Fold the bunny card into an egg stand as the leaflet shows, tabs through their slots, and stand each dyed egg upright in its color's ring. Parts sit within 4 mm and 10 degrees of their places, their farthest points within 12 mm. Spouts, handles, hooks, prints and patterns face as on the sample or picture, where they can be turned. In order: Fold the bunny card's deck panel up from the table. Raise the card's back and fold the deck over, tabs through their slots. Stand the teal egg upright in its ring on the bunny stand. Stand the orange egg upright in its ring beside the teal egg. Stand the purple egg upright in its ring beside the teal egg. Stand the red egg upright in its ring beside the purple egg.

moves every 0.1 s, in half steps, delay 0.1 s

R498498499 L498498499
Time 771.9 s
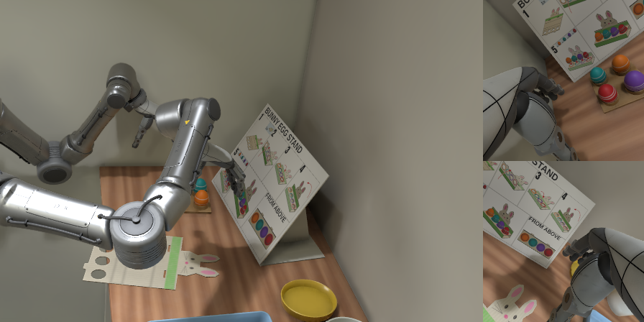C529 R508725613500600500595500530104t509490633i525612635m507613635r489613631e473698521 L464753711500600500405500470104t509510633i525388635m506387635r489387631e390772701

B500497502
B498491508
B496481515
B495471523
B494462530
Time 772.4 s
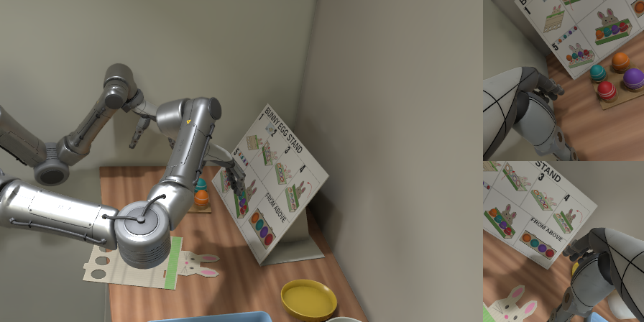C529 R508725613500600500594500533104t509490633i525612635m507613635r489613631e475698520 L461753710500600500406500467104t509510633i525388635m506387635r489387631e388772698

B493454537
B492447543
B491441548
B490436552
B490432554
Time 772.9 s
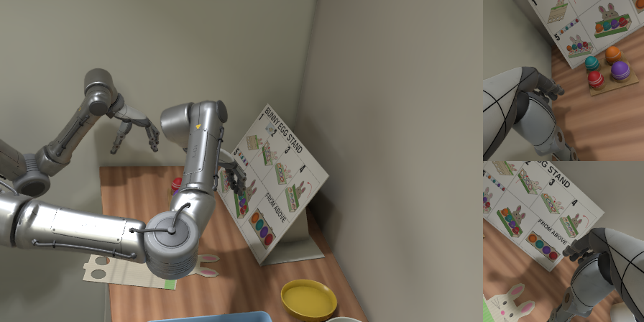C529 R508725611500600500588500547104t509490633i525612635m507613635r489613631e489698515 L448753700500600500412500453104t509510633i525388635m506387635r489387631e378772679

B490430556
B490430556
B490431556
B491433554
B491436551
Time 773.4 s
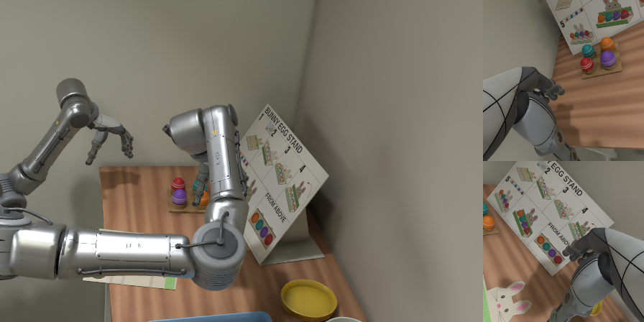C529 R510725608500600500577500564104t509490633i525612635m507613635r489613631e510698511 L433752683500600500423500436104t509510633i525388635m506387635r489387631e368772649

B491441547
B492448542
B493455536
B494464530
B495473523
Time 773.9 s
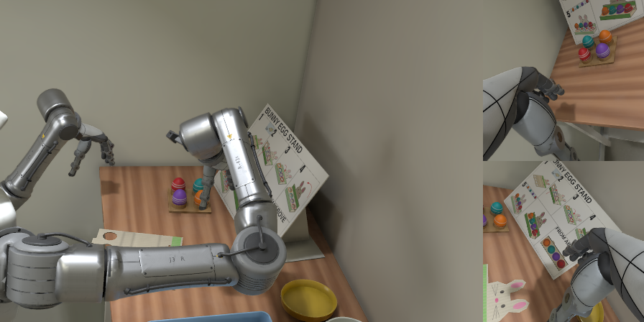C529 R512725606500600500565500576104t509490633i525612635m507613635r489613631e530698511 L424752667500600500435500424104t509510633i525388635m506387635r489387631e365772620

B497482515
B498491507
hold
hold
hold
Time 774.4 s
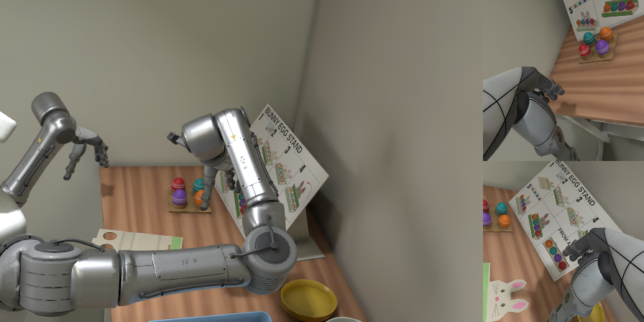C529 R512725607500600500563500578104t509490633i525612635m507613635r489613631e533698511 L422752665500600500437500422104t509510633i525388635m506387635r489387631e365772616

hold
hold
hold
Ri498500500m499486499r500495501
Ri495500500m498458489r499471498
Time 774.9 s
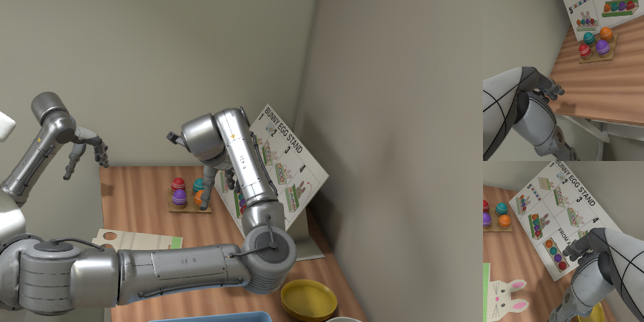C529 R512725607500600500563500578104t509490633i524612635m506609635r489612632e533698511 L422752665500600500437500422104t509510633i525388635m506387635r489387631e365772616

Ri493500500m499441463r499437474
Ri494500499m501454449r500440447
Rm501479460r506467450
Rm501496482r502494469
Rm501500495r500498491
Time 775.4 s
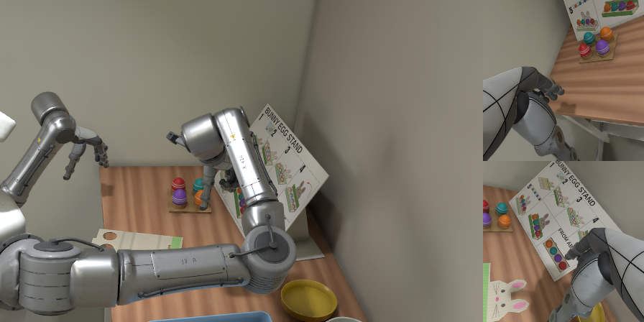C529 R512725607500600500563500578072t509490633i517608636m506547583r489543580e533698511 L422752665500600500437500422104t509510633i525388635m506387635r489387631e365772616

Rr500500495
Rm500500499
Li498500500m499513500r500505501
Li495500500m498542489r499529498
Li493500500m500559463r499563474
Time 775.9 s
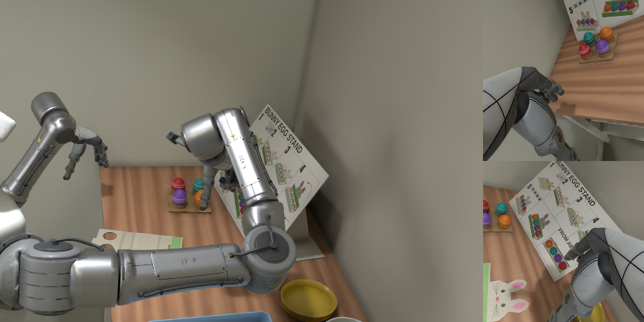C529 R512725607500600500563500578072t509490633i517608636m507547580r490543572e533698511 L422752665500600500437500422102t509510633i524387635m506397635r489391632e365772616

Li494500500m501546449r500560447
Lm502521460r506533450
Lr502505471
Lm500501495r500500490
Lr500500494
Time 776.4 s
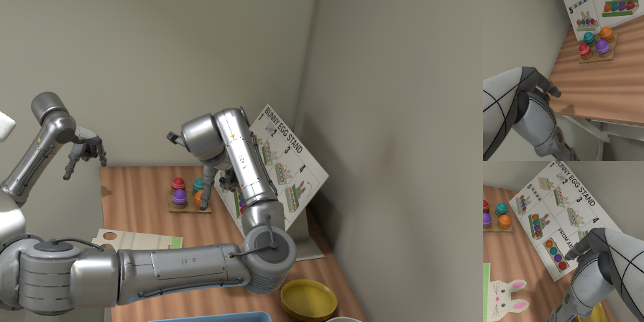C529 R512725607500600500563500578072t509490633i517608636m507547580r490543572e533698511 L422752665500600500437500422073t509510633i517388634m506453581r490456576e365772616

hold
R496500499 L499500496t501496500i500506501
R490512499501494502500 L502506486500506492500t501493501i499510501
R484528499503488505500 L504514474500512485500t501491501i499511501
R479538500504484507500 L506518466499516481500t502490500i500510500e469530470
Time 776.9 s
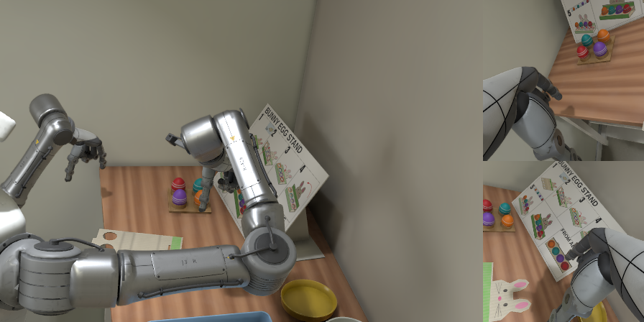C529 R511727607499600500560501580072t509490633i517608636m507547580r490543572e533699511 L422754663503600500435502424063t510505634i516396635m506453581r490457571e364773614

R477540501503482509500 L507520462498518479500t501490500i500510497e454528472
R474546503503482511500 L508522461498518479500t502490497i500511494e459530464
R472550504505480512500 L507522462498518479500t502491494
R472552502505480512500 L507524462499518477500t502492493i500504495
R472550502505480510500 L508522461499518477500i500504495
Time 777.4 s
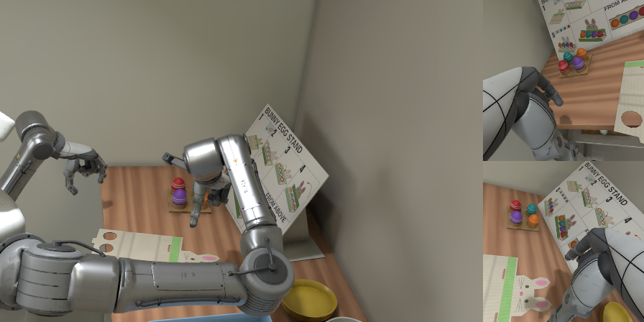C529 R504740608489599502546503589072t509490633i517608636m507547580r490543572e533709508 L425759654521598497425515435039t513488630i516412630m506453581r490457571e356781605

R472550502505480510500 L507522462498518479500t501496495
R470550503505478512500 L507522462498518479500t500493500i501506500m500500498r500500499
R472552504505480512500 L507524462498518479500t500501500i500500499m500500499r499500500
R472552502505480512500 L509524463499518477500t500499500i500500499
R472550502505480510500 L509522463499518477500t500494500i501506498m500500499r500500499e467518457
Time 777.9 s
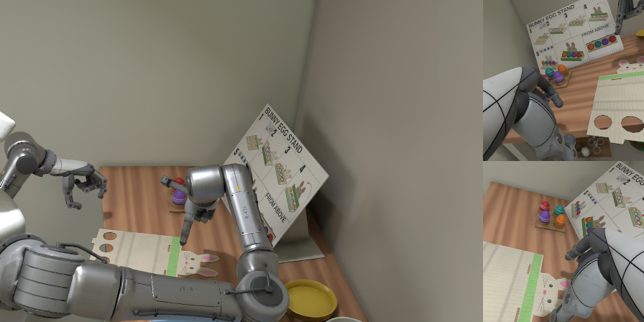C529 R496753609479598503528503596072t509490633i517608636m507547580r490543572e532720505 L429765643539592491420529448031t514483626i517417625m506453580r489457571e350789591

R472550502505480510500 L509524463498518479500t500500499i500499500m500500501r501500500e452512467
R472552504505480510500e482554497 L507526464498518479500t500502498e458510466
R476552503503482509500 L507528464498518479500r500500501
R479550502503486509500 L508530467498516480500t500501499
R485546502502488507500 L507534471497514482500
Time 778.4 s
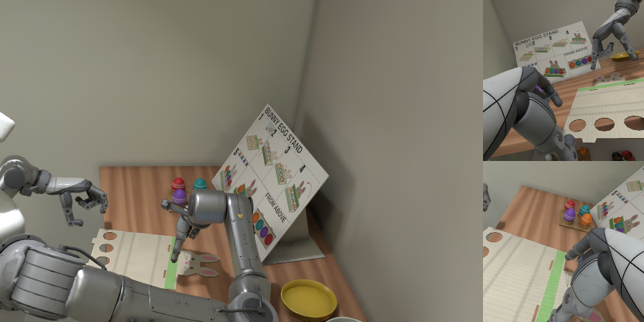C529 R489767610470595502511501599072t509490633i517608636m507547580r490543572e529733503 L432772634554582483420545461032t514483624i516416625m506453580r490457571e341793580

R489540501 L504538480500510487500e470502481
R494534498501498502500 L501536490500506494500e461496497
R496518499 L499524496e474494505
hold
hold
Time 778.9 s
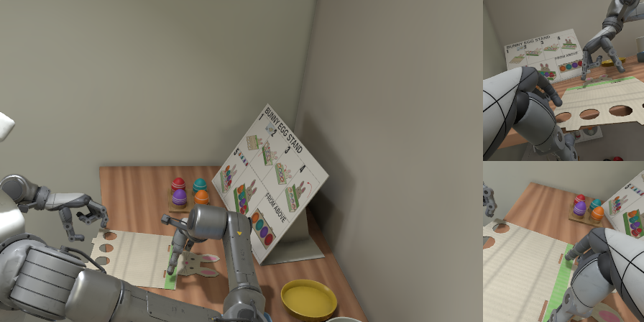C529 R487776611467594502506500600072t509490633i517608636m507547580r490543572e526739502 L433780630559578478421550466032t514482624i516416625m506453581r489457571e333793575

hold
hold
hold
R499496498 L496496499
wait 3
R498506499 L501506498
R498516499 L502514499
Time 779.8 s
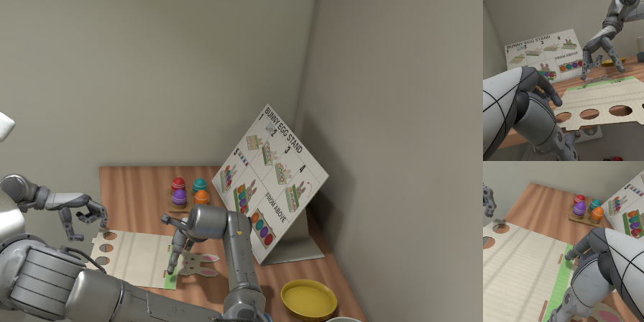C529 R487776610467594502506500600072t509490633i517608636m507547580r490543572e526739502 L433780630559578478421550466032t514482624i516416625m506453581r489457571e333793574

R496524499 L504518499
R496526499 L506520500
R498522499501498498500 L504518499
R498518499 L504514499
R498510499 L513506500
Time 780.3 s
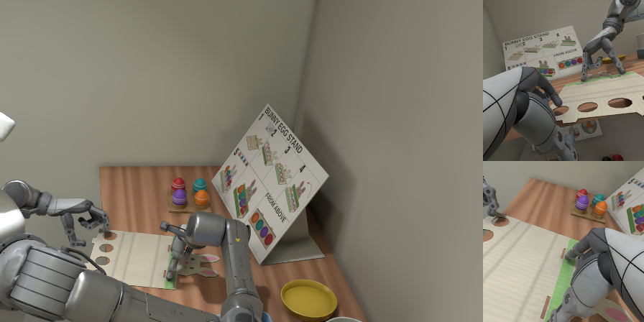C529 R487781611468595502506500600072t509490633i517608636m507547580r490543572e525742502 L434785630559578478421550466032t514482624i516416625m506453581r489457571e333793573

Ri500506498 L525502499
Ri500507498 L538500499
Ri500507498 L542496498e523498522
Rt500502501i499507498 L532478499501502504500e508490544
Ri499507498 L519466499499506510500e508486557
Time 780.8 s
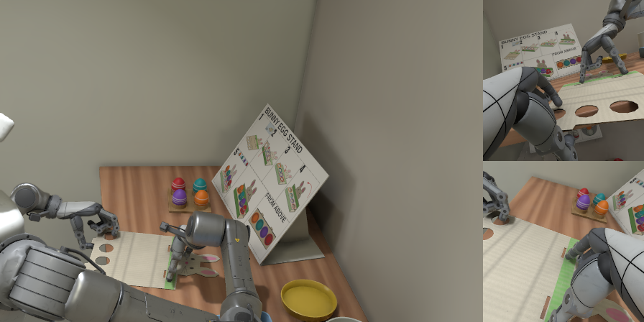C529 R487782611468595501506501600073t509489633i517610635m507547580r490543572e525742502 L443785630558578478420550466032t514482624i516416625m506453581r489457571e338793578

R504508499502502501500 L516464503498508514500e517484560
R511508499502506501500i500507497 L521470506498508512500
R521508498502510501500 L529480513500510506500
R528506496504512499500i500503499 L539492516499512502500
R532506497504512499500i500501500 L540498519500514500500
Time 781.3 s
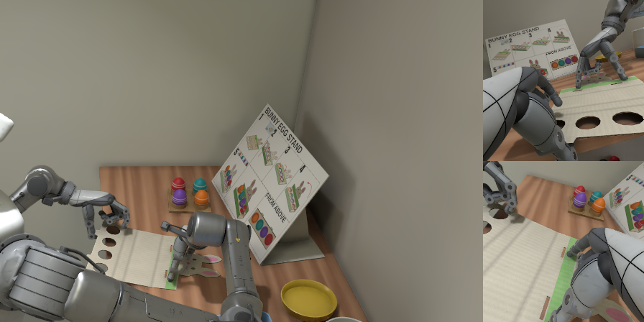C529 R489782611468595502510502600077t509488632i516616633m507547580r490543572e525741502 L447779632550583474414542471032t514483624i516416625m506453581r489457571e342789589

R532506497502512499500t501504501i500498501 L540498519500514500500
R532506497502512499500i500495502 L540496519500512500500
R530506497504512499500t501505502 L541498517500512500500
R526506495504510499500t501506502i500495502 L533498514500510500500
R520506496502508499500t501507502 L526498512500508500500
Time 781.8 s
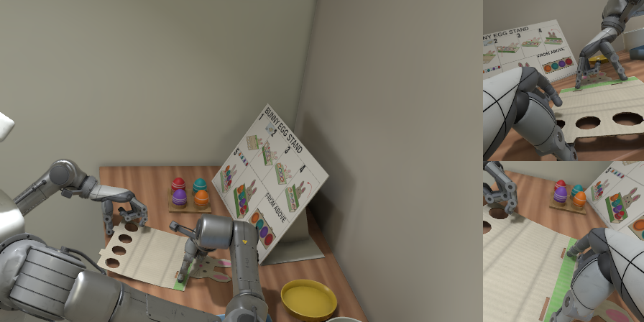C529 R497782611468595506521501598078t508487632i516615633m507547580r490543572e526740499 L458779637546583467411542482032t514483624i516416625m506453581r489457571e351784601

R511506497t501508502i500495501 L515498507
R505506497i500495501
Rt501509503i500495502
hold
Lt500499499
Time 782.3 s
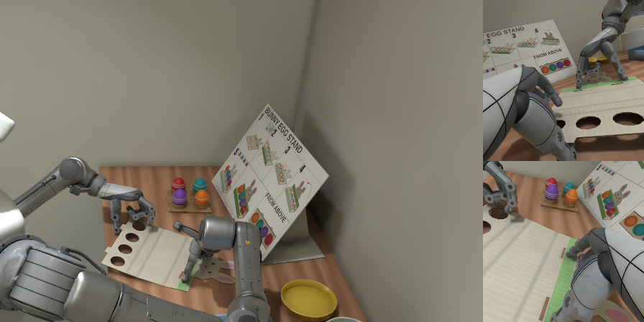C529 R500782611469595507525501597077t508487632i517613634m507547580r490543572e527740498 L462779638544583465410542485032t514483624i516416625m506453581r489457571e354782604

Rt501509502
R499508496t501509502 L499498498
R497510495502500501500i499496501 L497498497
R497512495t501510503 L499482498500502500500
L505458497
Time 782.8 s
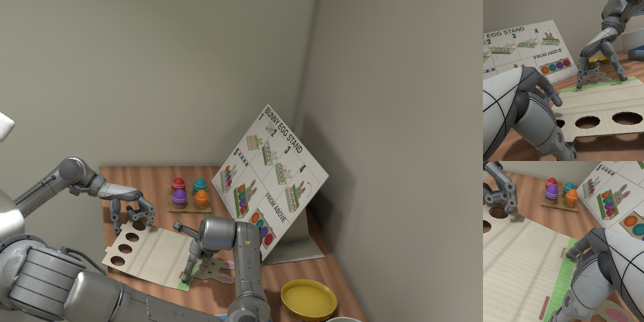C529 R500782611468595507525501597075t509489632i517612634m507547580r490543572e527740498 L462778638544583465410542485031t514482623i516416625m506453581r489457571e354781604

Rt501509502 L514436496e527484521
L523426494t500500501
L534424491
R497512497t501508502 L543426490
Rt501507502 L550430488
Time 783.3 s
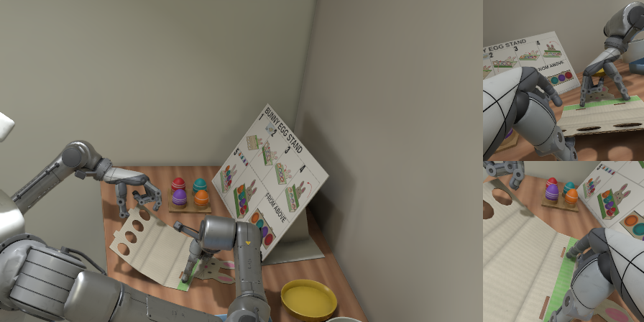C529 R500782611468595507525502597075t509489632i516613634m507547580r490543572e527740498 L467763637544583465410542486032t514483624i516416625m506453581r489457571e360777609

Rt501506501i500495501 L556436488
Rt501505501i500494501 L563444486
Ri500493502 L567450485t500499499
Rt501506501i500492502 L572460484e568470502
Ri500490502 L574468483
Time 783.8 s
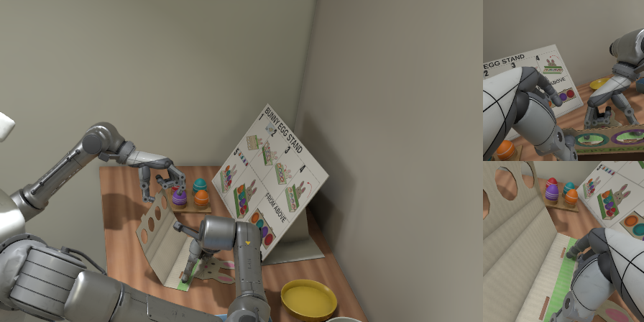C529 R500782611468595507525501597076t509488632i516612634m507547580r490543572e527740498 L482748634544583465410542486032t514483624i516416625m506453581r489457571e376769616

Ri500489502 L568478483e551472505
Ri500489503 L554486487e526472516
Ri500489503 L513498498e495488515
Ri500489503 L466508509t500498500e465508510
L428520516
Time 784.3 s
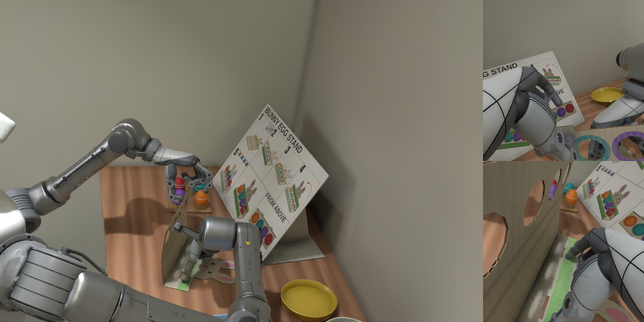C529 R500781611468595508525501597073t509489632i517608635m507547580r490543572e527740498 L496743631544583465410542486032t514483623i516416625m506453581r489457571e383763618

Ri499490502 L413532519
Ri499490502 L411544519
L413556518500500500500
R494508498502500501500 L422566516
R490498497501500502500 L431576513t500501500
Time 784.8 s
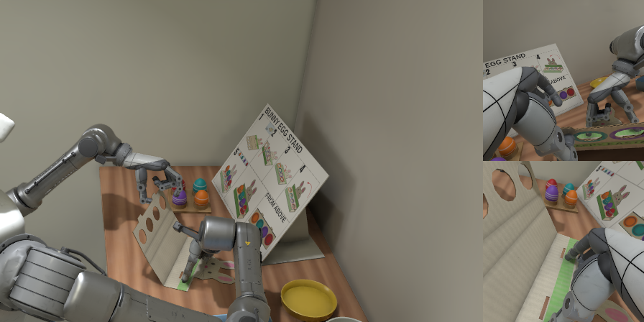C529 R500781611468595508525501597072t509489632i516607636m507547580r490543572e527740498 L474754635545583466411542485031t514482623i516416625m506453581r489457571e363772616

R477482501502500507500e494508505 L442582512e443532468
R461466505503500509500i500494501e494506513 L453582509e456528466
R436464510t499497501i500507499e492502525 L465576504
R414478516501500502500t499496500i500512497e488506538 L479564502
R414498516i501511497e483514541 L489542501
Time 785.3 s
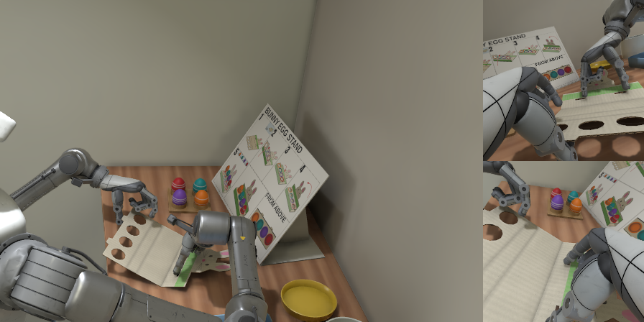C529 R489776613464593509525500597068t509491633i516603637m507547580r490543572e525741502 L462775638545583465411542485032t514483623i516416625m506453581r489457571e351780607

R429510514i501506498 L496520501
R456508508i500503499
R481502501
L499498498
hold
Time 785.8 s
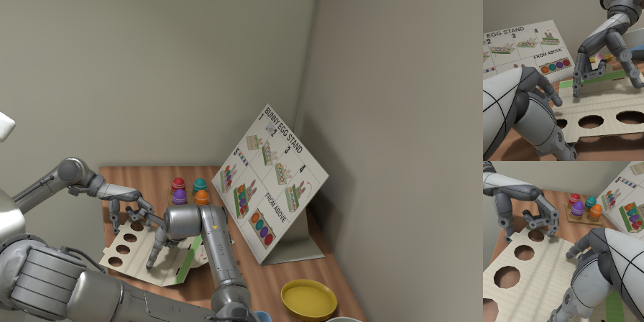C529 R477777615464593509525500597074t509490633i516612634m507547580r490543572e523743507 L461779638544583465410542485032t514483623i516416625m506453581r489457571e350780607

hold
hold
hold
R499500498
hold
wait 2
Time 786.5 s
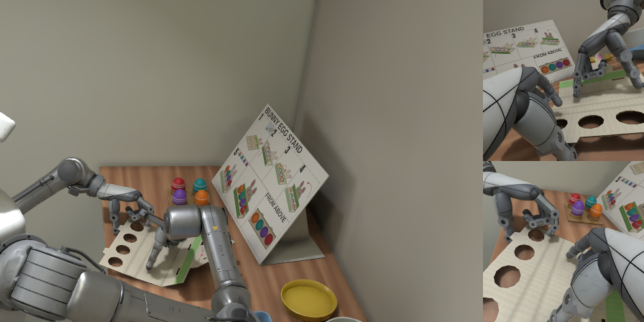C529 R477777615464593509525500597074t509490633i516612634m507547580r490543572e523743507 L461779638544583465410542485032t514483623i516416625m506453581r489457571e350780607

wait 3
R497512497 L497498495
R494524494 L494498494
R492528493 L494498494
R494524494 L495494494
R495518496 L504478495
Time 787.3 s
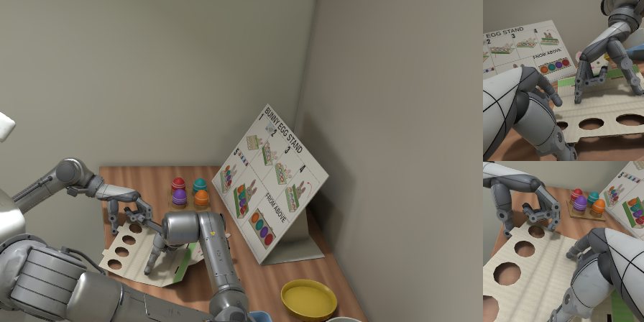C529 R476782615463593509525501597075t509488632i516612634m507547580r490543572e522745506 L460779637544583465410542485032t514483624i516416625m506453581r489457571e349781606

L512460495
R499514496t500503501 L525446493t500499500
L536442492
L547442489
Rt500503501 L554450487
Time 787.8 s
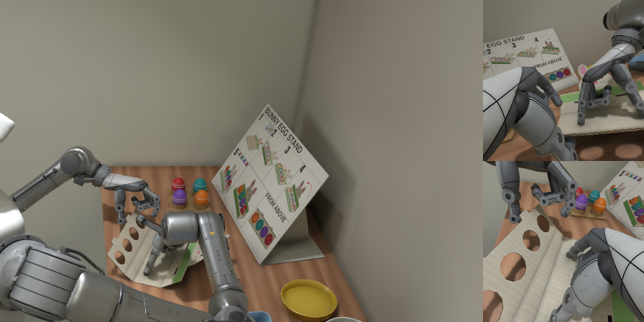C529 R475782614464593508525501597076t509488632i516612634m507547580r490543572e522745506 L466768636544583465410542486033t514484624i516416625m506453581r489457571e354778610

Rt500504501 L560462487t501497500
L563472486
Ri500499500 L557482486t501496499
Rt501505502i500497501 L541492489
Ri500496501 L502500499t501496499
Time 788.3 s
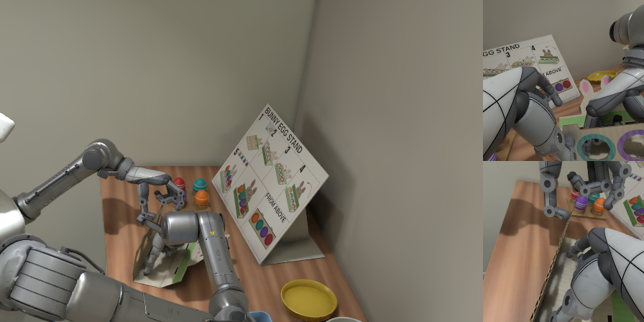C529 R476782614463593508525502597076t509488632i517613634m507547580r490543572e522745506 L481760632544583465410542486032t514483624i516416625m506453581r489457571e368773613

Ri500494502 L464504508e476510495
Rt501505502i500492502 L438514512
R499512498t501506502i500491503 L429526514t500499500
R499506498i500490503 L435534514
R497496497502500501500i500489503 L449536510t500501500
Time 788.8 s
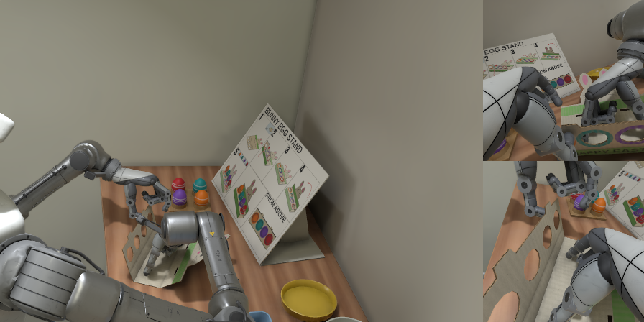C529 R476782614464593508526501597074t509489633i517610635m507547580r490543572e522745506 L469765635545583466411542485030t514481623i516416625m506453581r489457571e358776611

R490482499503500509500t501506502 L472524504t500501500
R481470501506500516500 L487508500t500502500
R476474503506500516500t500499500i499505499 L492506498
R476486503505500512500t499496499i499510498 L490510499
R483494501502500507500i500509498
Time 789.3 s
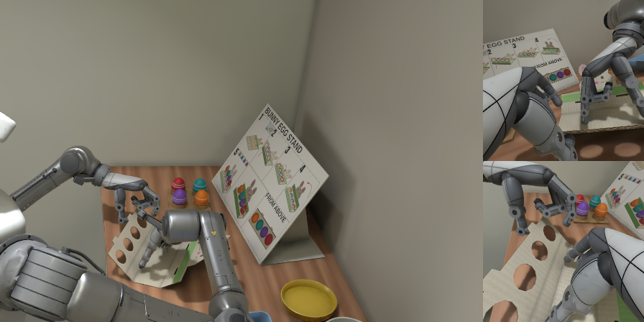C529 R472777615455589511526501597067t509493634i516605636m507547580r490543572e522746505 L465769636544583465410542485031t514482623i516416625m506453581r489457571e354778610

Ri500505498
hold
hold
Ri500501500
hold
hold
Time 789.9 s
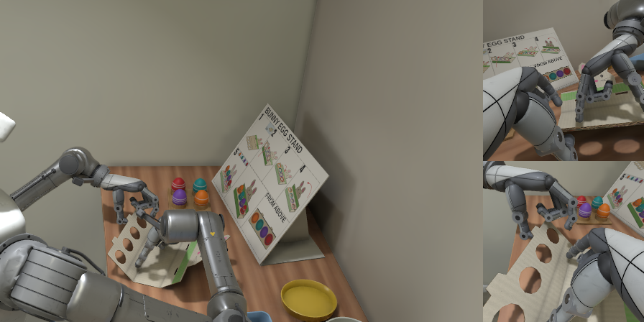C529 R470777615453588512526501597074t509490633i516612634m507547580r490543572e521747506 L464770636544583465410542485032t514482623i516416625m506453581r489457571e353778610

hold
hold
R491502495 L495498494
R483508493500498500500 L490500491
R481510494 L485510493
R484508497 L482520497
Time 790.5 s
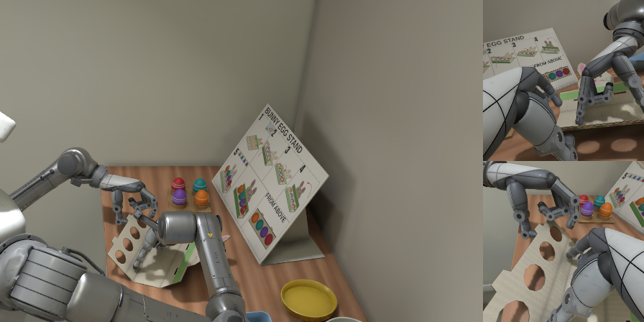C529 R468778615453588511525501597074t509490633i516612634m507547580r490543572e521747506 L463770635544583466410542486032t514482623i516416625m506453581r489457571e352778609

R490508499 L485528500
R492510498e491512502 L487530500
R494510498e489514501 L489530501
R494512498 L492524500
R496516499 L496514499
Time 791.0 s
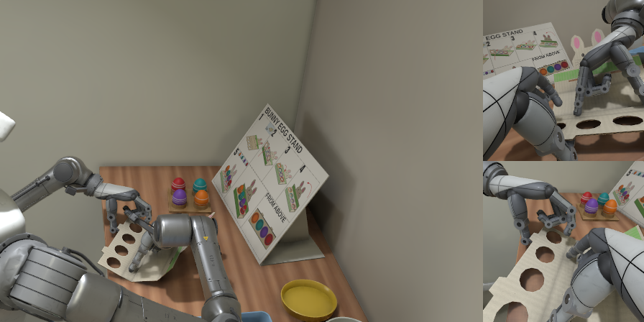C529 R466781615453587511525501597074t509490633i516612634m507547580r490543572e519750506 L460778636544583465410542486032t514483623i516416625m506453581r489457571e348781606

R498520499 Lt500500501
R499520498
hold
Lt501498500
hold
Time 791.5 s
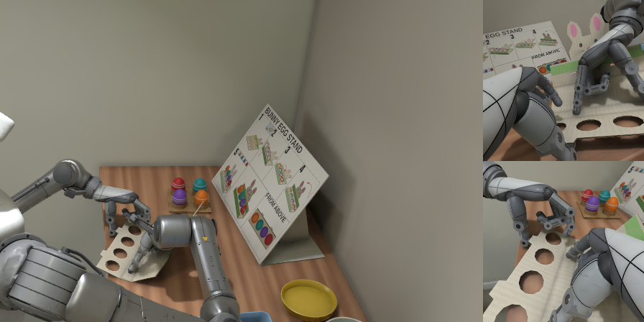C529 R466781615453587510525503597075t509489633i517612634m507547580r490543572e518750506 L459779636545583465411542486034t514485624i516416625m506453581r489457571e347781606

Lt501497499
Rt500502501 L502492499
Rt500503501 L505480497500502500500t501497499
L512468493t501497499
L521460494t501496499e529492513
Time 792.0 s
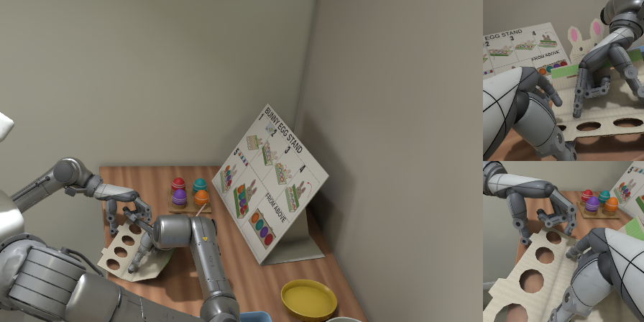C529 R466781615453587510525502597075t509489633i517612634m507547580r490543572e518750506 L460776635544582465410542486033t514484624i516416625m506453581r489457571e349780607

L530460492
Ri499500500 L536464490
Rt500503501 L541470487
L545478489
Rt501504501 L543486490t501496500
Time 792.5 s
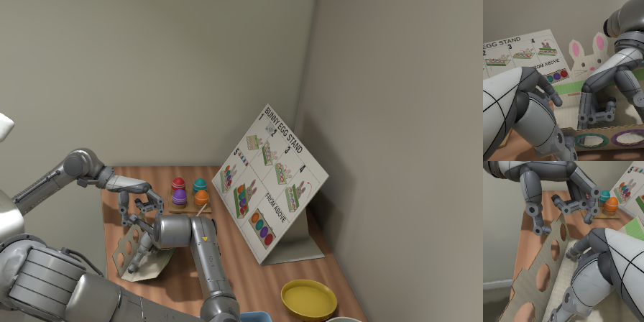C529 R466781615453587510525502597075t509489633i517612634m507547580r490543572e518750506 L469768633544583465410542487033t514483623i516416625m506453581r489457571e356778609

L536492490
L511498497
L475502505
R499514498t501505502r500501499 L447514511
L433528513
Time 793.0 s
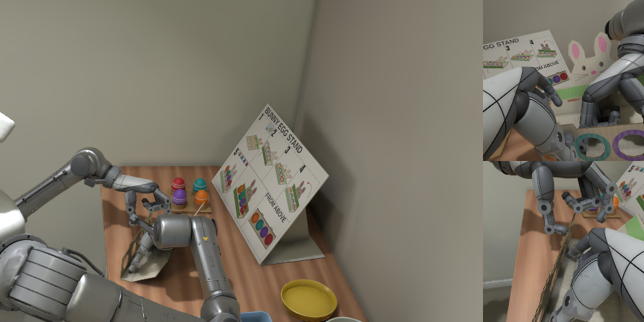C529 R466782615453588509525503597075t509489633i516613634m507547580r489543572e518750507 L469768633544583465410542486029t515480623i516416625m506453581r489457571e357778610

R501500496504502499500 L456512508
R504480493 L498468501t500501500e509492511
R517460491502502492500t501504501i499499500 L516446496t500502500e530484519
R533448487499502481500t500501500 L501458496t500503500
R540444487496500472500t500497499i501500500 L479480500
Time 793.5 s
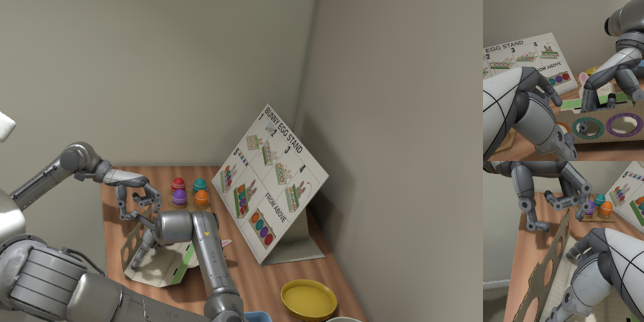C529 R469777614456589511526501596069t509494634i516611634m507547580r489544571e520748506 L466764634544583465410542486030t514481623i516416625m506453581r489457571e355777611

R543444490493500467500i501501500 L467488505
R545450491492500464500t500497499 L465494506501502498500
R548462492492500464500 L468500503499504496500
R548474494492500464500t500499500 L473504500498508491500
R550482494490500464500 L473508498497510489500
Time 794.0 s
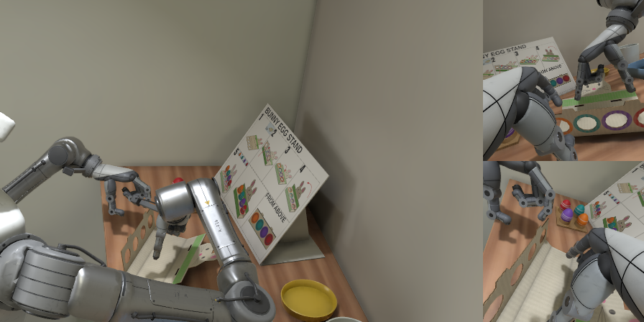C529 R482765611485599505527499596074t509490633i516612634m507547580r490544571e527731510 L458762635545582464411544488032t514483623i516416625m506453581r489457571e350777612

R549488496490500465500 L473510498498510487500
R549488496491500466500 L476510497498510487500
R549488496492500464500e501472517 L476510497498510487500
R550488494490500464500 L476508497498510487500
R545490495491500468500 L476508497498510487500
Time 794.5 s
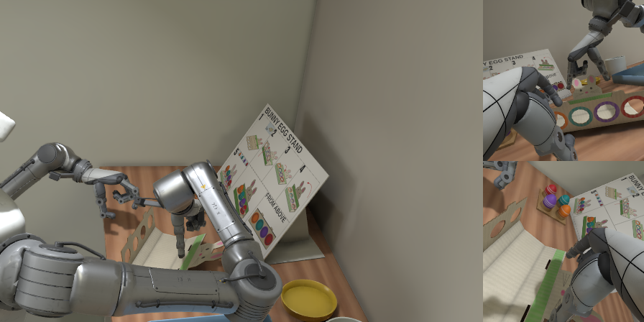C529 R499762610520598496526498597074t509490633i516612634m507547580r490544571e529719514 L451765635552574458417556496032t514483623i516416625m506453581r489457571e343779608

R537492496494500473500 L480506498499508489500
R524494497496500480500 L488504498500506494500
L494502498
hold
hold
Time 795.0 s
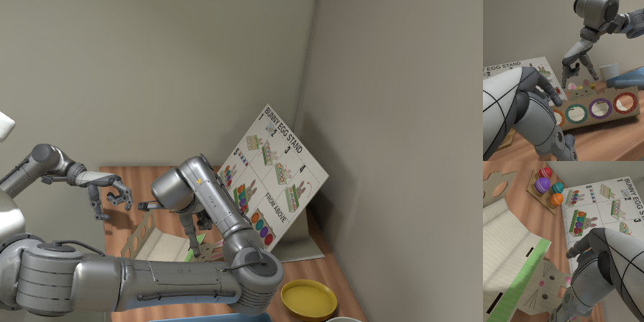C529 R505761610534594493526498597074t509490633i516612634m507547580r489544571e530715516 L448766635554571455420560499032t514483623i516416625m506453581r489457571e341780607

hold
Lt499502503i499496504
Lt498509509i499487509
Lt496519510i500479509
R501498498 Lt496522506i501479504
hold
Li501495499
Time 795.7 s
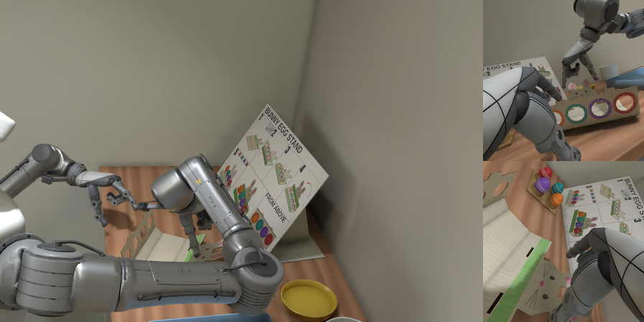C529 R505761610534594493526498597074t509490633i516612634m507547580r489544571e530715516 L448766635554571455420560499062t510501634i516393635m506453581r489457571e341780607

Lt499504499
Li500499500
hold
Rt500501500i500499500 Lt500499500i499507501
R507506498503502505500t501505501i500495501 Lt501495501i500511502
R516516496503502509500t501505501 Lt501492501i500511501
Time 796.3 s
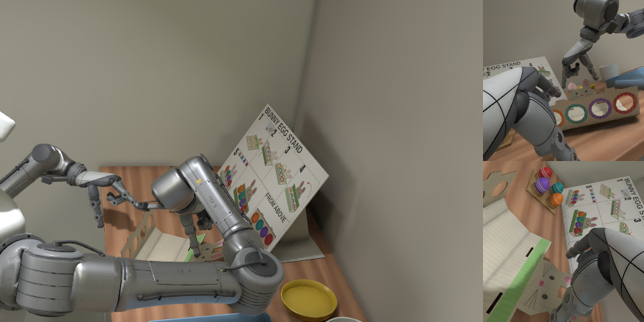C529 R505761610533594493526498597072t509491633i517611635m507547580r490544571e530716515 L448766635554571455420560499070t509509633i516393635m506453581r489457571e341780607

R525524493504502514500t500506501i500493502 Lt501490500i500510500
R528528492504502516500t500501500i500499500 L501500496t502490500i500510500
R523530494503502511500t500502500i500497500 L511508499t502491500i500510500
R514530496t500506501i500493501m500500498r500500498 L521518500500502500500t502491500i500510500
R507526498t500499500i500502500m500499500r500499501 L523520501500504500500t502490500i500510500
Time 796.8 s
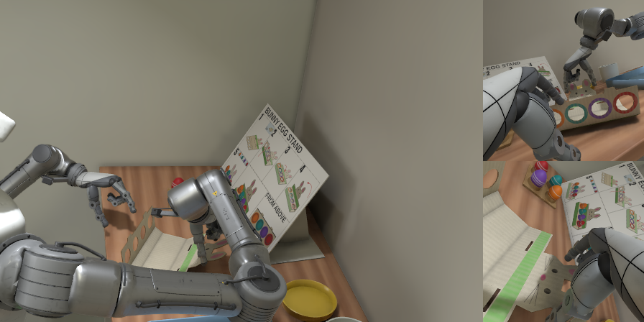C529 R510767609523597495528499596064t510496634i517605636m507547580r489544571e531719509 L449767634554571455420560499048t511495634i516408636m506453581r489457571e341780607

R503522497m500500501 L518518501t502490500i500510500
R501512498r500500501 L513510500t502490500i500505500
R499502498 L505502497500500500500t501496500
L499498498t500494499i501511498m500500499r500500499
Lt500503500i500502500m501500500r500500499
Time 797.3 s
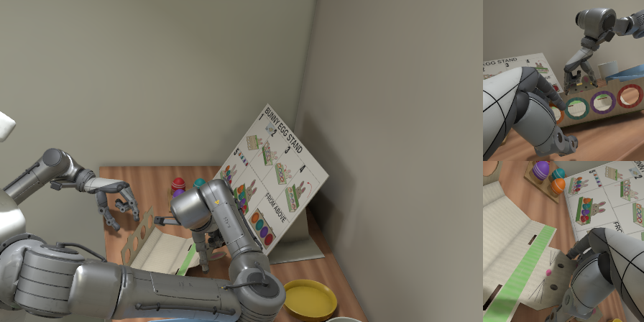C529 R511772609523597495528498596065t510496634i517607636m507547580r490544571e531722508 L454771635553571454420560500028t513481634i516420636m506453580r489457571e345780607

Lt500500501r500500501
R498498499499500502500t500502500i499497500 Lt500497500r500500501
Rt501505500i500494500 Lt501487498i501511497m500500499r500500499
Rt501508500i500491500 Lt501497500i500500499m499500500r500500499
Rt501509500i500490500
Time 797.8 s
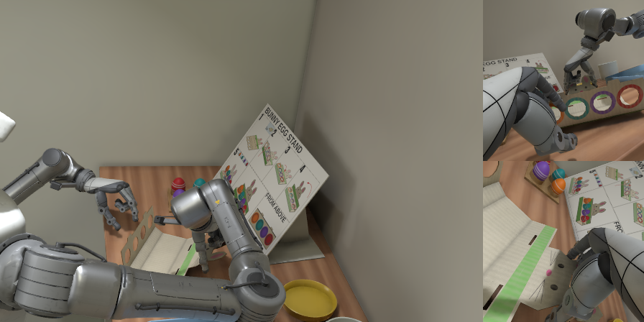C529 R511772609522597495528499596061t510498634i516603636m507547580r490544571e531722508 L454771635553571454420560500021t514476634i517425635m507453580r489457571e345780607

Rt502509500i500497500 Li499493501r500500501
Rt500503500i500497500m500500499
Rt500498500i500501500m500499500
Rt500500499i500497500
Rt500501500i500499500
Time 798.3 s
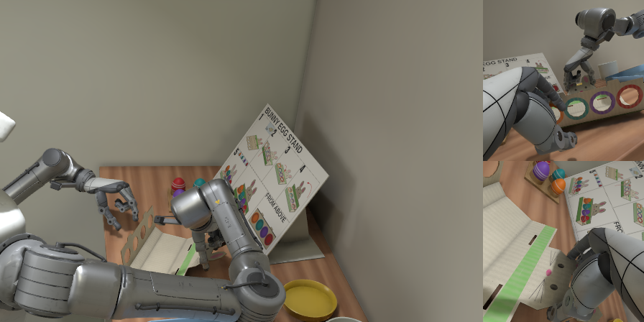C529 R511772609522597495528499596049t511506634i516595636m507547580r490544571e531721508 L454771635553571454420560500023t514477634i516421635m506453580r489457572e345780607

Rt500508500i500493500m500500498r500500498
Rt500501500i500500499m500501500r500500501
Rt500502500i500499500r500500501
Rt500508500i501493500m500500499r500500499
Rt500515499i501485500m500500496r500500497
Rt500516499i501484499r500500497
Rt500515499m500500497r500500497
Rt500510500i500491500m500500497r500500497
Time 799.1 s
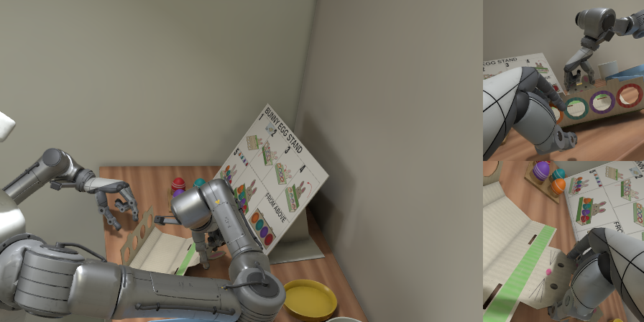C529 R511772609522597495528499596041t512512634i517590635m507547577r490544569e531721508 L454771635553571454420560500023t514477634i516421635m506453580r489457572e345780607

Rt500507500i500494500m500500497r500500497
Rt500505500i500496500m500500497r500500497
Rt500503500i500498500m500500497r500501498 L507496498
R497500497t500502500i500498500m500500499 L523492494
R492496498498500493500t500502500i500499500m500500502r500501501 L538488491499502502500
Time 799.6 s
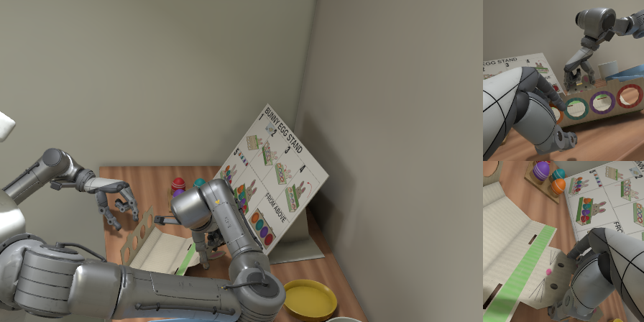C529 R511772609522597495528499596042t512511634i517591635m507547572r490544564e531722508 L454771635553571454420560500023t514477634i516421635m506453580r489457572e345780607

R487486500496500480500t500502500m500500503r500500503 L550486486499504504500
R480478504494500471500t500501500m500500504r500499503 L554488487496504507500
R475476505493500469500i500499500r500499503e484486552 L552494487495504511500
R474476505493500469500m500500502e481486555 L550500486493504515500
R474478505491500468500t500503500i500498500e480478559 L548510487493504515500
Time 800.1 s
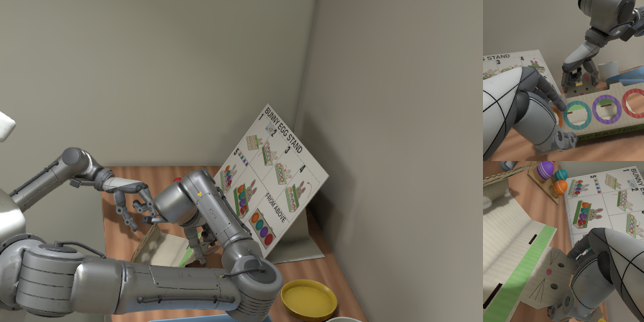C529 R509769609539592491528497596044t512510634i516592635m507547576r490544567e529719515 L467768632547572450417555501023t514477634i516422635m506453580r489457572e356776611

R474480505491500468500t499503500i500497500e478460564 L545518491493504515500i500500501
R471480506493500469500t499504500i500496500m500500499r500500499e476450566 L540522491492504514500
R472482504492500470500t499503500i500497501e475450561 L532522491494506513500i499500501
R476488503492500477500t499503500e472454556 L523520494498506512500
R485492502494500484500t499502500i500498500e480464540 L512516495502504509500i499500500
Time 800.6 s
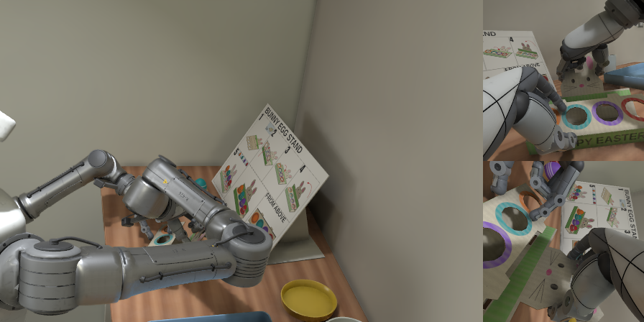C529 R503763610563577486527496596044t512510634i516591635m507547576r490544567e524708531 L478773629535574442410544502023t514477634i516421636m506453580r489457572e367772615

Rt499506500i501494500e490484518 L505508497
Rt500511500i502489500m500500499r500501499 Li500501499
Rt500513499i502488499m500500497r500501497 L501502498502500501500i500502499
Rt499510500i501491500m500500497
R494498500499500496500t499505500i501495500m500500497r500501497e495490511
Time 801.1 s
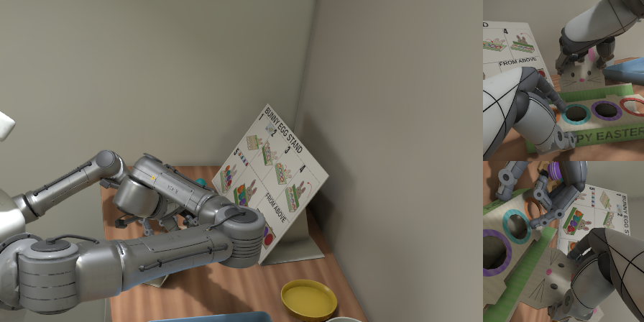C529 R502762611568572484527496596041t512511634i516590635m507547574r490545566e521704535 L479775629531576442408540504023t514477634i516421636m506453580r489457572e370770616

R487496502497500489500t498503500i500497501m500501498e480472532 L501502498499502502500t500501500
R478496504495500482500t498502500i500498500m500501500r499500500e469462547 L501504498501504502500
R474494505493500475500t498502500i500498500m500500502r500499502e457464558 L501504498501504502500i500502499
R471496506492500472500t499504500i501495500r500499503e447466565 L498504499
R471496506492500472500t499506499r500500501e439464565 Li500502500
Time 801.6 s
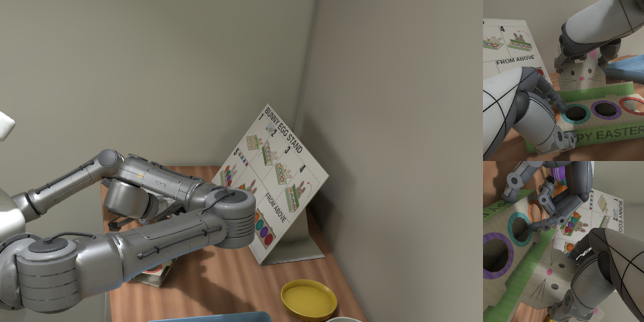C529 R499761611576562482527496596044t512510634i516592635m507548572r489545564e515697544 L479776629528577442408538506023t514477634i516421635m506453580r489457572e371769617

R473498506493500475500t499506499i502494500m500500499e441472557 L496502501501500498500t500497500i500502500
R477500506494500479500t498505500r500501499e451484544 L496504499t500492499i500505500m500500498r500500498
R484500504496500486500t498503500i501496500r500500499e464488531 L499504498t500492499m500500497r500500497
R492500500498498493500t499503500i501498500m500500501r500499500e480498517 L501504496501502502500t500492499m500500496r500500497
Rt499503500i501499500m500500502r500499502 L503506497502504507500t500492499m500500497r500500497
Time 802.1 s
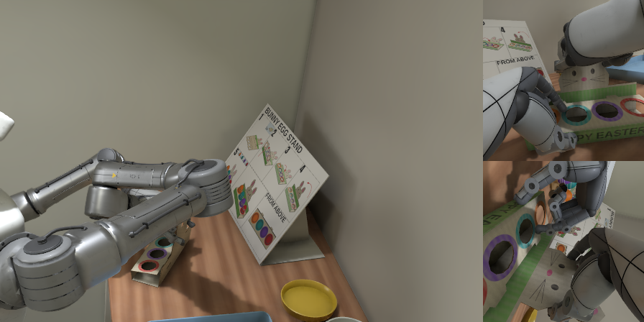C529 R493760613587544478526496596043t512510634i516591635m507548572r489545564e502690557 L478776630528576442408539507022t514477634i517424635m506453578r489456569e371769618

Rt499502500m500500503 L505506497505506512500t500493499m500500497r500500497
R499502498500500500500t499502500r500500502 L503506497505508512500t500495499i500503499m500500497r500500497
Rt499501500i500499500m500500502r500500502 L502504499503506509500i500503500r500499498
Rt499501500m500500502 L500502500502504507500i500501500m500499499
Rr500500502 L501502498t500499500m500499501r500499501
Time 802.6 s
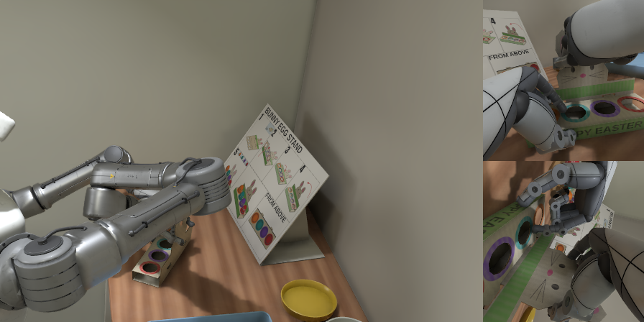C529 R493760613587544479526496596044t512510634i516592635m507547576r489544567e502690557 L479776630519580443406532512018t515473633i517424635m507453573r489456565e373765620

Rt499501500m500500502 Li500501500m500500502r500500502
Rt499501500 Lt500500501m500500503
Rt499501500 Li499500500r500501502
Rt499501500 Lm500500502r500501502
R501502498e498494501 L503502497500500500500m500500502
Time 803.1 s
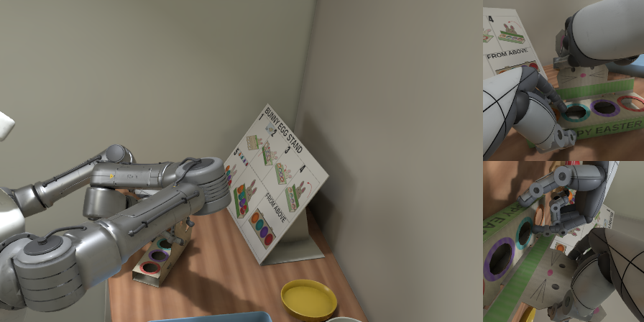C529 R493760613587544479526496596044t512510634i515592635m507547578r489544569e502690557 L479776630518580443406530513019t515474634i517424635m507453576r489456567e374764621

R501504498501500502500r500499501e495488503 L507502496501502498500r500500501
Re493484504 L509500497r500500501
R501502498 L509500497501502498500m500500501
R501504498t499502500i502498501e495488503 L507500496r500500501
R499504498t499503500i502497501r500500499e487486509 L506498495
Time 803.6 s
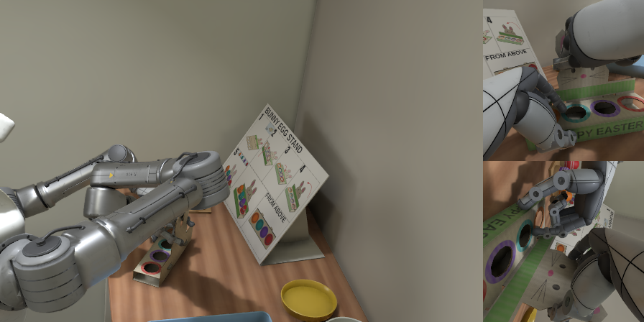C529 R493760613587545479526495596045t512509634i515593635m507547578r489543570e500687558 L480776630518580442406531514020t514475635i516425635m507453578r489457569e376764621

R494502500499500496500t499505500i502495500m500500499e479488514 Lm500500501
R489504501497500491500t499509500i502490500m500500497r500501497e471494520 Lt500500499i500498500m500500502r500500502
R485504502495498488500t499513500i502486500r500500497e463494524 Lt500501499i500497500
R485504502495498488500t499511500i502489500m500500497r500500497e464494523
R487504500497500491500t498507500i502493501m500500497r500500497e466500521
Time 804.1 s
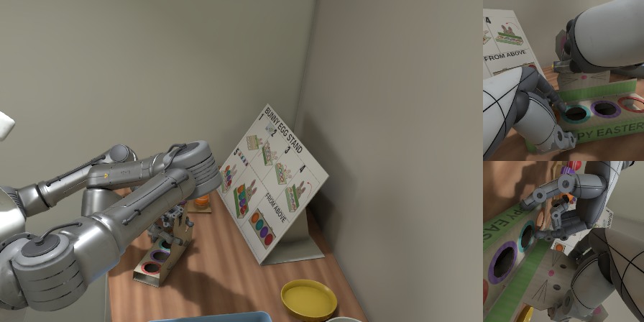C529 R492760613589539478526495596043t512510634i515591635m507547576r489544567e494683562 L481776629518580443406531515024t514478634i516422635m507453579r489457571e376763621

Rt498505500i502495501m500500497r500501497e474496515
R496500499500498500500t498504500i503496500m500500497 L496498499
R499498498501498504500t498507500i503493500m500500499e493488502 L494496500t501497500
R503498497500498506500t498513499i503488499r500501500e496482499 L492496500t501496500
R502498499501498504500t498515499i502486500m500500499r500501499e496484499 L492496498
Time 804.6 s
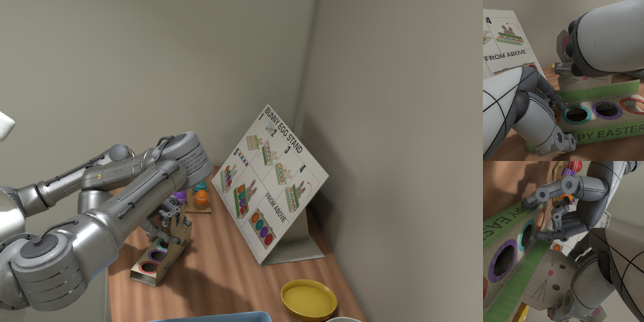C529 R491760613590537478526495596043t512510634i516591635m507548572r489544564e489679564 L480776630518580443406531515025t514478634i516421635m507453580r489457572e375764621

Rt498510499i502490500m500501497r500501498 L496496499
R499500498t497506500i501494501 Lt500499500
Rt496503500i501496500m500500499 Lt500501500
Rt497502500i501497500m500499501r500500501
Rt498502500i501497500m500499503r500499502
Rt498501500i500498500m500500504r500499503 L499498496
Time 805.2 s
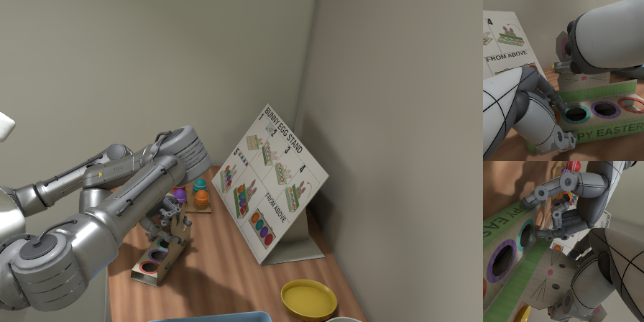C529 R491759614590538478525495597042t512511634i516591635m507548569r489546562e489678564 L479776630518580443406532514024t514477634i516421635m507453580r489457572e375764621

Rt499501500m500500504r500499504
Rt499501500i501498500m500500504 L501498496
Rt499502500r500500503 L501498496
Rt499502500m500500502
Rt499502500
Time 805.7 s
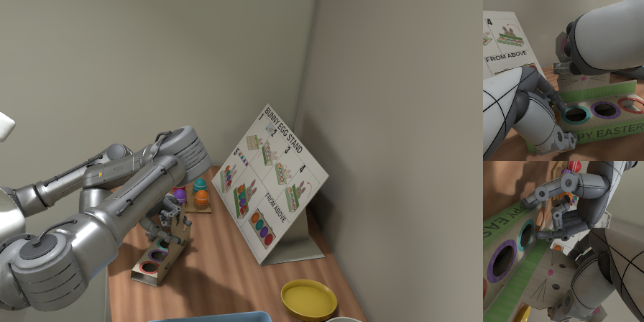C529 R491760614590538478525495597044t512510634i516592635m507547575r489544567e489678564 L480776630518580443406532514024t514478634i516421635m507453580r489457572e375764621

Rt499502500i500498500 Lt500502500i500497500
Rt500501500i500499500 Lt499506500i500494500
Rt500499500i500501500m500500499
hold
Rt500499500 Lt500501500
Rt500499500i501501500
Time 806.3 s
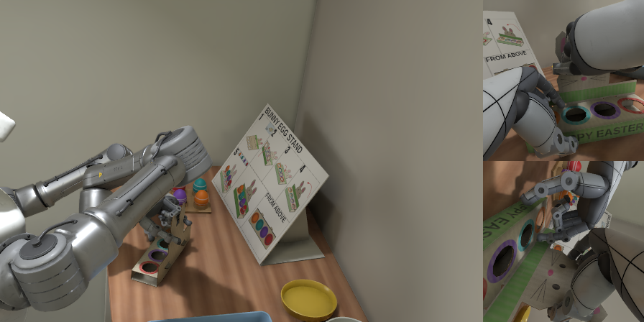C529 R491760614590538478525496597046t512508634i516593635m507547575r489544568e489678564 L480776630518580443406532515033t513483634i516415635m507453580r489457572e375764621

Rt499496500i500504500
Rt499493500i501509500m500500502r500500501
Rt498490500i500511500m500500503r500499502
Ri500507500m500500503r500499502
Rm500500503r500499502
hold
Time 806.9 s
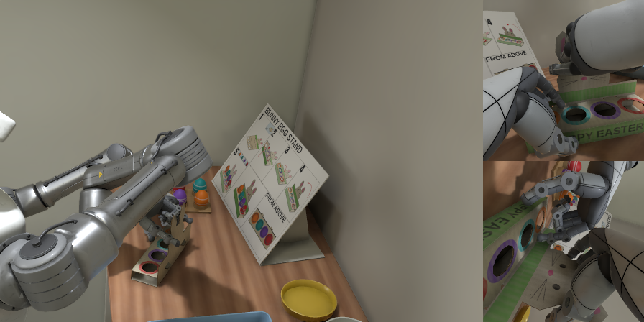C529 R491760614590538478525496597063t510497634i516605635m507547579r489543570e489678564 L480776630518580443406532514033t513483634i516415635m507453580r489457572e375764621

R499498498r500500501 L498498499
R487492500e483494509 L491494503
R474486503e464480516 L482490511
R463482505e450474520 L472488517
R458480508e446472519 L466486521
R458480508e456484516 L463484524
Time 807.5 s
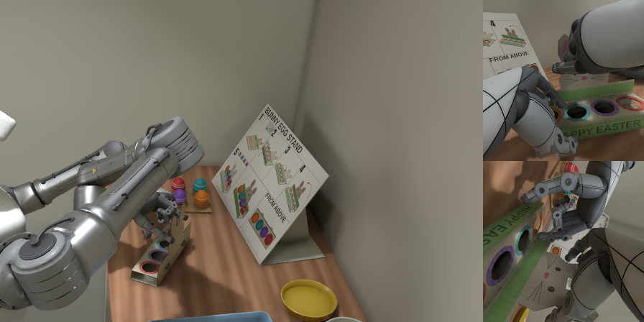C529 R486757615590538479525495597063t510497634i516605635m507547580r489543571e479672568 L475774633518580443406532514033t513483634i516415635m507453580r489457572e371763623

R460482507e470490510 L463486524498502499500
R469486505 L468488522
R478488504 L474490517500500500500
R487492500 L486494506
hold
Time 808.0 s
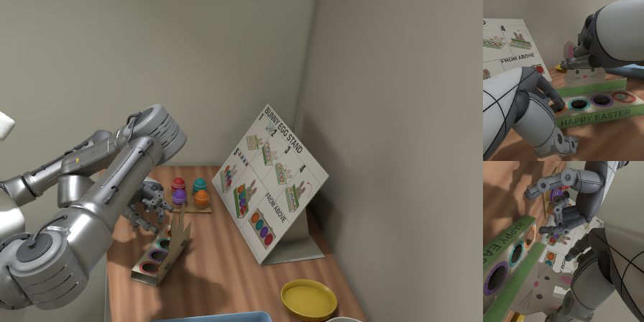C529 R478754617590538478525496597063t510497634i516605635m507547580r489543571e474670570 L467771639518579442407532515033t513483634i516415635m507453580r489457572e367762625

R499498496
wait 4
R501498496
hold
hold
hold
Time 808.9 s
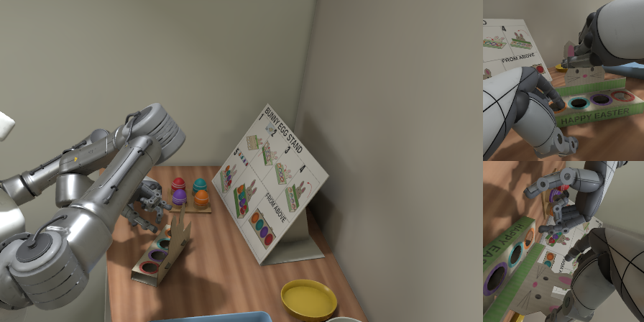C529 R477753617590538478525496597063t510497634i516605635m507547580r489543571e473670570 L467771639518579442406532515033t513483634i516415635m507453580r489457572e366762625

R502478480 L511494520499488504500
R503456461 L523488542500476506500
R506438445e510436474 L532484554500468508500
R507428437e486408469 L535486557500464508500
R508422433500502500500e474394463 L536486561500462508500
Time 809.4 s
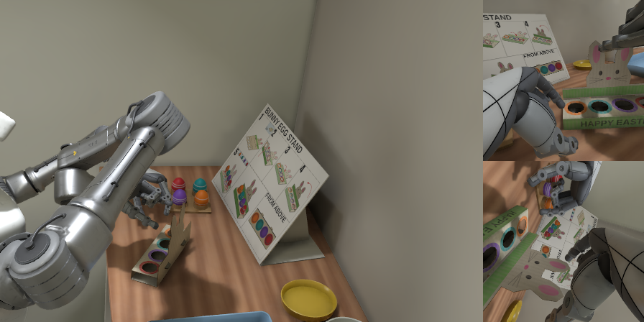C529 R478742607590539479524495597063t510497634i516605635m507547580r489543571e474656564 L473769650525580445404527495033t513483634i516415635m507453580r489457572e369759627

R506420433e468392455 L535484563502462509500
R506420431e482408449 L535486563502462509500
R508420431 L538484562502462509500
R508422431 L540484562500462508500
R510422432 L538484562500462508500
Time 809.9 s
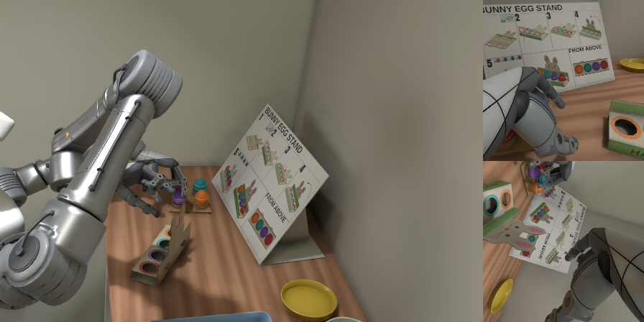C529 R480722590590539479524495597063t510497634i516605635m507547580r489543571e471632550 L483766668535582454409519463033t513483634i516415635m507453580r489457572e376753630

R508422433 L536486561502462509500
R505424435 L536484559502462509500
R505436443 L538484560502462509500
R505452457 L538484562502462509500
R503474476 L538486562501462511500
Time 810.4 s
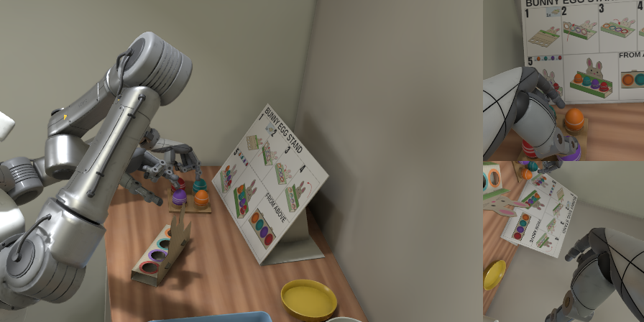C529 R481705576590539479525495597063t510497634i516605635m507547580r489543571e475619534 L492763683541584465423512437033t513483634i516415635m507453580r489457572e384746631

L536488559501462511500
R501498498 L531498549502468507500
L521510534503476505500
L510510516
hold
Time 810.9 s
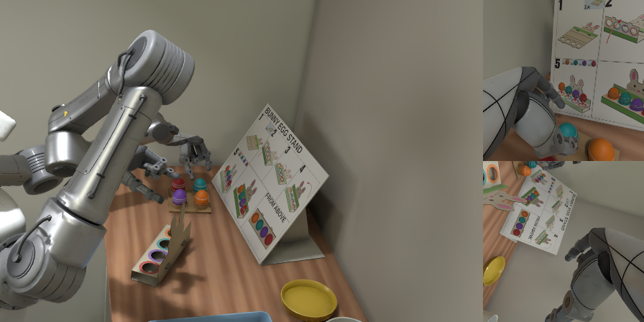C529 R482703575590539478525496597063t510497634i516605635m507547580r489543571e475617531 L500763697543587476441506419033t513483634i516415635m507453580r489456572e397736630

L499498498502498501500
hold
hold
L499516498
L498532499
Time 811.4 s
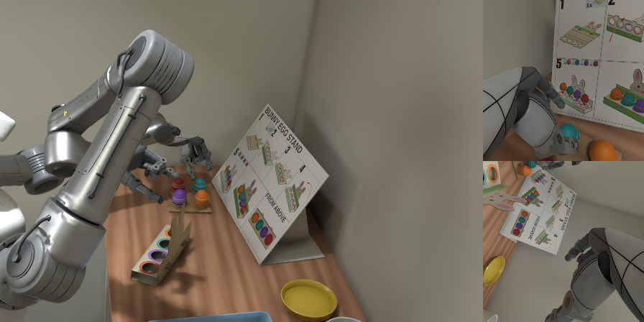C529 R482703574590538478525496597063t510497634i516605635m507547580r489543571e475617531 L500764697543587477442507419033t513483634i516415635m507453580r489457572e398735629

L498540499
L499536498
L499534496
L499528496
L497516495
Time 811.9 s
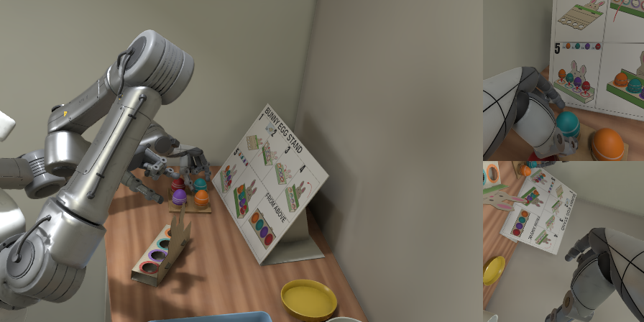C529 R482703574590538478525496597063t510497634i516605635m507547580r489543571e475617531 L500774698543587477442507419033t513483634i516415635m507453580r489457572e400737627

hold
L499496498
hold
hold
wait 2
L497496495
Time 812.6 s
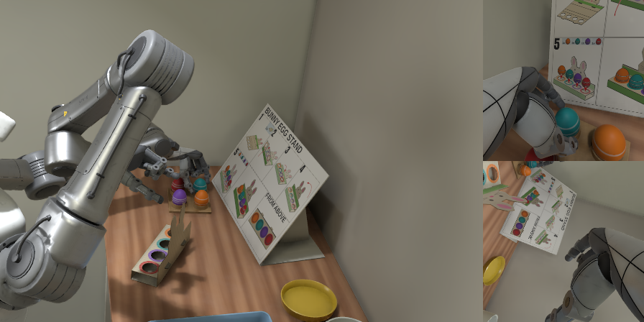C529 R482703574590538478525496597063t510497634i516605635m507547580r489543571e475617531 L500775698543587477442507419033t513483634i516415635m507453580r489457572e400738627

hold
L497496497
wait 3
Lt501497500i500503500
Lt501495500i500505500
hold
Lt501497500i500504500
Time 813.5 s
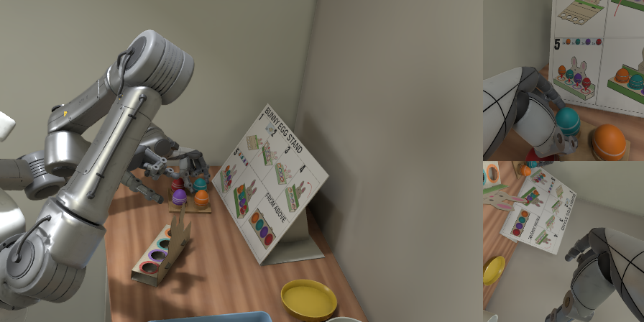C529 R482703574590538478525496597063t510497634i516605635m507547580r489543571e475617531 L500775698543587477442507419028t514480634i516419635m507453580r489457572e399738627

Lt501497500i500504500
Li500504500
Lt500502500i500504500
Lt500499500i500501500
Lt500494499i500504499m500500499r500500499
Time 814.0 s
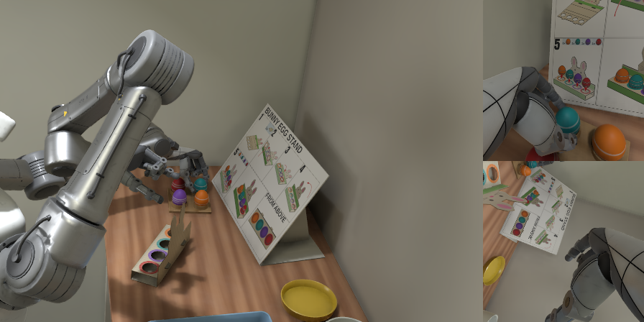C529 R482703574590538478525496597063t510497634i516605635m507547580r489543571e475617531 L500775698543587477442507419025t514479634i516423635m507453580r489457572e399738627

Lt501488498i501508498m500500497r500500497
Lt501487498i501511498m500500496
Lt500488498i501511498r500500497
Lt501487498i501512498m500500497r500500497
Lt501487498m500500497r500500497
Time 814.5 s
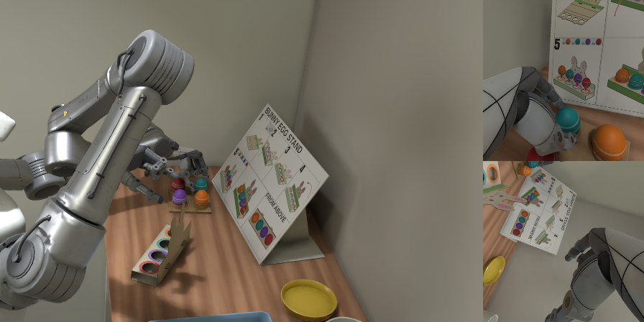C529 R482703574590538478525496597063t510497634i516605635m507547580r489543571e475617531 L500775698543587477442507419022t514477634i516424635m507453576r489456568e399738627

L499482496t501487498m500500497r500500497
L499456496t501487498m500500497r500499497
L496436484t501488497m500500497r500499497
L491430462t501488497m500500497r500499497
L482444434t501488497m500499497
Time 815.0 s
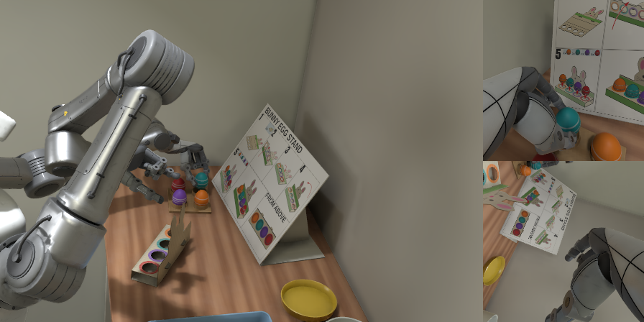C529 R482703575590539478525496597063t510497634i516605635m507547580r489543571e475617531 L500768697543587477442507419021t514476634i516424635m507453571r489456563e398737628

L477468410t500488498r500499498
L474488394498502499500t500488498m500499499
L475496388498504499500t500488498m500499499r500498499
L474496387t500488498
L475494388t500488497
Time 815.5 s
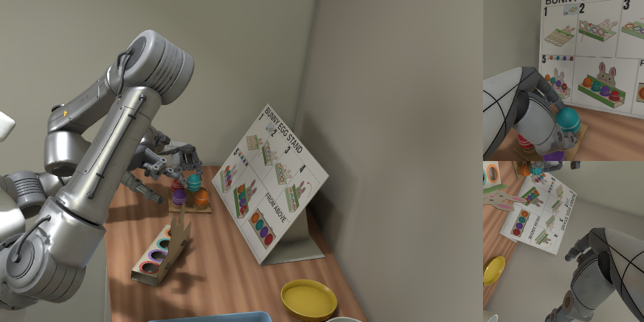C529 R482703574590539478525496597063t510497634i516605635m507547580r489543571e475617531 L493760671543587478442508419022t514476634i516424635m507452568r489453560e386758621

L475494388t500488497
L474494387499504502500t500488497
L474496387t500488498
L475496388498504501500t500488498
L477498391t500488498e479526479
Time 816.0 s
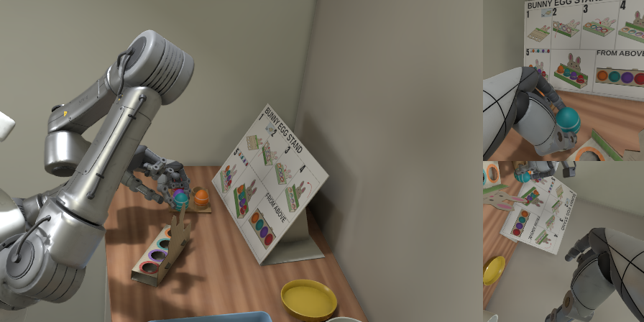C529 R482703574590539478525496597063t510497634i516605635m507547580r489543571e475617531 L487758646543587477441508420022t514476634i516424635m507451568r489453560e382768613

L478506395t500488498e471518493
L481522419t500488498e472520487
L489542455t500488497
L496540484t500488497
L499522496t500488497
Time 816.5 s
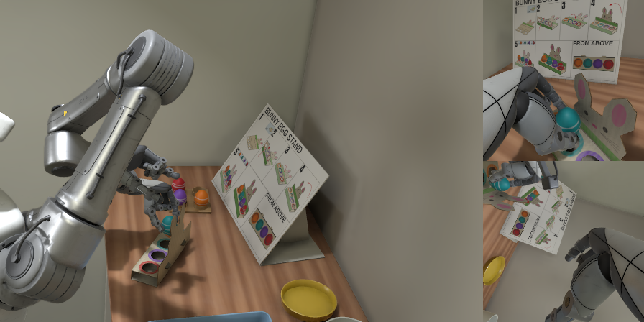C529 R482703574590539478525495597063t510497634i516605635m507547580r489543571e475617531 L482762624543587476441508420022t514476634i516424635m507451568r489453560e376775607

L501506498500502500500t500488498
L501498498500502500500t500488498
L499498498t500488498
Lt500488498
Lt500488498
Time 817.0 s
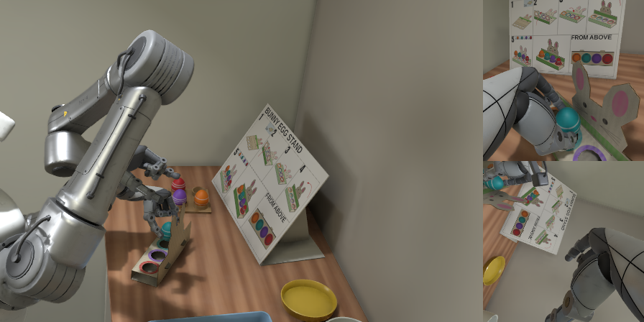C529 R482703574590539478525496597063t510497634i516605635m507547580r489543571e475617531 L482765624542587475440507421022t514476634i516424635m507451568r489453560e375776606

Lt500488498
L500498500t500488497
Lt499488497
Lt499488497
Lt499488498i502512497
Lt499488498
L501500498t499488498
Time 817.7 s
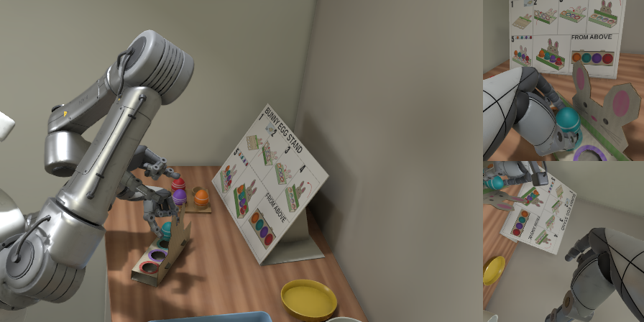C529 R482703574590538478525496597063t510497634i516605635m507547580r489543571e475617531 L482765624542587475440507421022t514476634i516424635m507451568r489453560e375776606

L500512500491500502500t499487498
L498524501482500505500t499487498
L498526501482500505500t499487498
L498522499489500503500t499487497
L499518498t499487497
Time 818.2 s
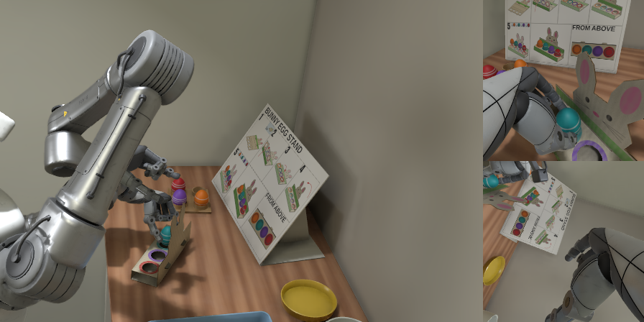C529 R482703574590539478525496597063t510497634i516605635m507547580r489543571e475617531 L482770624540585467439498420022t514477634i517425635m507451568r489453560e374777605

L499514498498500499500t499487497
R499498498 Lt499487498
Lt499487498
L501502498t499487498
Lt499487497
Lt500490498i501508498
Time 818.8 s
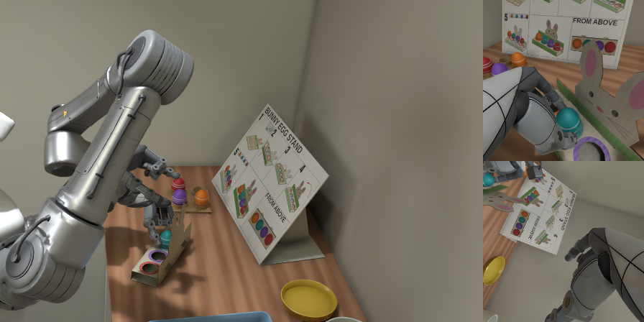C529 R482703574590538478525496597063t510497634i516605635m507547580r489543571e475617531 L482773624540585465439496421025t514478634i517423635m507451568r489453560e374777604

Lt500497500i500503500
Lt500501500i500499500
hold
Lt500501500i500499500
Li500499500
Lt500503500i500497500
Lt499504500i500496500
Li500498500
Lt500501500i500498500m500501505r500502505
Lt500499500m500502508r500503507
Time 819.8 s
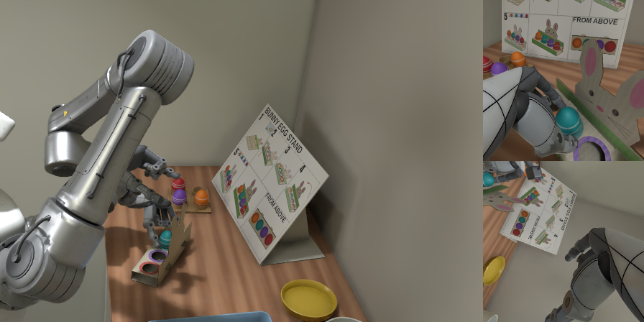C529 R482703575590539478525496597063t510497634i516605635m507547580r489543571e475617531 L482773624540585465439496421031t513482634i517419635m507451568r489453560e374778604

Li499498500m500501509r500503507
L498494499m500500506r500501506
L498474499m500500504
L499452502m500500503
L506440516502500501500r500500501
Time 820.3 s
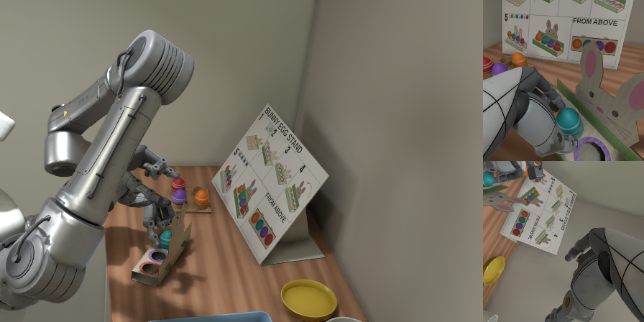C529 R482703575590538478525496597063t510497634i516605635m507547580r489543571e475617531 L482771624540585465439496421030t513481634i516418635m507453578r489456570e374777605

L514442538
L523462561504498499500
L529484582507498498500
L531494591507498498500
L530496593507498498500
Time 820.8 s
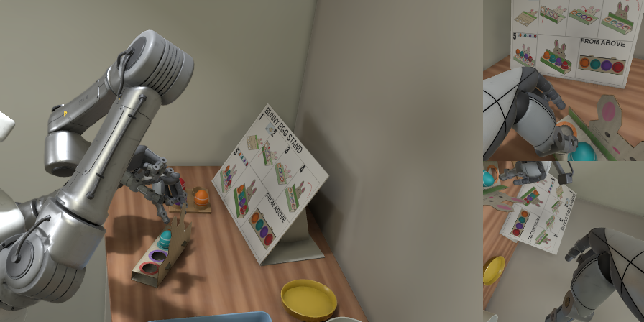C529 R482703574590538478525496597063t510497634i516605635m507547580r489543571e475617531 L487761637540585467440498420030t513481634i516417635m507453580r489456571e381768613

L530498593507498498500
L530498593507496498500
L530498593507496498500
L530498593507496498500
L530498593509496498500
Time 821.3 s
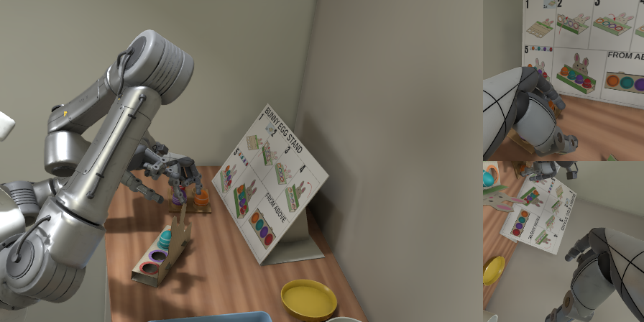C529 R482703575590538478525495597063t510497634i516605635m507547580r489543571e475617531 L495760662541587472441502419030t513481634i516417635m507453580r489456571e387757622

L528500586509498498500
L521510563507498498500
L513518540
L506514516
hold
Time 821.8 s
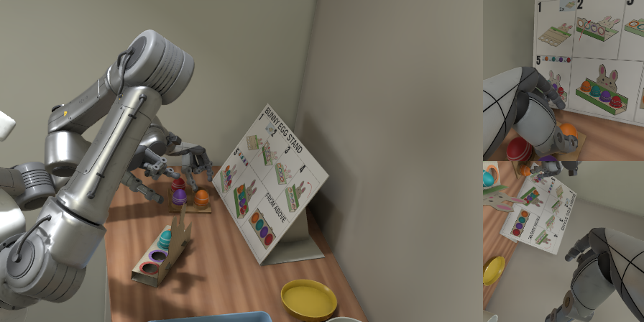C529 R482703575590538478525496597063t510497634i516605635m507547580r489543571e475617531 L502762681542587476442506419030t513481634i516417635m507453580r489456571e394746626

hold
hold
hold
L499516498t500502500i500498501
L499534498
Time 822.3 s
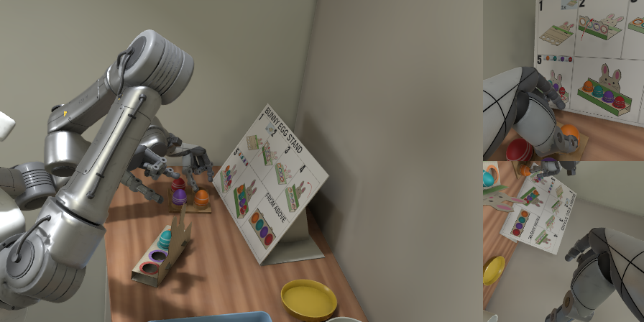C529 R482703574590538478525496597063t510497634i516605635m507547580r489543571e475617531 L502763682543587477442507419030t513481634i516417635m507453580r489456571e394746626

L499540498i500499500
L498538499
L498534499
L499528498
L499516498
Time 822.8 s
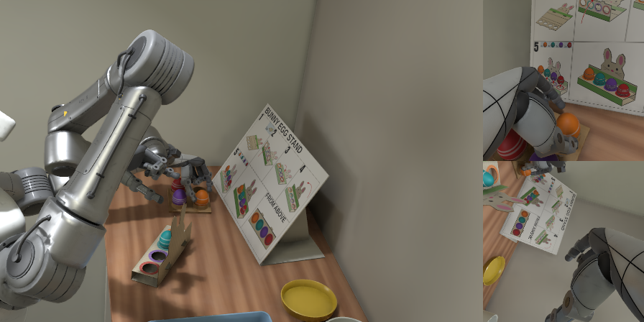C529 R482703575590539478525496597063t510497634i516605635m507547580r489543571e475617531 L502773682543587477442507419032t513483634i516416635m507453580r489456571e394749624

hold
hold
L499498496
hold
hold
hold
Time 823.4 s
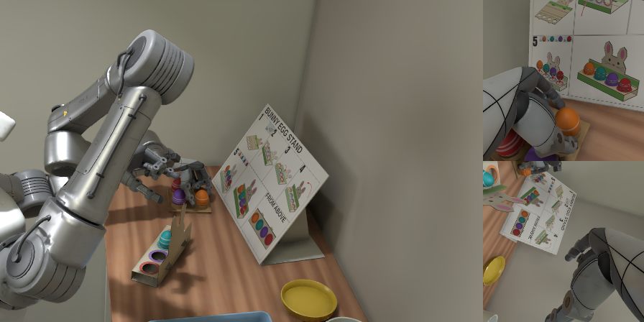C529 R482703575590538478525496597063t510497634i516605635m507547580r489543571e475617531 L502775682543587477442507419032t513483634i516416635m507453580r489456571e394750623

L499496496
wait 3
Lt501496500i500504500
Lt501495500i500505500
Lt501495500i500505500
Lt501496500i500505500
Lt501496500i500505500
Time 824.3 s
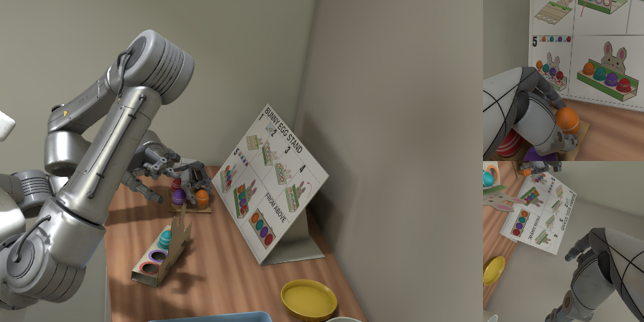C529 R482703575590538478525496597063t510497634i516605635m507547580r489543571e475617531 L502775682543587477442507419026t514479634i516420635m507453580r489456571e394750623

Lt500500499i500505500
Lt500497499i500503499
Lt501492498i501507498m500500498r500500498
Lt501486498i501511498m500500496r500500497
Lt501487498r500500497
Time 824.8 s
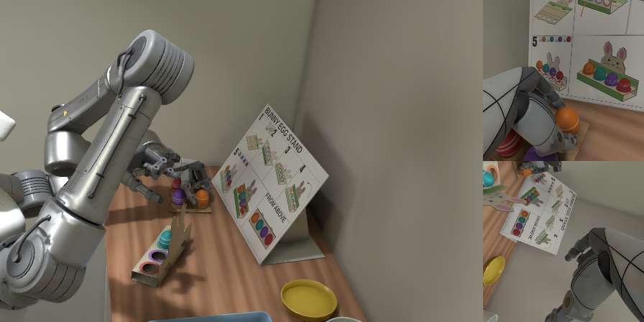C529 R482703575590538478525496597063t510497634i516605635m507547580r489543571e475617531 L502775682543587477442507419023t514477634i516423635m507453580r489456571e394750623

Lt501487498i502512498m500500497r500500497
Lt501488498i502513497m500500497r500500497
L499484498t501488498m500500497r500500497
L499460498t501488498m500500497r500499497e500484513
L495438488501502498500t501487497m500500497r500499497e495482517
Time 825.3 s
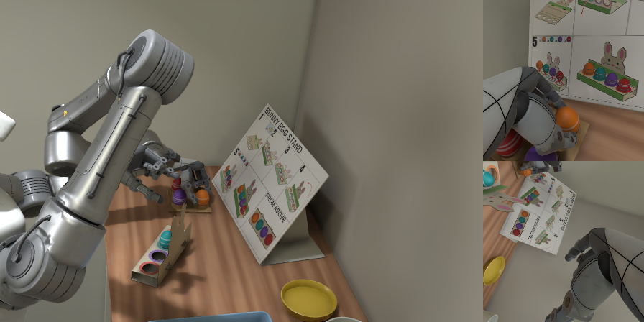C529 R482703575590538478525496597063t510497634i516605635m507547580r489543571e475617531 L502774682543587477442507419022t514476634i517424635m507453574r489456565e394750623

L489430474501504498500t501487497m500500497r500499497
L482440449500510500500t501487497m500500497
L474464421500518500500t501487498m500499497r500499498
L468484405500522500500t501487498
L466492400499524502500t501487498m500499499r500499499
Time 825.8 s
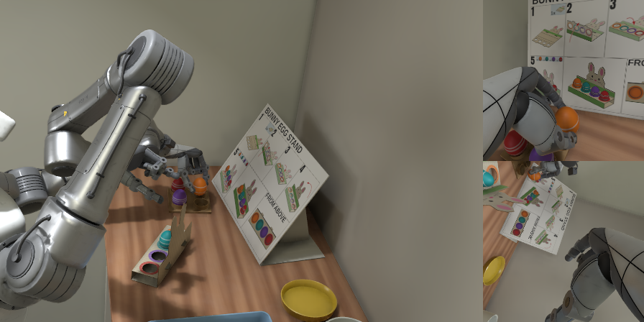C529 R482703574590538478525496597063t510497634i516605635m507547580r489543571e475617531 L499760672542587475437508423022t514476634i517424635m507453569r489455561e388751625

L466492400499524502500t501487497
L468492398498524501500t501487497
L469496401498524501500t501487497
L469506409498522501500t501487497
L475522430498516499500t501487498
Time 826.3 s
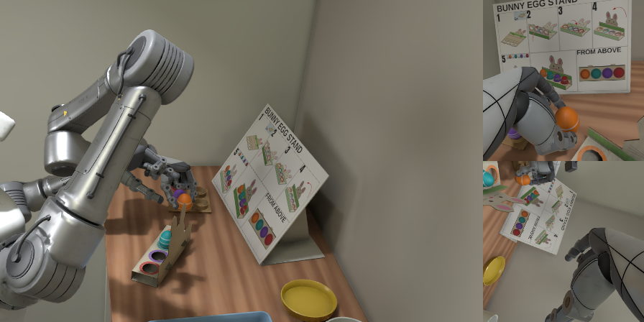C529 R482703575590539478525496597063t510497634i516605635m507547580r489543571e475617531 L490759646536588467423508437022t514476634i517424635m507452568r489454560e379761622

L488538463498510499500
L498538487
L499520498
hold
hold
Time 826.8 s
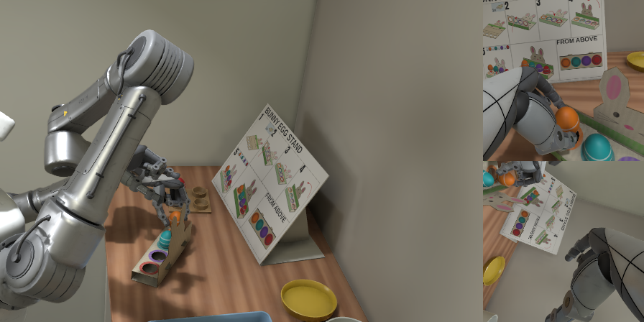C529 R482703575590539478525496597063t510497634i516605635m507547580r489543571e475617531 L487766636533587464418507443022t514476634i517424635m507452568r489454560e374767618

hold
L501510496
L501524496
L499526496
L499520496
L499516496
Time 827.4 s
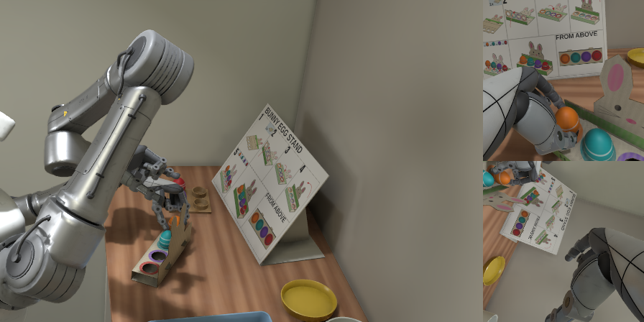C529 R482703575590538478525496597063t510497634i516605635m507547580r489543571e475617531 L486770636533587463418507443022t514476634i517424635m507452568r489454560e373769616

L499514498
hold
L501502498
hold
hold
Lt501490498i500509498
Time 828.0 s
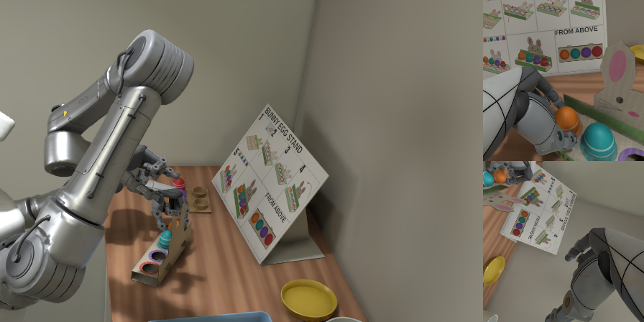C529 R482703574590538478525496597063t510497634i516605635m507547580r489543571e475617531 L487773636533587464418507443022t514476634i517424635m507452568r489454560e373769616

Lt500497500i500503500
Lt500501500i501500500
Li501499500
Lt500501500
Li500499500
Lt500503500i500497500
Lt499504500i499496500
Lt499505500i500497500
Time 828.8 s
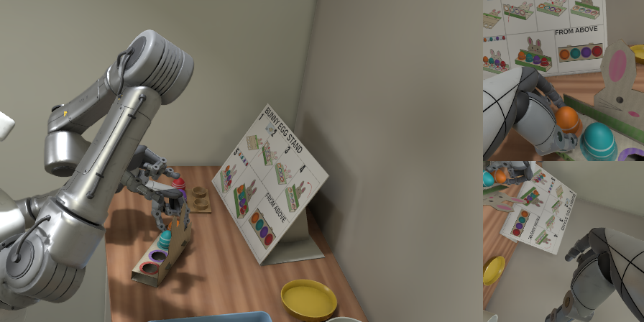C529 R482703575590538478525496597063t510497634i516605635m507547580r489543571e475617531 L487773636533587464418507443026t514479634i517421635m507452568r489454560e373769616

hold
hold
Lt500503500
L499494498
L499472498
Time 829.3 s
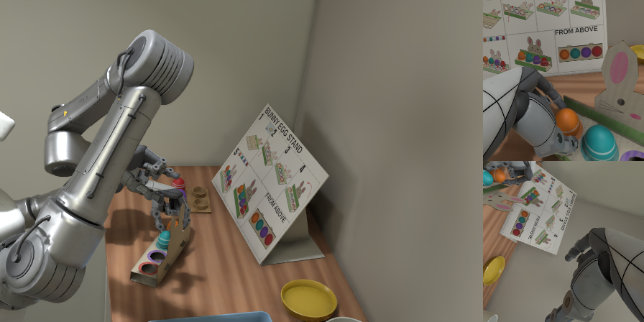C529 R482703575590538478525496597063t510497634i516605635m507547580r489543571e475617531 L487773636533587463418507443031t513483634i517418635m507452568r489454560e373769616

L500446500502502501500t500499500m500501502r500501502
L501438511512508502500t500498500i499500500m500501506r500501506
L501446523520514504500t500497500m500502508r500503507
L501466532526518504500i499499500m500501508r500502507
L502482536528522504500m500500506r500501505
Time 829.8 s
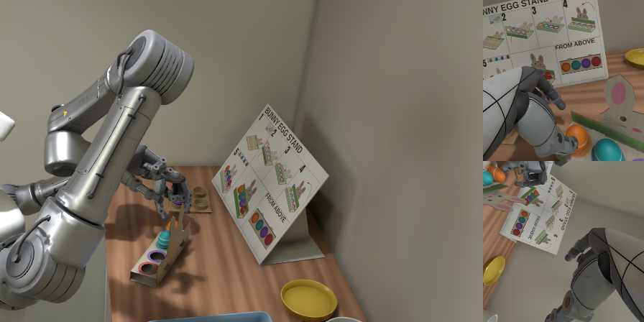C529 R482703574590538478525495597063t510497634i516605635m507547580r489543571e475617531 L487761641528592472413512452030t513482634i516418635m507454576r489457568e375761624

L499492537530522505500
L499496537530522505500
L502496536530522503500r500500501
L500496535530522503500m500500501
L500496535530520505500
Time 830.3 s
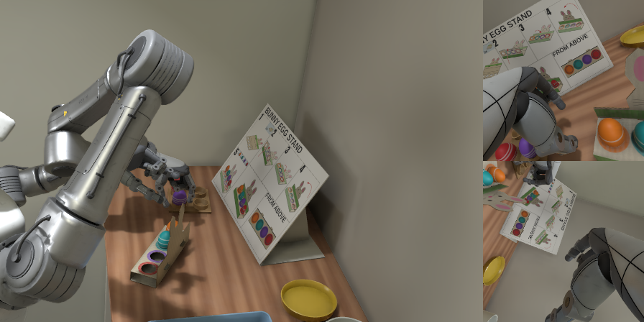C529 R482703575590538478525496597063t510497634i516605635m507547580r489543571e475617531 L487760651521597491406518473030t513481634i516417635m507453580r489457571e375753630

L500498535530520505500
L501498538530522505500
L500500535530522505500
L500496535530522503500
L500498535530522503500
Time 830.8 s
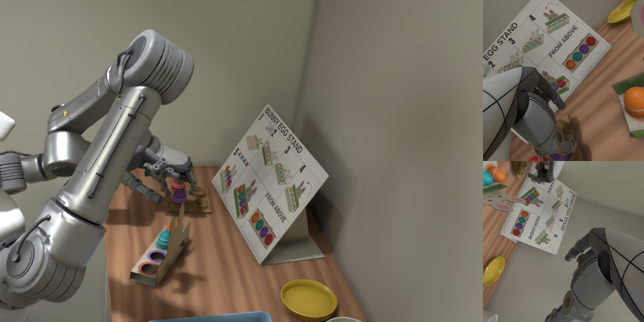C529 R482703575590538478525496597063t510497634i516605635m507547580r489543571e475617531 L487760663517597516402517500030t513481634i516417635m507453580r489457571e374745636

L497498537530522505500
L498498535530522505500
L500500535530520505500
L500502534528520504500
L500510529524518503500
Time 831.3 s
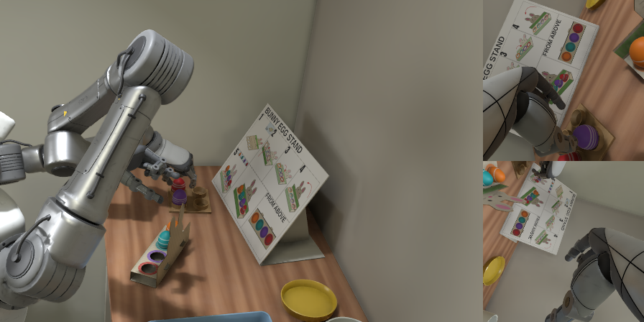C529 R482703575590538478525496597063t510497634i516605635m507547580r489543571e475617531 L486760674518590538403510523030t513481634i516417635m507453580r489457571e373739639

L498518520518514501500
L499514510
hold
L499498498502500501500
hold
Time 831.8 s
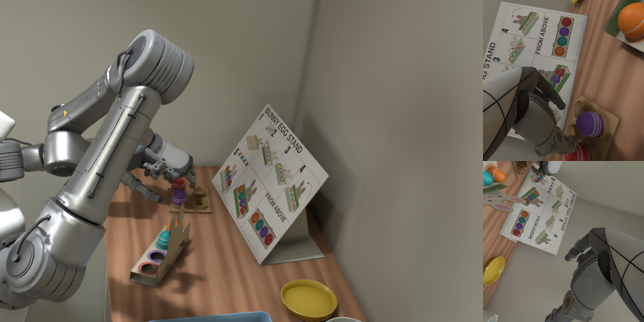C529 R482703575590538478525496597063t510497634i516605635m507547580r489543571e475617531 L486763678520587544405507529030t513481634i516417635m507453580r489457571e372739639

hold
L499516496t500502500i500498500
L499534496498500499500
L501542498
L501536498500500500500
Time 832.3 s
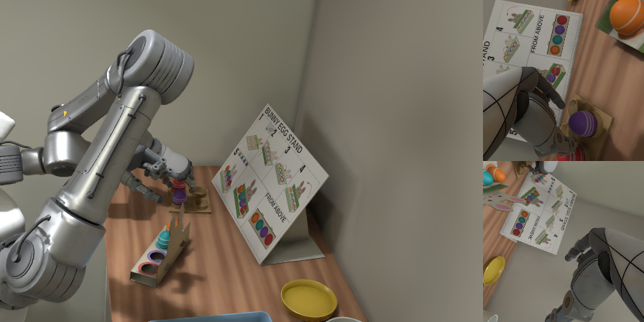C529 R482703575590538478525496597063t510497634i516605635m507547580r489543571e475617531 L486769678520587544405507529032t513483634i516416635m507453580r489457571e372741638

L499534496
L499528496
L501516498
L501504498
hold
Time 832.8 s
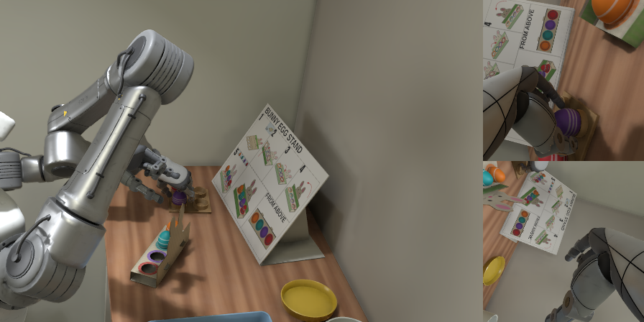C529 R482703575590538478525496597063t510497634i516605635m507547580r489543571e475617531 L486776678520587544405507530032t513483634i516415635m507453580r489457571e371744637

hold
Lt500496500i500504500
Lt501495500i500505500
Lt501495500i500505500
Lt500496500i500505500
Lt500496500i500505500
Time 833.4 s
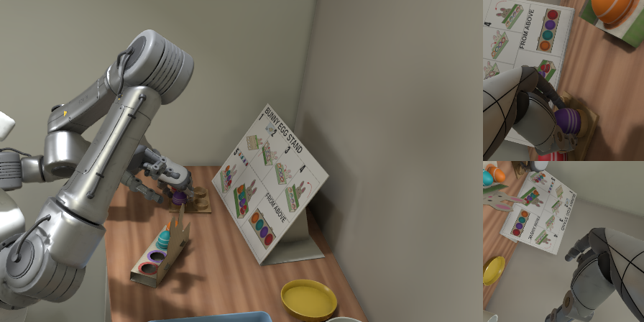C529 R482703575590538478525496597063t510497634i516605635m507547580r489543571e475617531 L486775678520587544405507530025t514478634i516420635m507453580r489457571e371744637

Lt500500499i500505500
Lt500498499i500503499
Lt500493499i501507499m500500498r500500498
Lt501487498i501510498m500500496r500500497
Lt501486498i502512498r500500497
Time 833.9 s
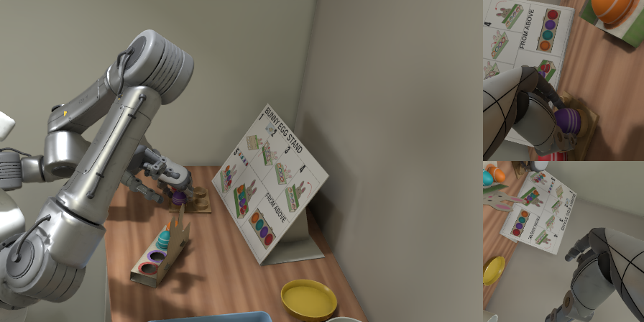C529 R482703575590538478525496597063t510497634i516605635m507547580r489543571e475617531 L486775678520587544405507530022t514477634i516424635m507453579r489457570e371744637

Lt501486497i502513497m500500496r500500497
Lt501486497m500500497r500500497
L499484498t501487498i501513497m500500497r500500497
L499460498t501487498m500500497r500500497
L498438487500504500500t501487497m500500497r500499497
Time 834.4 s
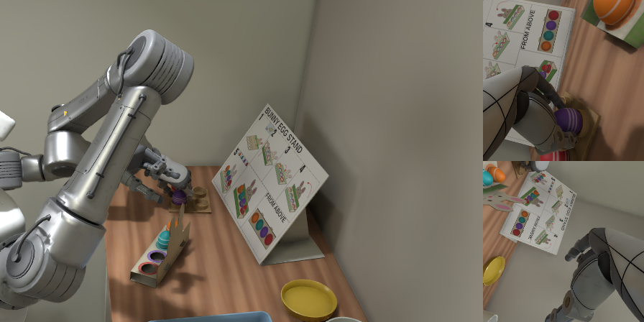C529 R482703575590538478525496597063t510497634i516605635m507547580r489543571e475617531 L486772678520587544405507530021t514476634i516424635m507453573r489457565e371743637

L497430470500510500500t501487497m500500497r500499497
L492442445500518500500t501487497m500500497
L489466419500526500500t501487497m500499497r500499498
L486486400500534500500t501487497
L486494395499536502500t501487497m500498499r500498499
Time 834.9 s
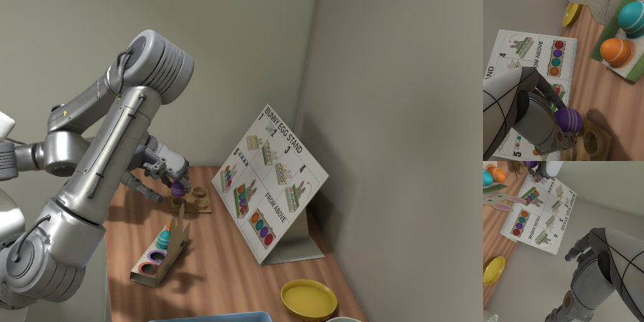C529 R482703575590538478525496597063t510497634i516605635m507547580r489543571e475617531 L484760662529587541412507547022t514476634i516424635m507452568r489455561e366740640

L484496395498536501500t501487498
L486494395498536501500t501487498
L486494395499536502500t501487498
L486494393500538500500t501487497
L486494393498538499500t501487497
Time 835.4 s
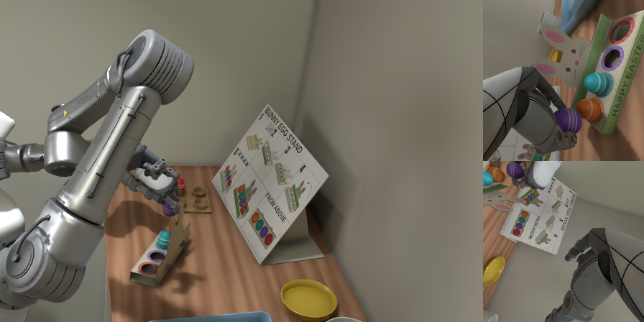C529 R482703575590538478525496597063t510497634i516605635m507547580r489543571e475617531 L481759638538587531429506570022t514476634i516424635m507451568r489453560e363740641

L486494393498536501500t501487497
L487500398498536501500t501487497
L489508405498534501500t501487497
L491522426498526501500t501487498
L495540461t501487498
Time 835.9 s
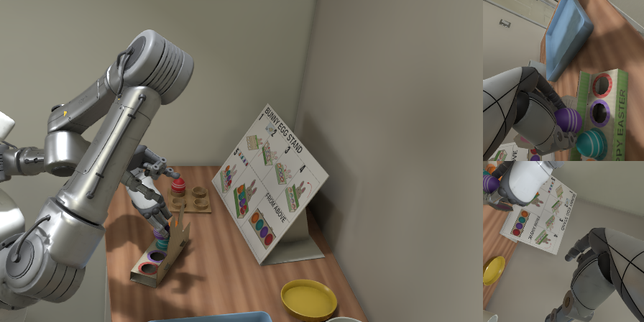C529 R482703575590538478525496597063t510497634i516605635m507547580r489543571e475617531 L478760612546587517454507588022t514476634i516424635m507451568r489453560e364741640

L498538487500504500500t501487498
L499520496t501487497
Lt501487497
Lt501487497
Lt501487497
L499504498t501487497
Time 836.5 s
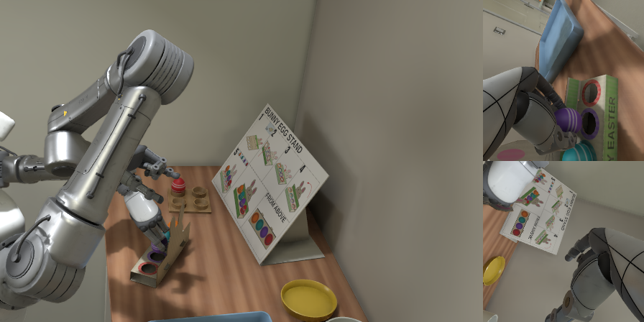C529 R482703575590538478525496597063t510497634i516605635m507547580r489543571e475617531 L478766609546587516457507590022t514476634i516424635m507451568r489453560e364744638

L496518499t501487498
L496526499t501487498
L497524497500498500500t501487498
L499518498t501487497
L499516496t501487497
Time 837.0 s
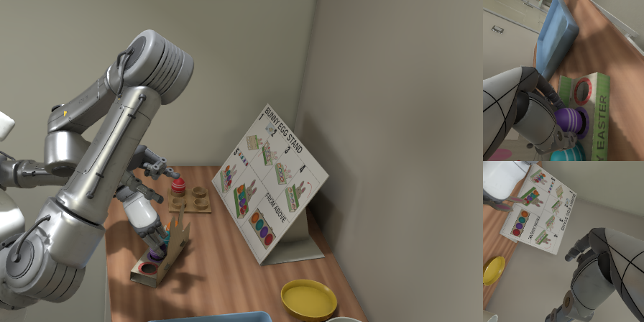C529 R482703575590538478525496597063t510497634i516605635m507547580r489543571e475617531 L477771609546587516456507590022t514476634i516424635m507451568r489453560e362747637

L499512498t501487497
Lt501487497
Lt501487498
Lt501487498
Lt501487498
Lt500493499i501507499
Lt500500499i500501500
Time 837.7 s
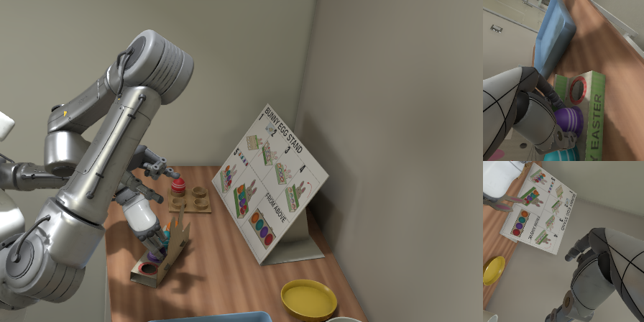C529 R482703575590538478525496597063t510497634i516605635m507547580r489543571e475617531 L477773609546587516456507590022t514476634i516424635m507451568r489453560e362748636

Li500499500
Lt500501500
Li500499500
Lt500501500i500499500
Lt499504500i500496500
hold
Lt499502500i500497500m500501503r500501503
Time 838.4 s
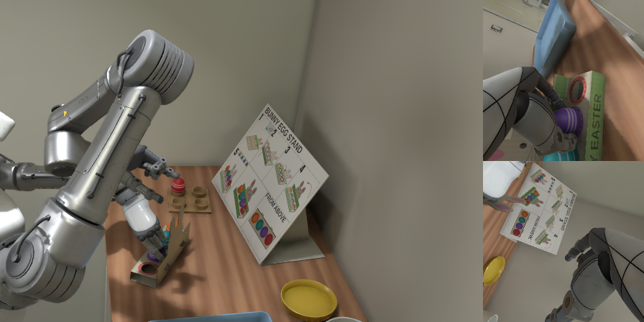C529 R482703575590538478525496597063t510497634i516605635m507547580r489543571e475617531 L477773609546587516456507590027t514479634i516421636m507451568r489453560e362748636

Lm500502507r500501506
Lm500502508r500501506
Lm500501507r500501506
L501484498m500500505r500502505
L501462498
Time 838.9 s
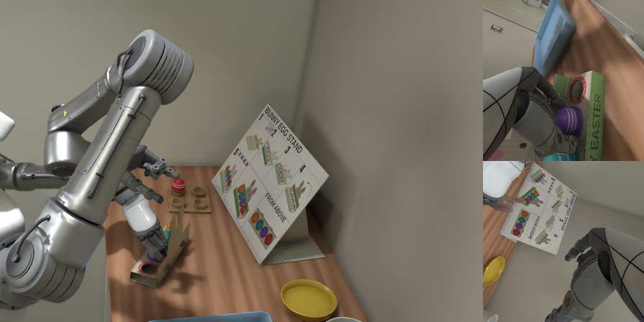C529 R482703575590538478525496597063t510497634i516605635m507547580r489543571e475617531 L477773609546587516456507590030t513482634i516418636m507453577r489455567e362748636

L502444509m500500502
L501440530500496500500r500500501
L503452557500492500500
L507476581500488500500
L508492597500486500500
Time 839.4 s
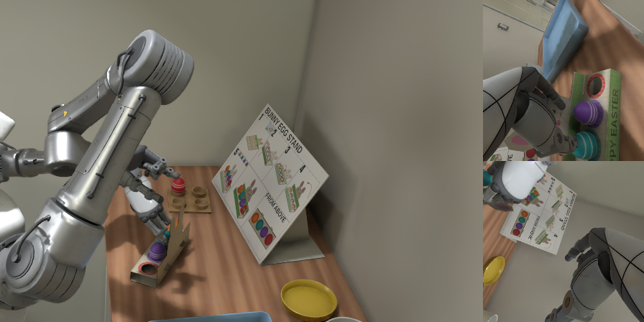C529 R482703574590538478525495597063t510497634i516605635m507547580r489543571e475617531 L478761615546587517454507588030t513481634i516418636m507453580r489456571e363741640

L507498600500486500500
L507498600500486500500
L508498597502486501500
L508496597502486499500
L508496598502486499500
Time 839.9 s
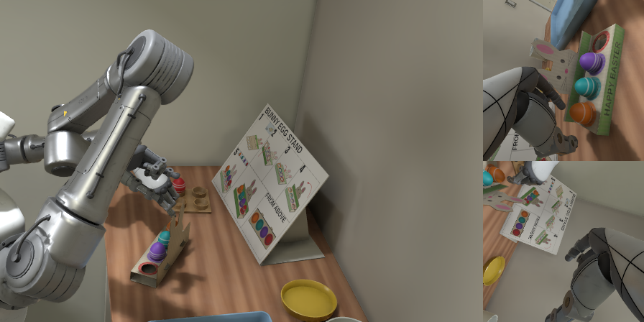C529 R482703575590538478525496597063t510497634i516605635m507547580r489543571e475617531 L480761642543588522443507582030t513481634i516418636m507453580r489456571e362735643

L508498598502486501500
L510498599502486501500
L510496597502486501500
L508498597502484501500
L508496598502484501500
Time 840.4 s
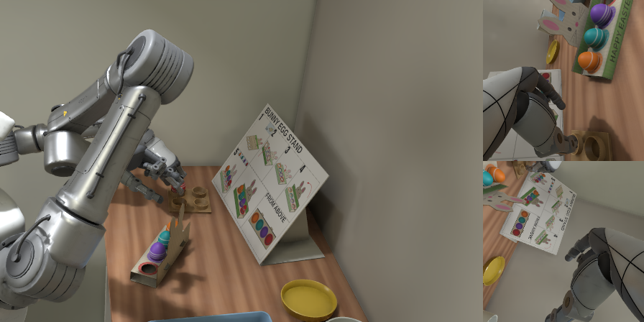C529 R482703575590538478525496597063t510497634i516605635m507547580r489543571e475617531 L482761670540588527434507574030t513481634i516418636m507453580r489456571e368730644

L508498597502486499500
L507504581502488499500
L505514554502492501500
L502514528502494501500
L502508507
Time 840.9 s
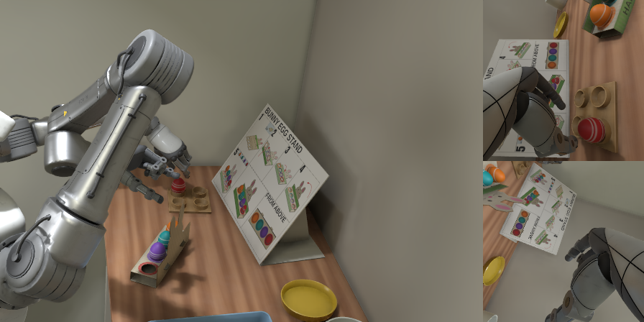C529 R482703575590538478525496597063t510497634i516605635m507547580r489543571e475617531 L484762693537588531426508567030t513482634i516418636m507453580r489456571e379723643

hold
hold
hold
L499514496502500501500t500502500i500498500
L499532496
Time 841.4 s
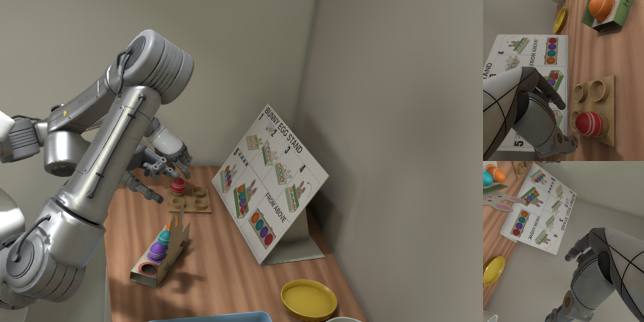C529 R481703575590538478525496597063t510497634i516605635m507547580r489543571e475617531 L484763694537587532425507566030t513482634i516418636m507453580r489456571e380724643

L500540494
L500536494
L499532496
L499526496
L499516496
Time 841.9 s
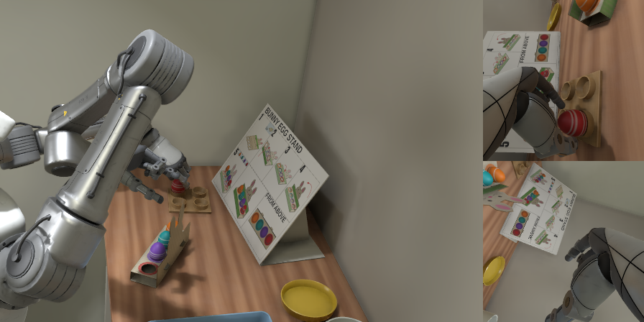C529 R482703575590538478525496597063t510497634i516605635m507547580r489543571e475617531 L484774694537587532425507566032t513483634i516416636m507453580r489456571e381728641

hold
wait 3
Lt500498500i500502500
Lt501495500i500505500
Li500505500
Li500506500
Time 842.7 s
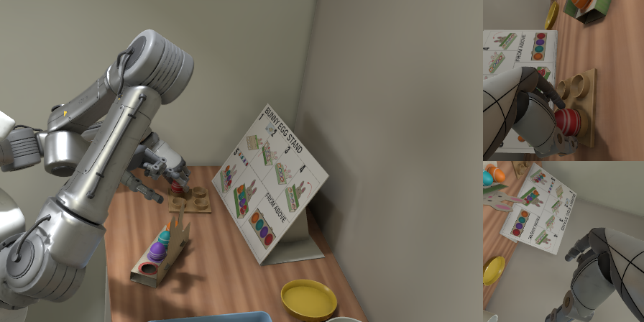C529 R482703575590538478525496597063t510497634i516605635m507547580r489543571e475617531 L484775694536587533425507566029t513481634i516418636m507453580r489456571e381729641

Lt500497500i500506500
Li500506500
Lt500501500i500502500
Lt500495499i501506498m500500499r500500499
Lt501490498i502510497m500500497r500500497
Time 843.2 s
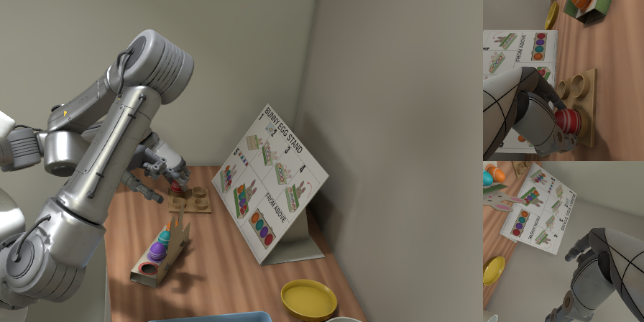C529 R482703575590538478525496597063t510497634i516605635m507547580r489543571e475617531 L484775694536587533425507566024t514479634i516424636m507453580r489456571e381729641

Lt501486498i502512497m500500496
Lt501487498i501511498r500500497
Lt501487498m500500497r500500497
L499492496t501488498i501512498m500500497r500500497
L499470496t501488498m500500497r500500497
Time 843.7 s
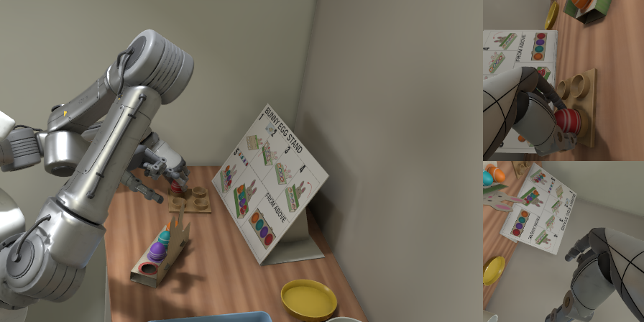C529 R482703575590538478525496597063t510497634i516605635m507547580r489543571e475617531 L484775694536587533425507566022t514477634i516425635m507453575r489456567e381729641

L498444493t501488498m500500497r500499497
L495432475500502500500t501488498m500500497r500499497
L494434450500506500500t501488498m500500497r500499497
L491456420500510500500t501488498m500499497e455506511
L489480398500512500500t501487498r500499498
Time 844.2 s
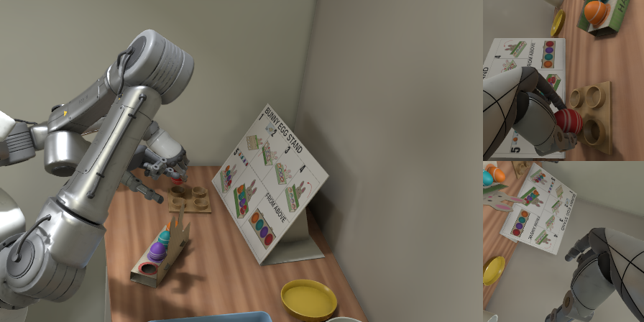C529 R482703575590538478525496597063t510497634i516605635m507547580r489543571e475617531 L483762687537587532427507568022t514478634i516425636m507453570r489455562e373727644

L486496387500514500500t501487498m500499498
L488496388498514499500t501488498m500499499r499498499
L488496388498514499500t501488498
L489496386498514501500t501488498
L489496386498514501500t501488498
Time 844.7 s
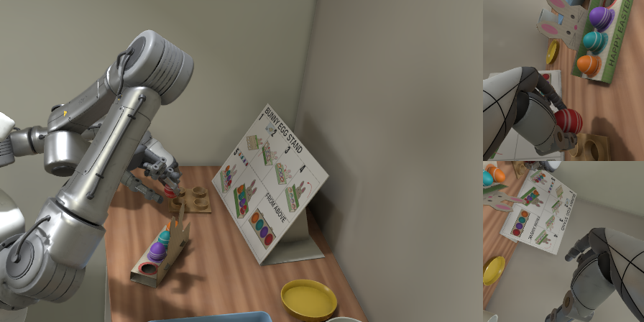C529 R482703575590538478525496597063t510497634i516605635m507547580r489543571e475617531 L480760659541587528435506576023t514477634i516425636m507451568r489453560e362734644

L489496386498514499500t501488498
L489496386500514500500t501488498
L487496385499514502500t501488498
L488496388498514501500t501488498
L488494388498514499500t501488498
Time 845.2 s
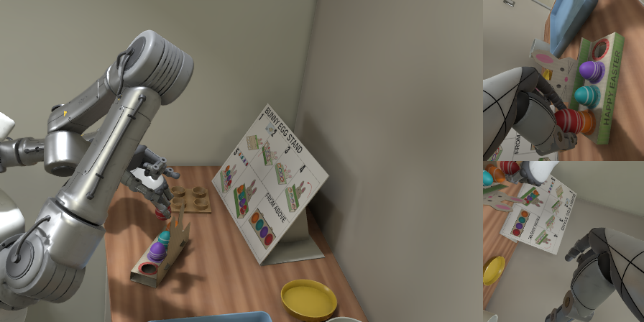C529 R482703575590538478525496597063t510497634i516605635m507547580r489543571e475617531 L477759632543587523443506582023t514477634i516425636m507451568r488453560e360738642

L489496386498514499500t501488498
L488498388500512500500t501488498
L488502394500512500500
L491512405500512500500
L493530439
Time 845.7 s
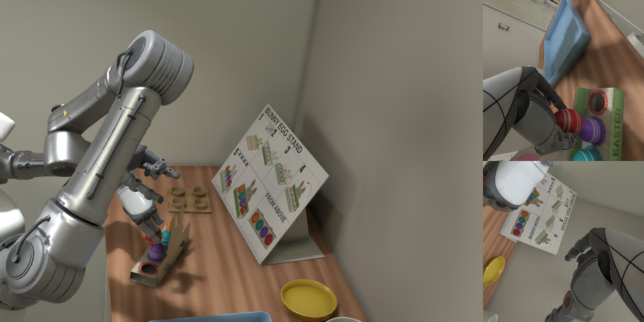C529 R482703575590538478525496597063t510497634i516605635m507547580r489543571e475617531 L474759603546587518453506588023t514477634i516425636m507451568r488453560e363743639

L497542474498504501500
L498532493
hold
hold
hold
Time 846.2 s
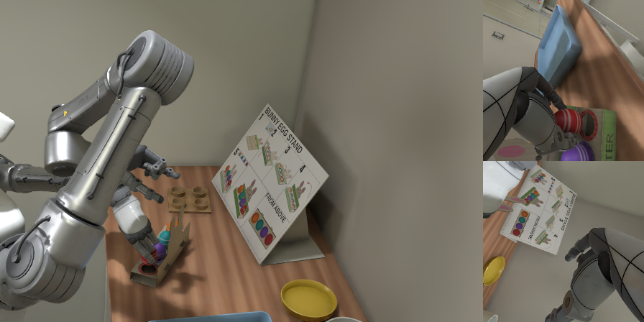C529 R482703575590538478525496597063t510497634i516605635m507547580r489543571e475617531 L473766595546587516456507590023t514477634i516425636m507451568r488453560e363748636

L502512499
L502524499
L501528498
L501522498
L501516498
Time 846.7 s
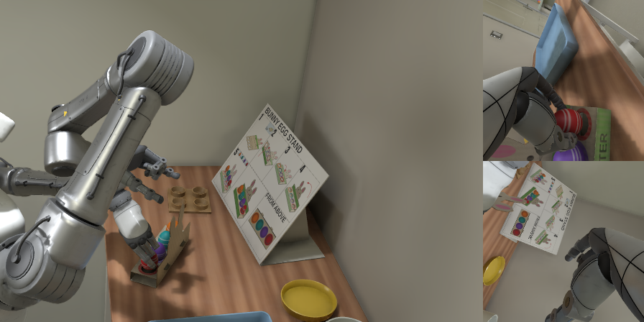C529 R482703575590538478525496597063t510497634i516605635m507547580r489543571e475617531 L473770595546588515456507590023t514477634i516425636m507451568r488453560e362750635

L501512498
L499508498
hold
hold
hold
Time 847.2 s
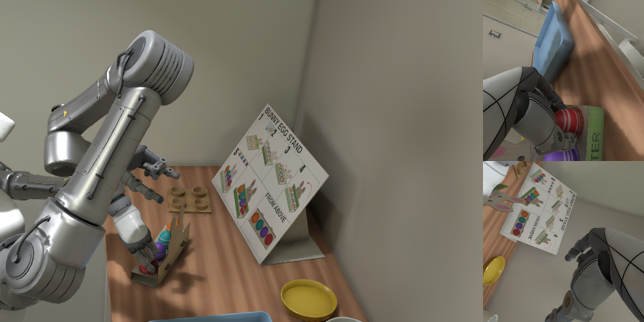C529 R482703575590538478525496597063t510497634i516605635m507547580r489543571e475617531 L474773596546587516456507590023t514478634i516425636m507451568r488453560e361752634

Lt501494499i501506499
Lt500501500i500501500
Li500499500
hold
Lt500501500i500499500
Li500499500
Lt499505500i500495500m500500501
Lt499504500i500493500m500501506r500502505
L501498498t500502500i500495500m500502508r501503507
Lt500499500i500499500m500502508r501503507
Lt500498500m499500506r500501506
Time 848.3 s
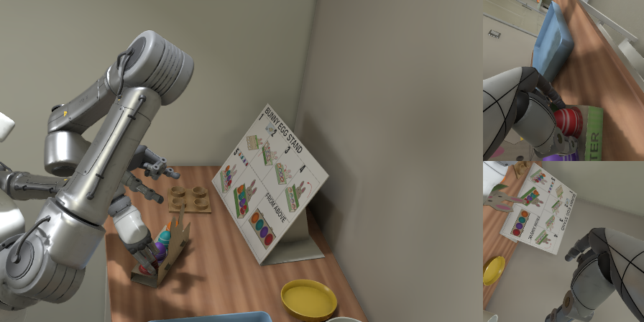C529 R482703575590538478525496597063t510497634i516605635m507547580r489543571e475617531 L474773596546587516456507590032t513483634i516417636m507453573r489455564e361752634

hold
L499486498m500499502r500500503
L499462498
L496442505m500500501
L490430518
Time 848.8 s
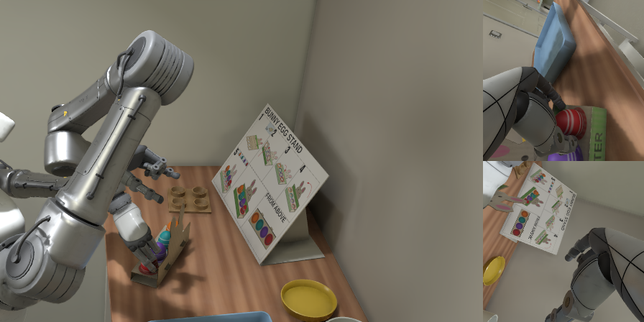C529 R482703575590538478525496597063t510497634i516605635m507547580r489543571e475617531 L473770596546587516456507590030t513481634i516417636m507453579r489456571e362750635

L478434539
L467444561
L459454573e449460524
L457458579
L462464570
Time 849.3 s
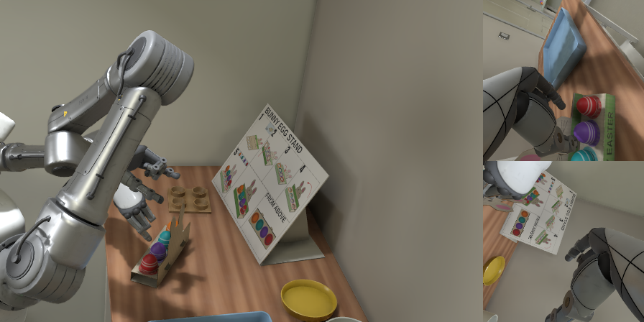C529 R482703575590538478525496597063t510497634i516605635m507547580r489543571e475617531 L466754610546587515456507590030t513481634i516417636m507453580r489456571e352736643

L471470554
L482480532
L492490512
hold
hold
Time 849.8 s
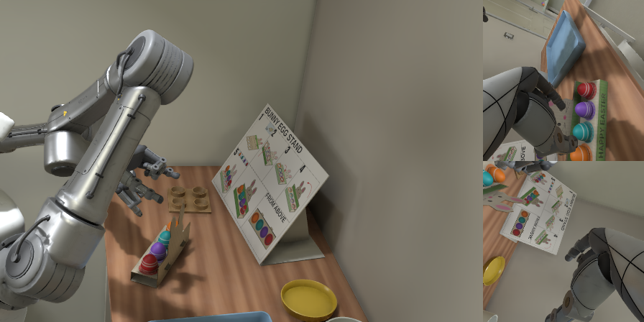C529 R482703575590538478525496597063t510497634i516605635m507547580r489543571e475617531 L460748621546587515457507590030t513481634i516417636m507453580r489456571e347732645

hold
hold
hold
hold
hold
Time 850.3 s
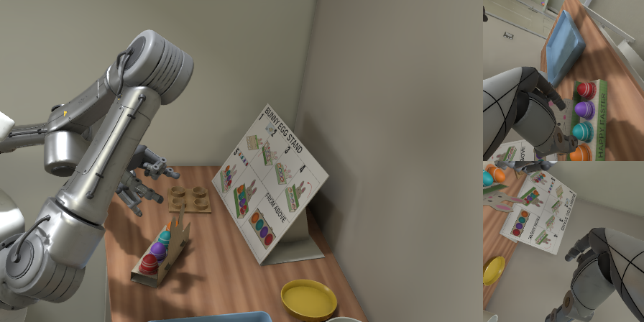C529 R482703575590538478525496597063t510497634i516605635m507547580r489543571e475617531 L460748621546587516456507590030t513481634i516417636m507453580r489456571e347732645

hold
hold
hold
hold
hold
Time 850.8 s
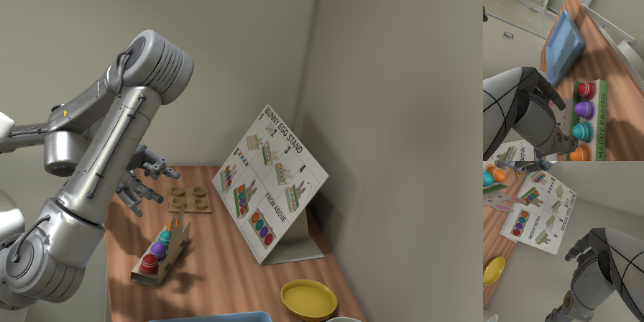C529 R482703575590538478525496597063t510497634i516605635m507547580r489543571e475617531 L460748621546587516456507590030t513481634i516417636m507453580r489456571e347732645

done
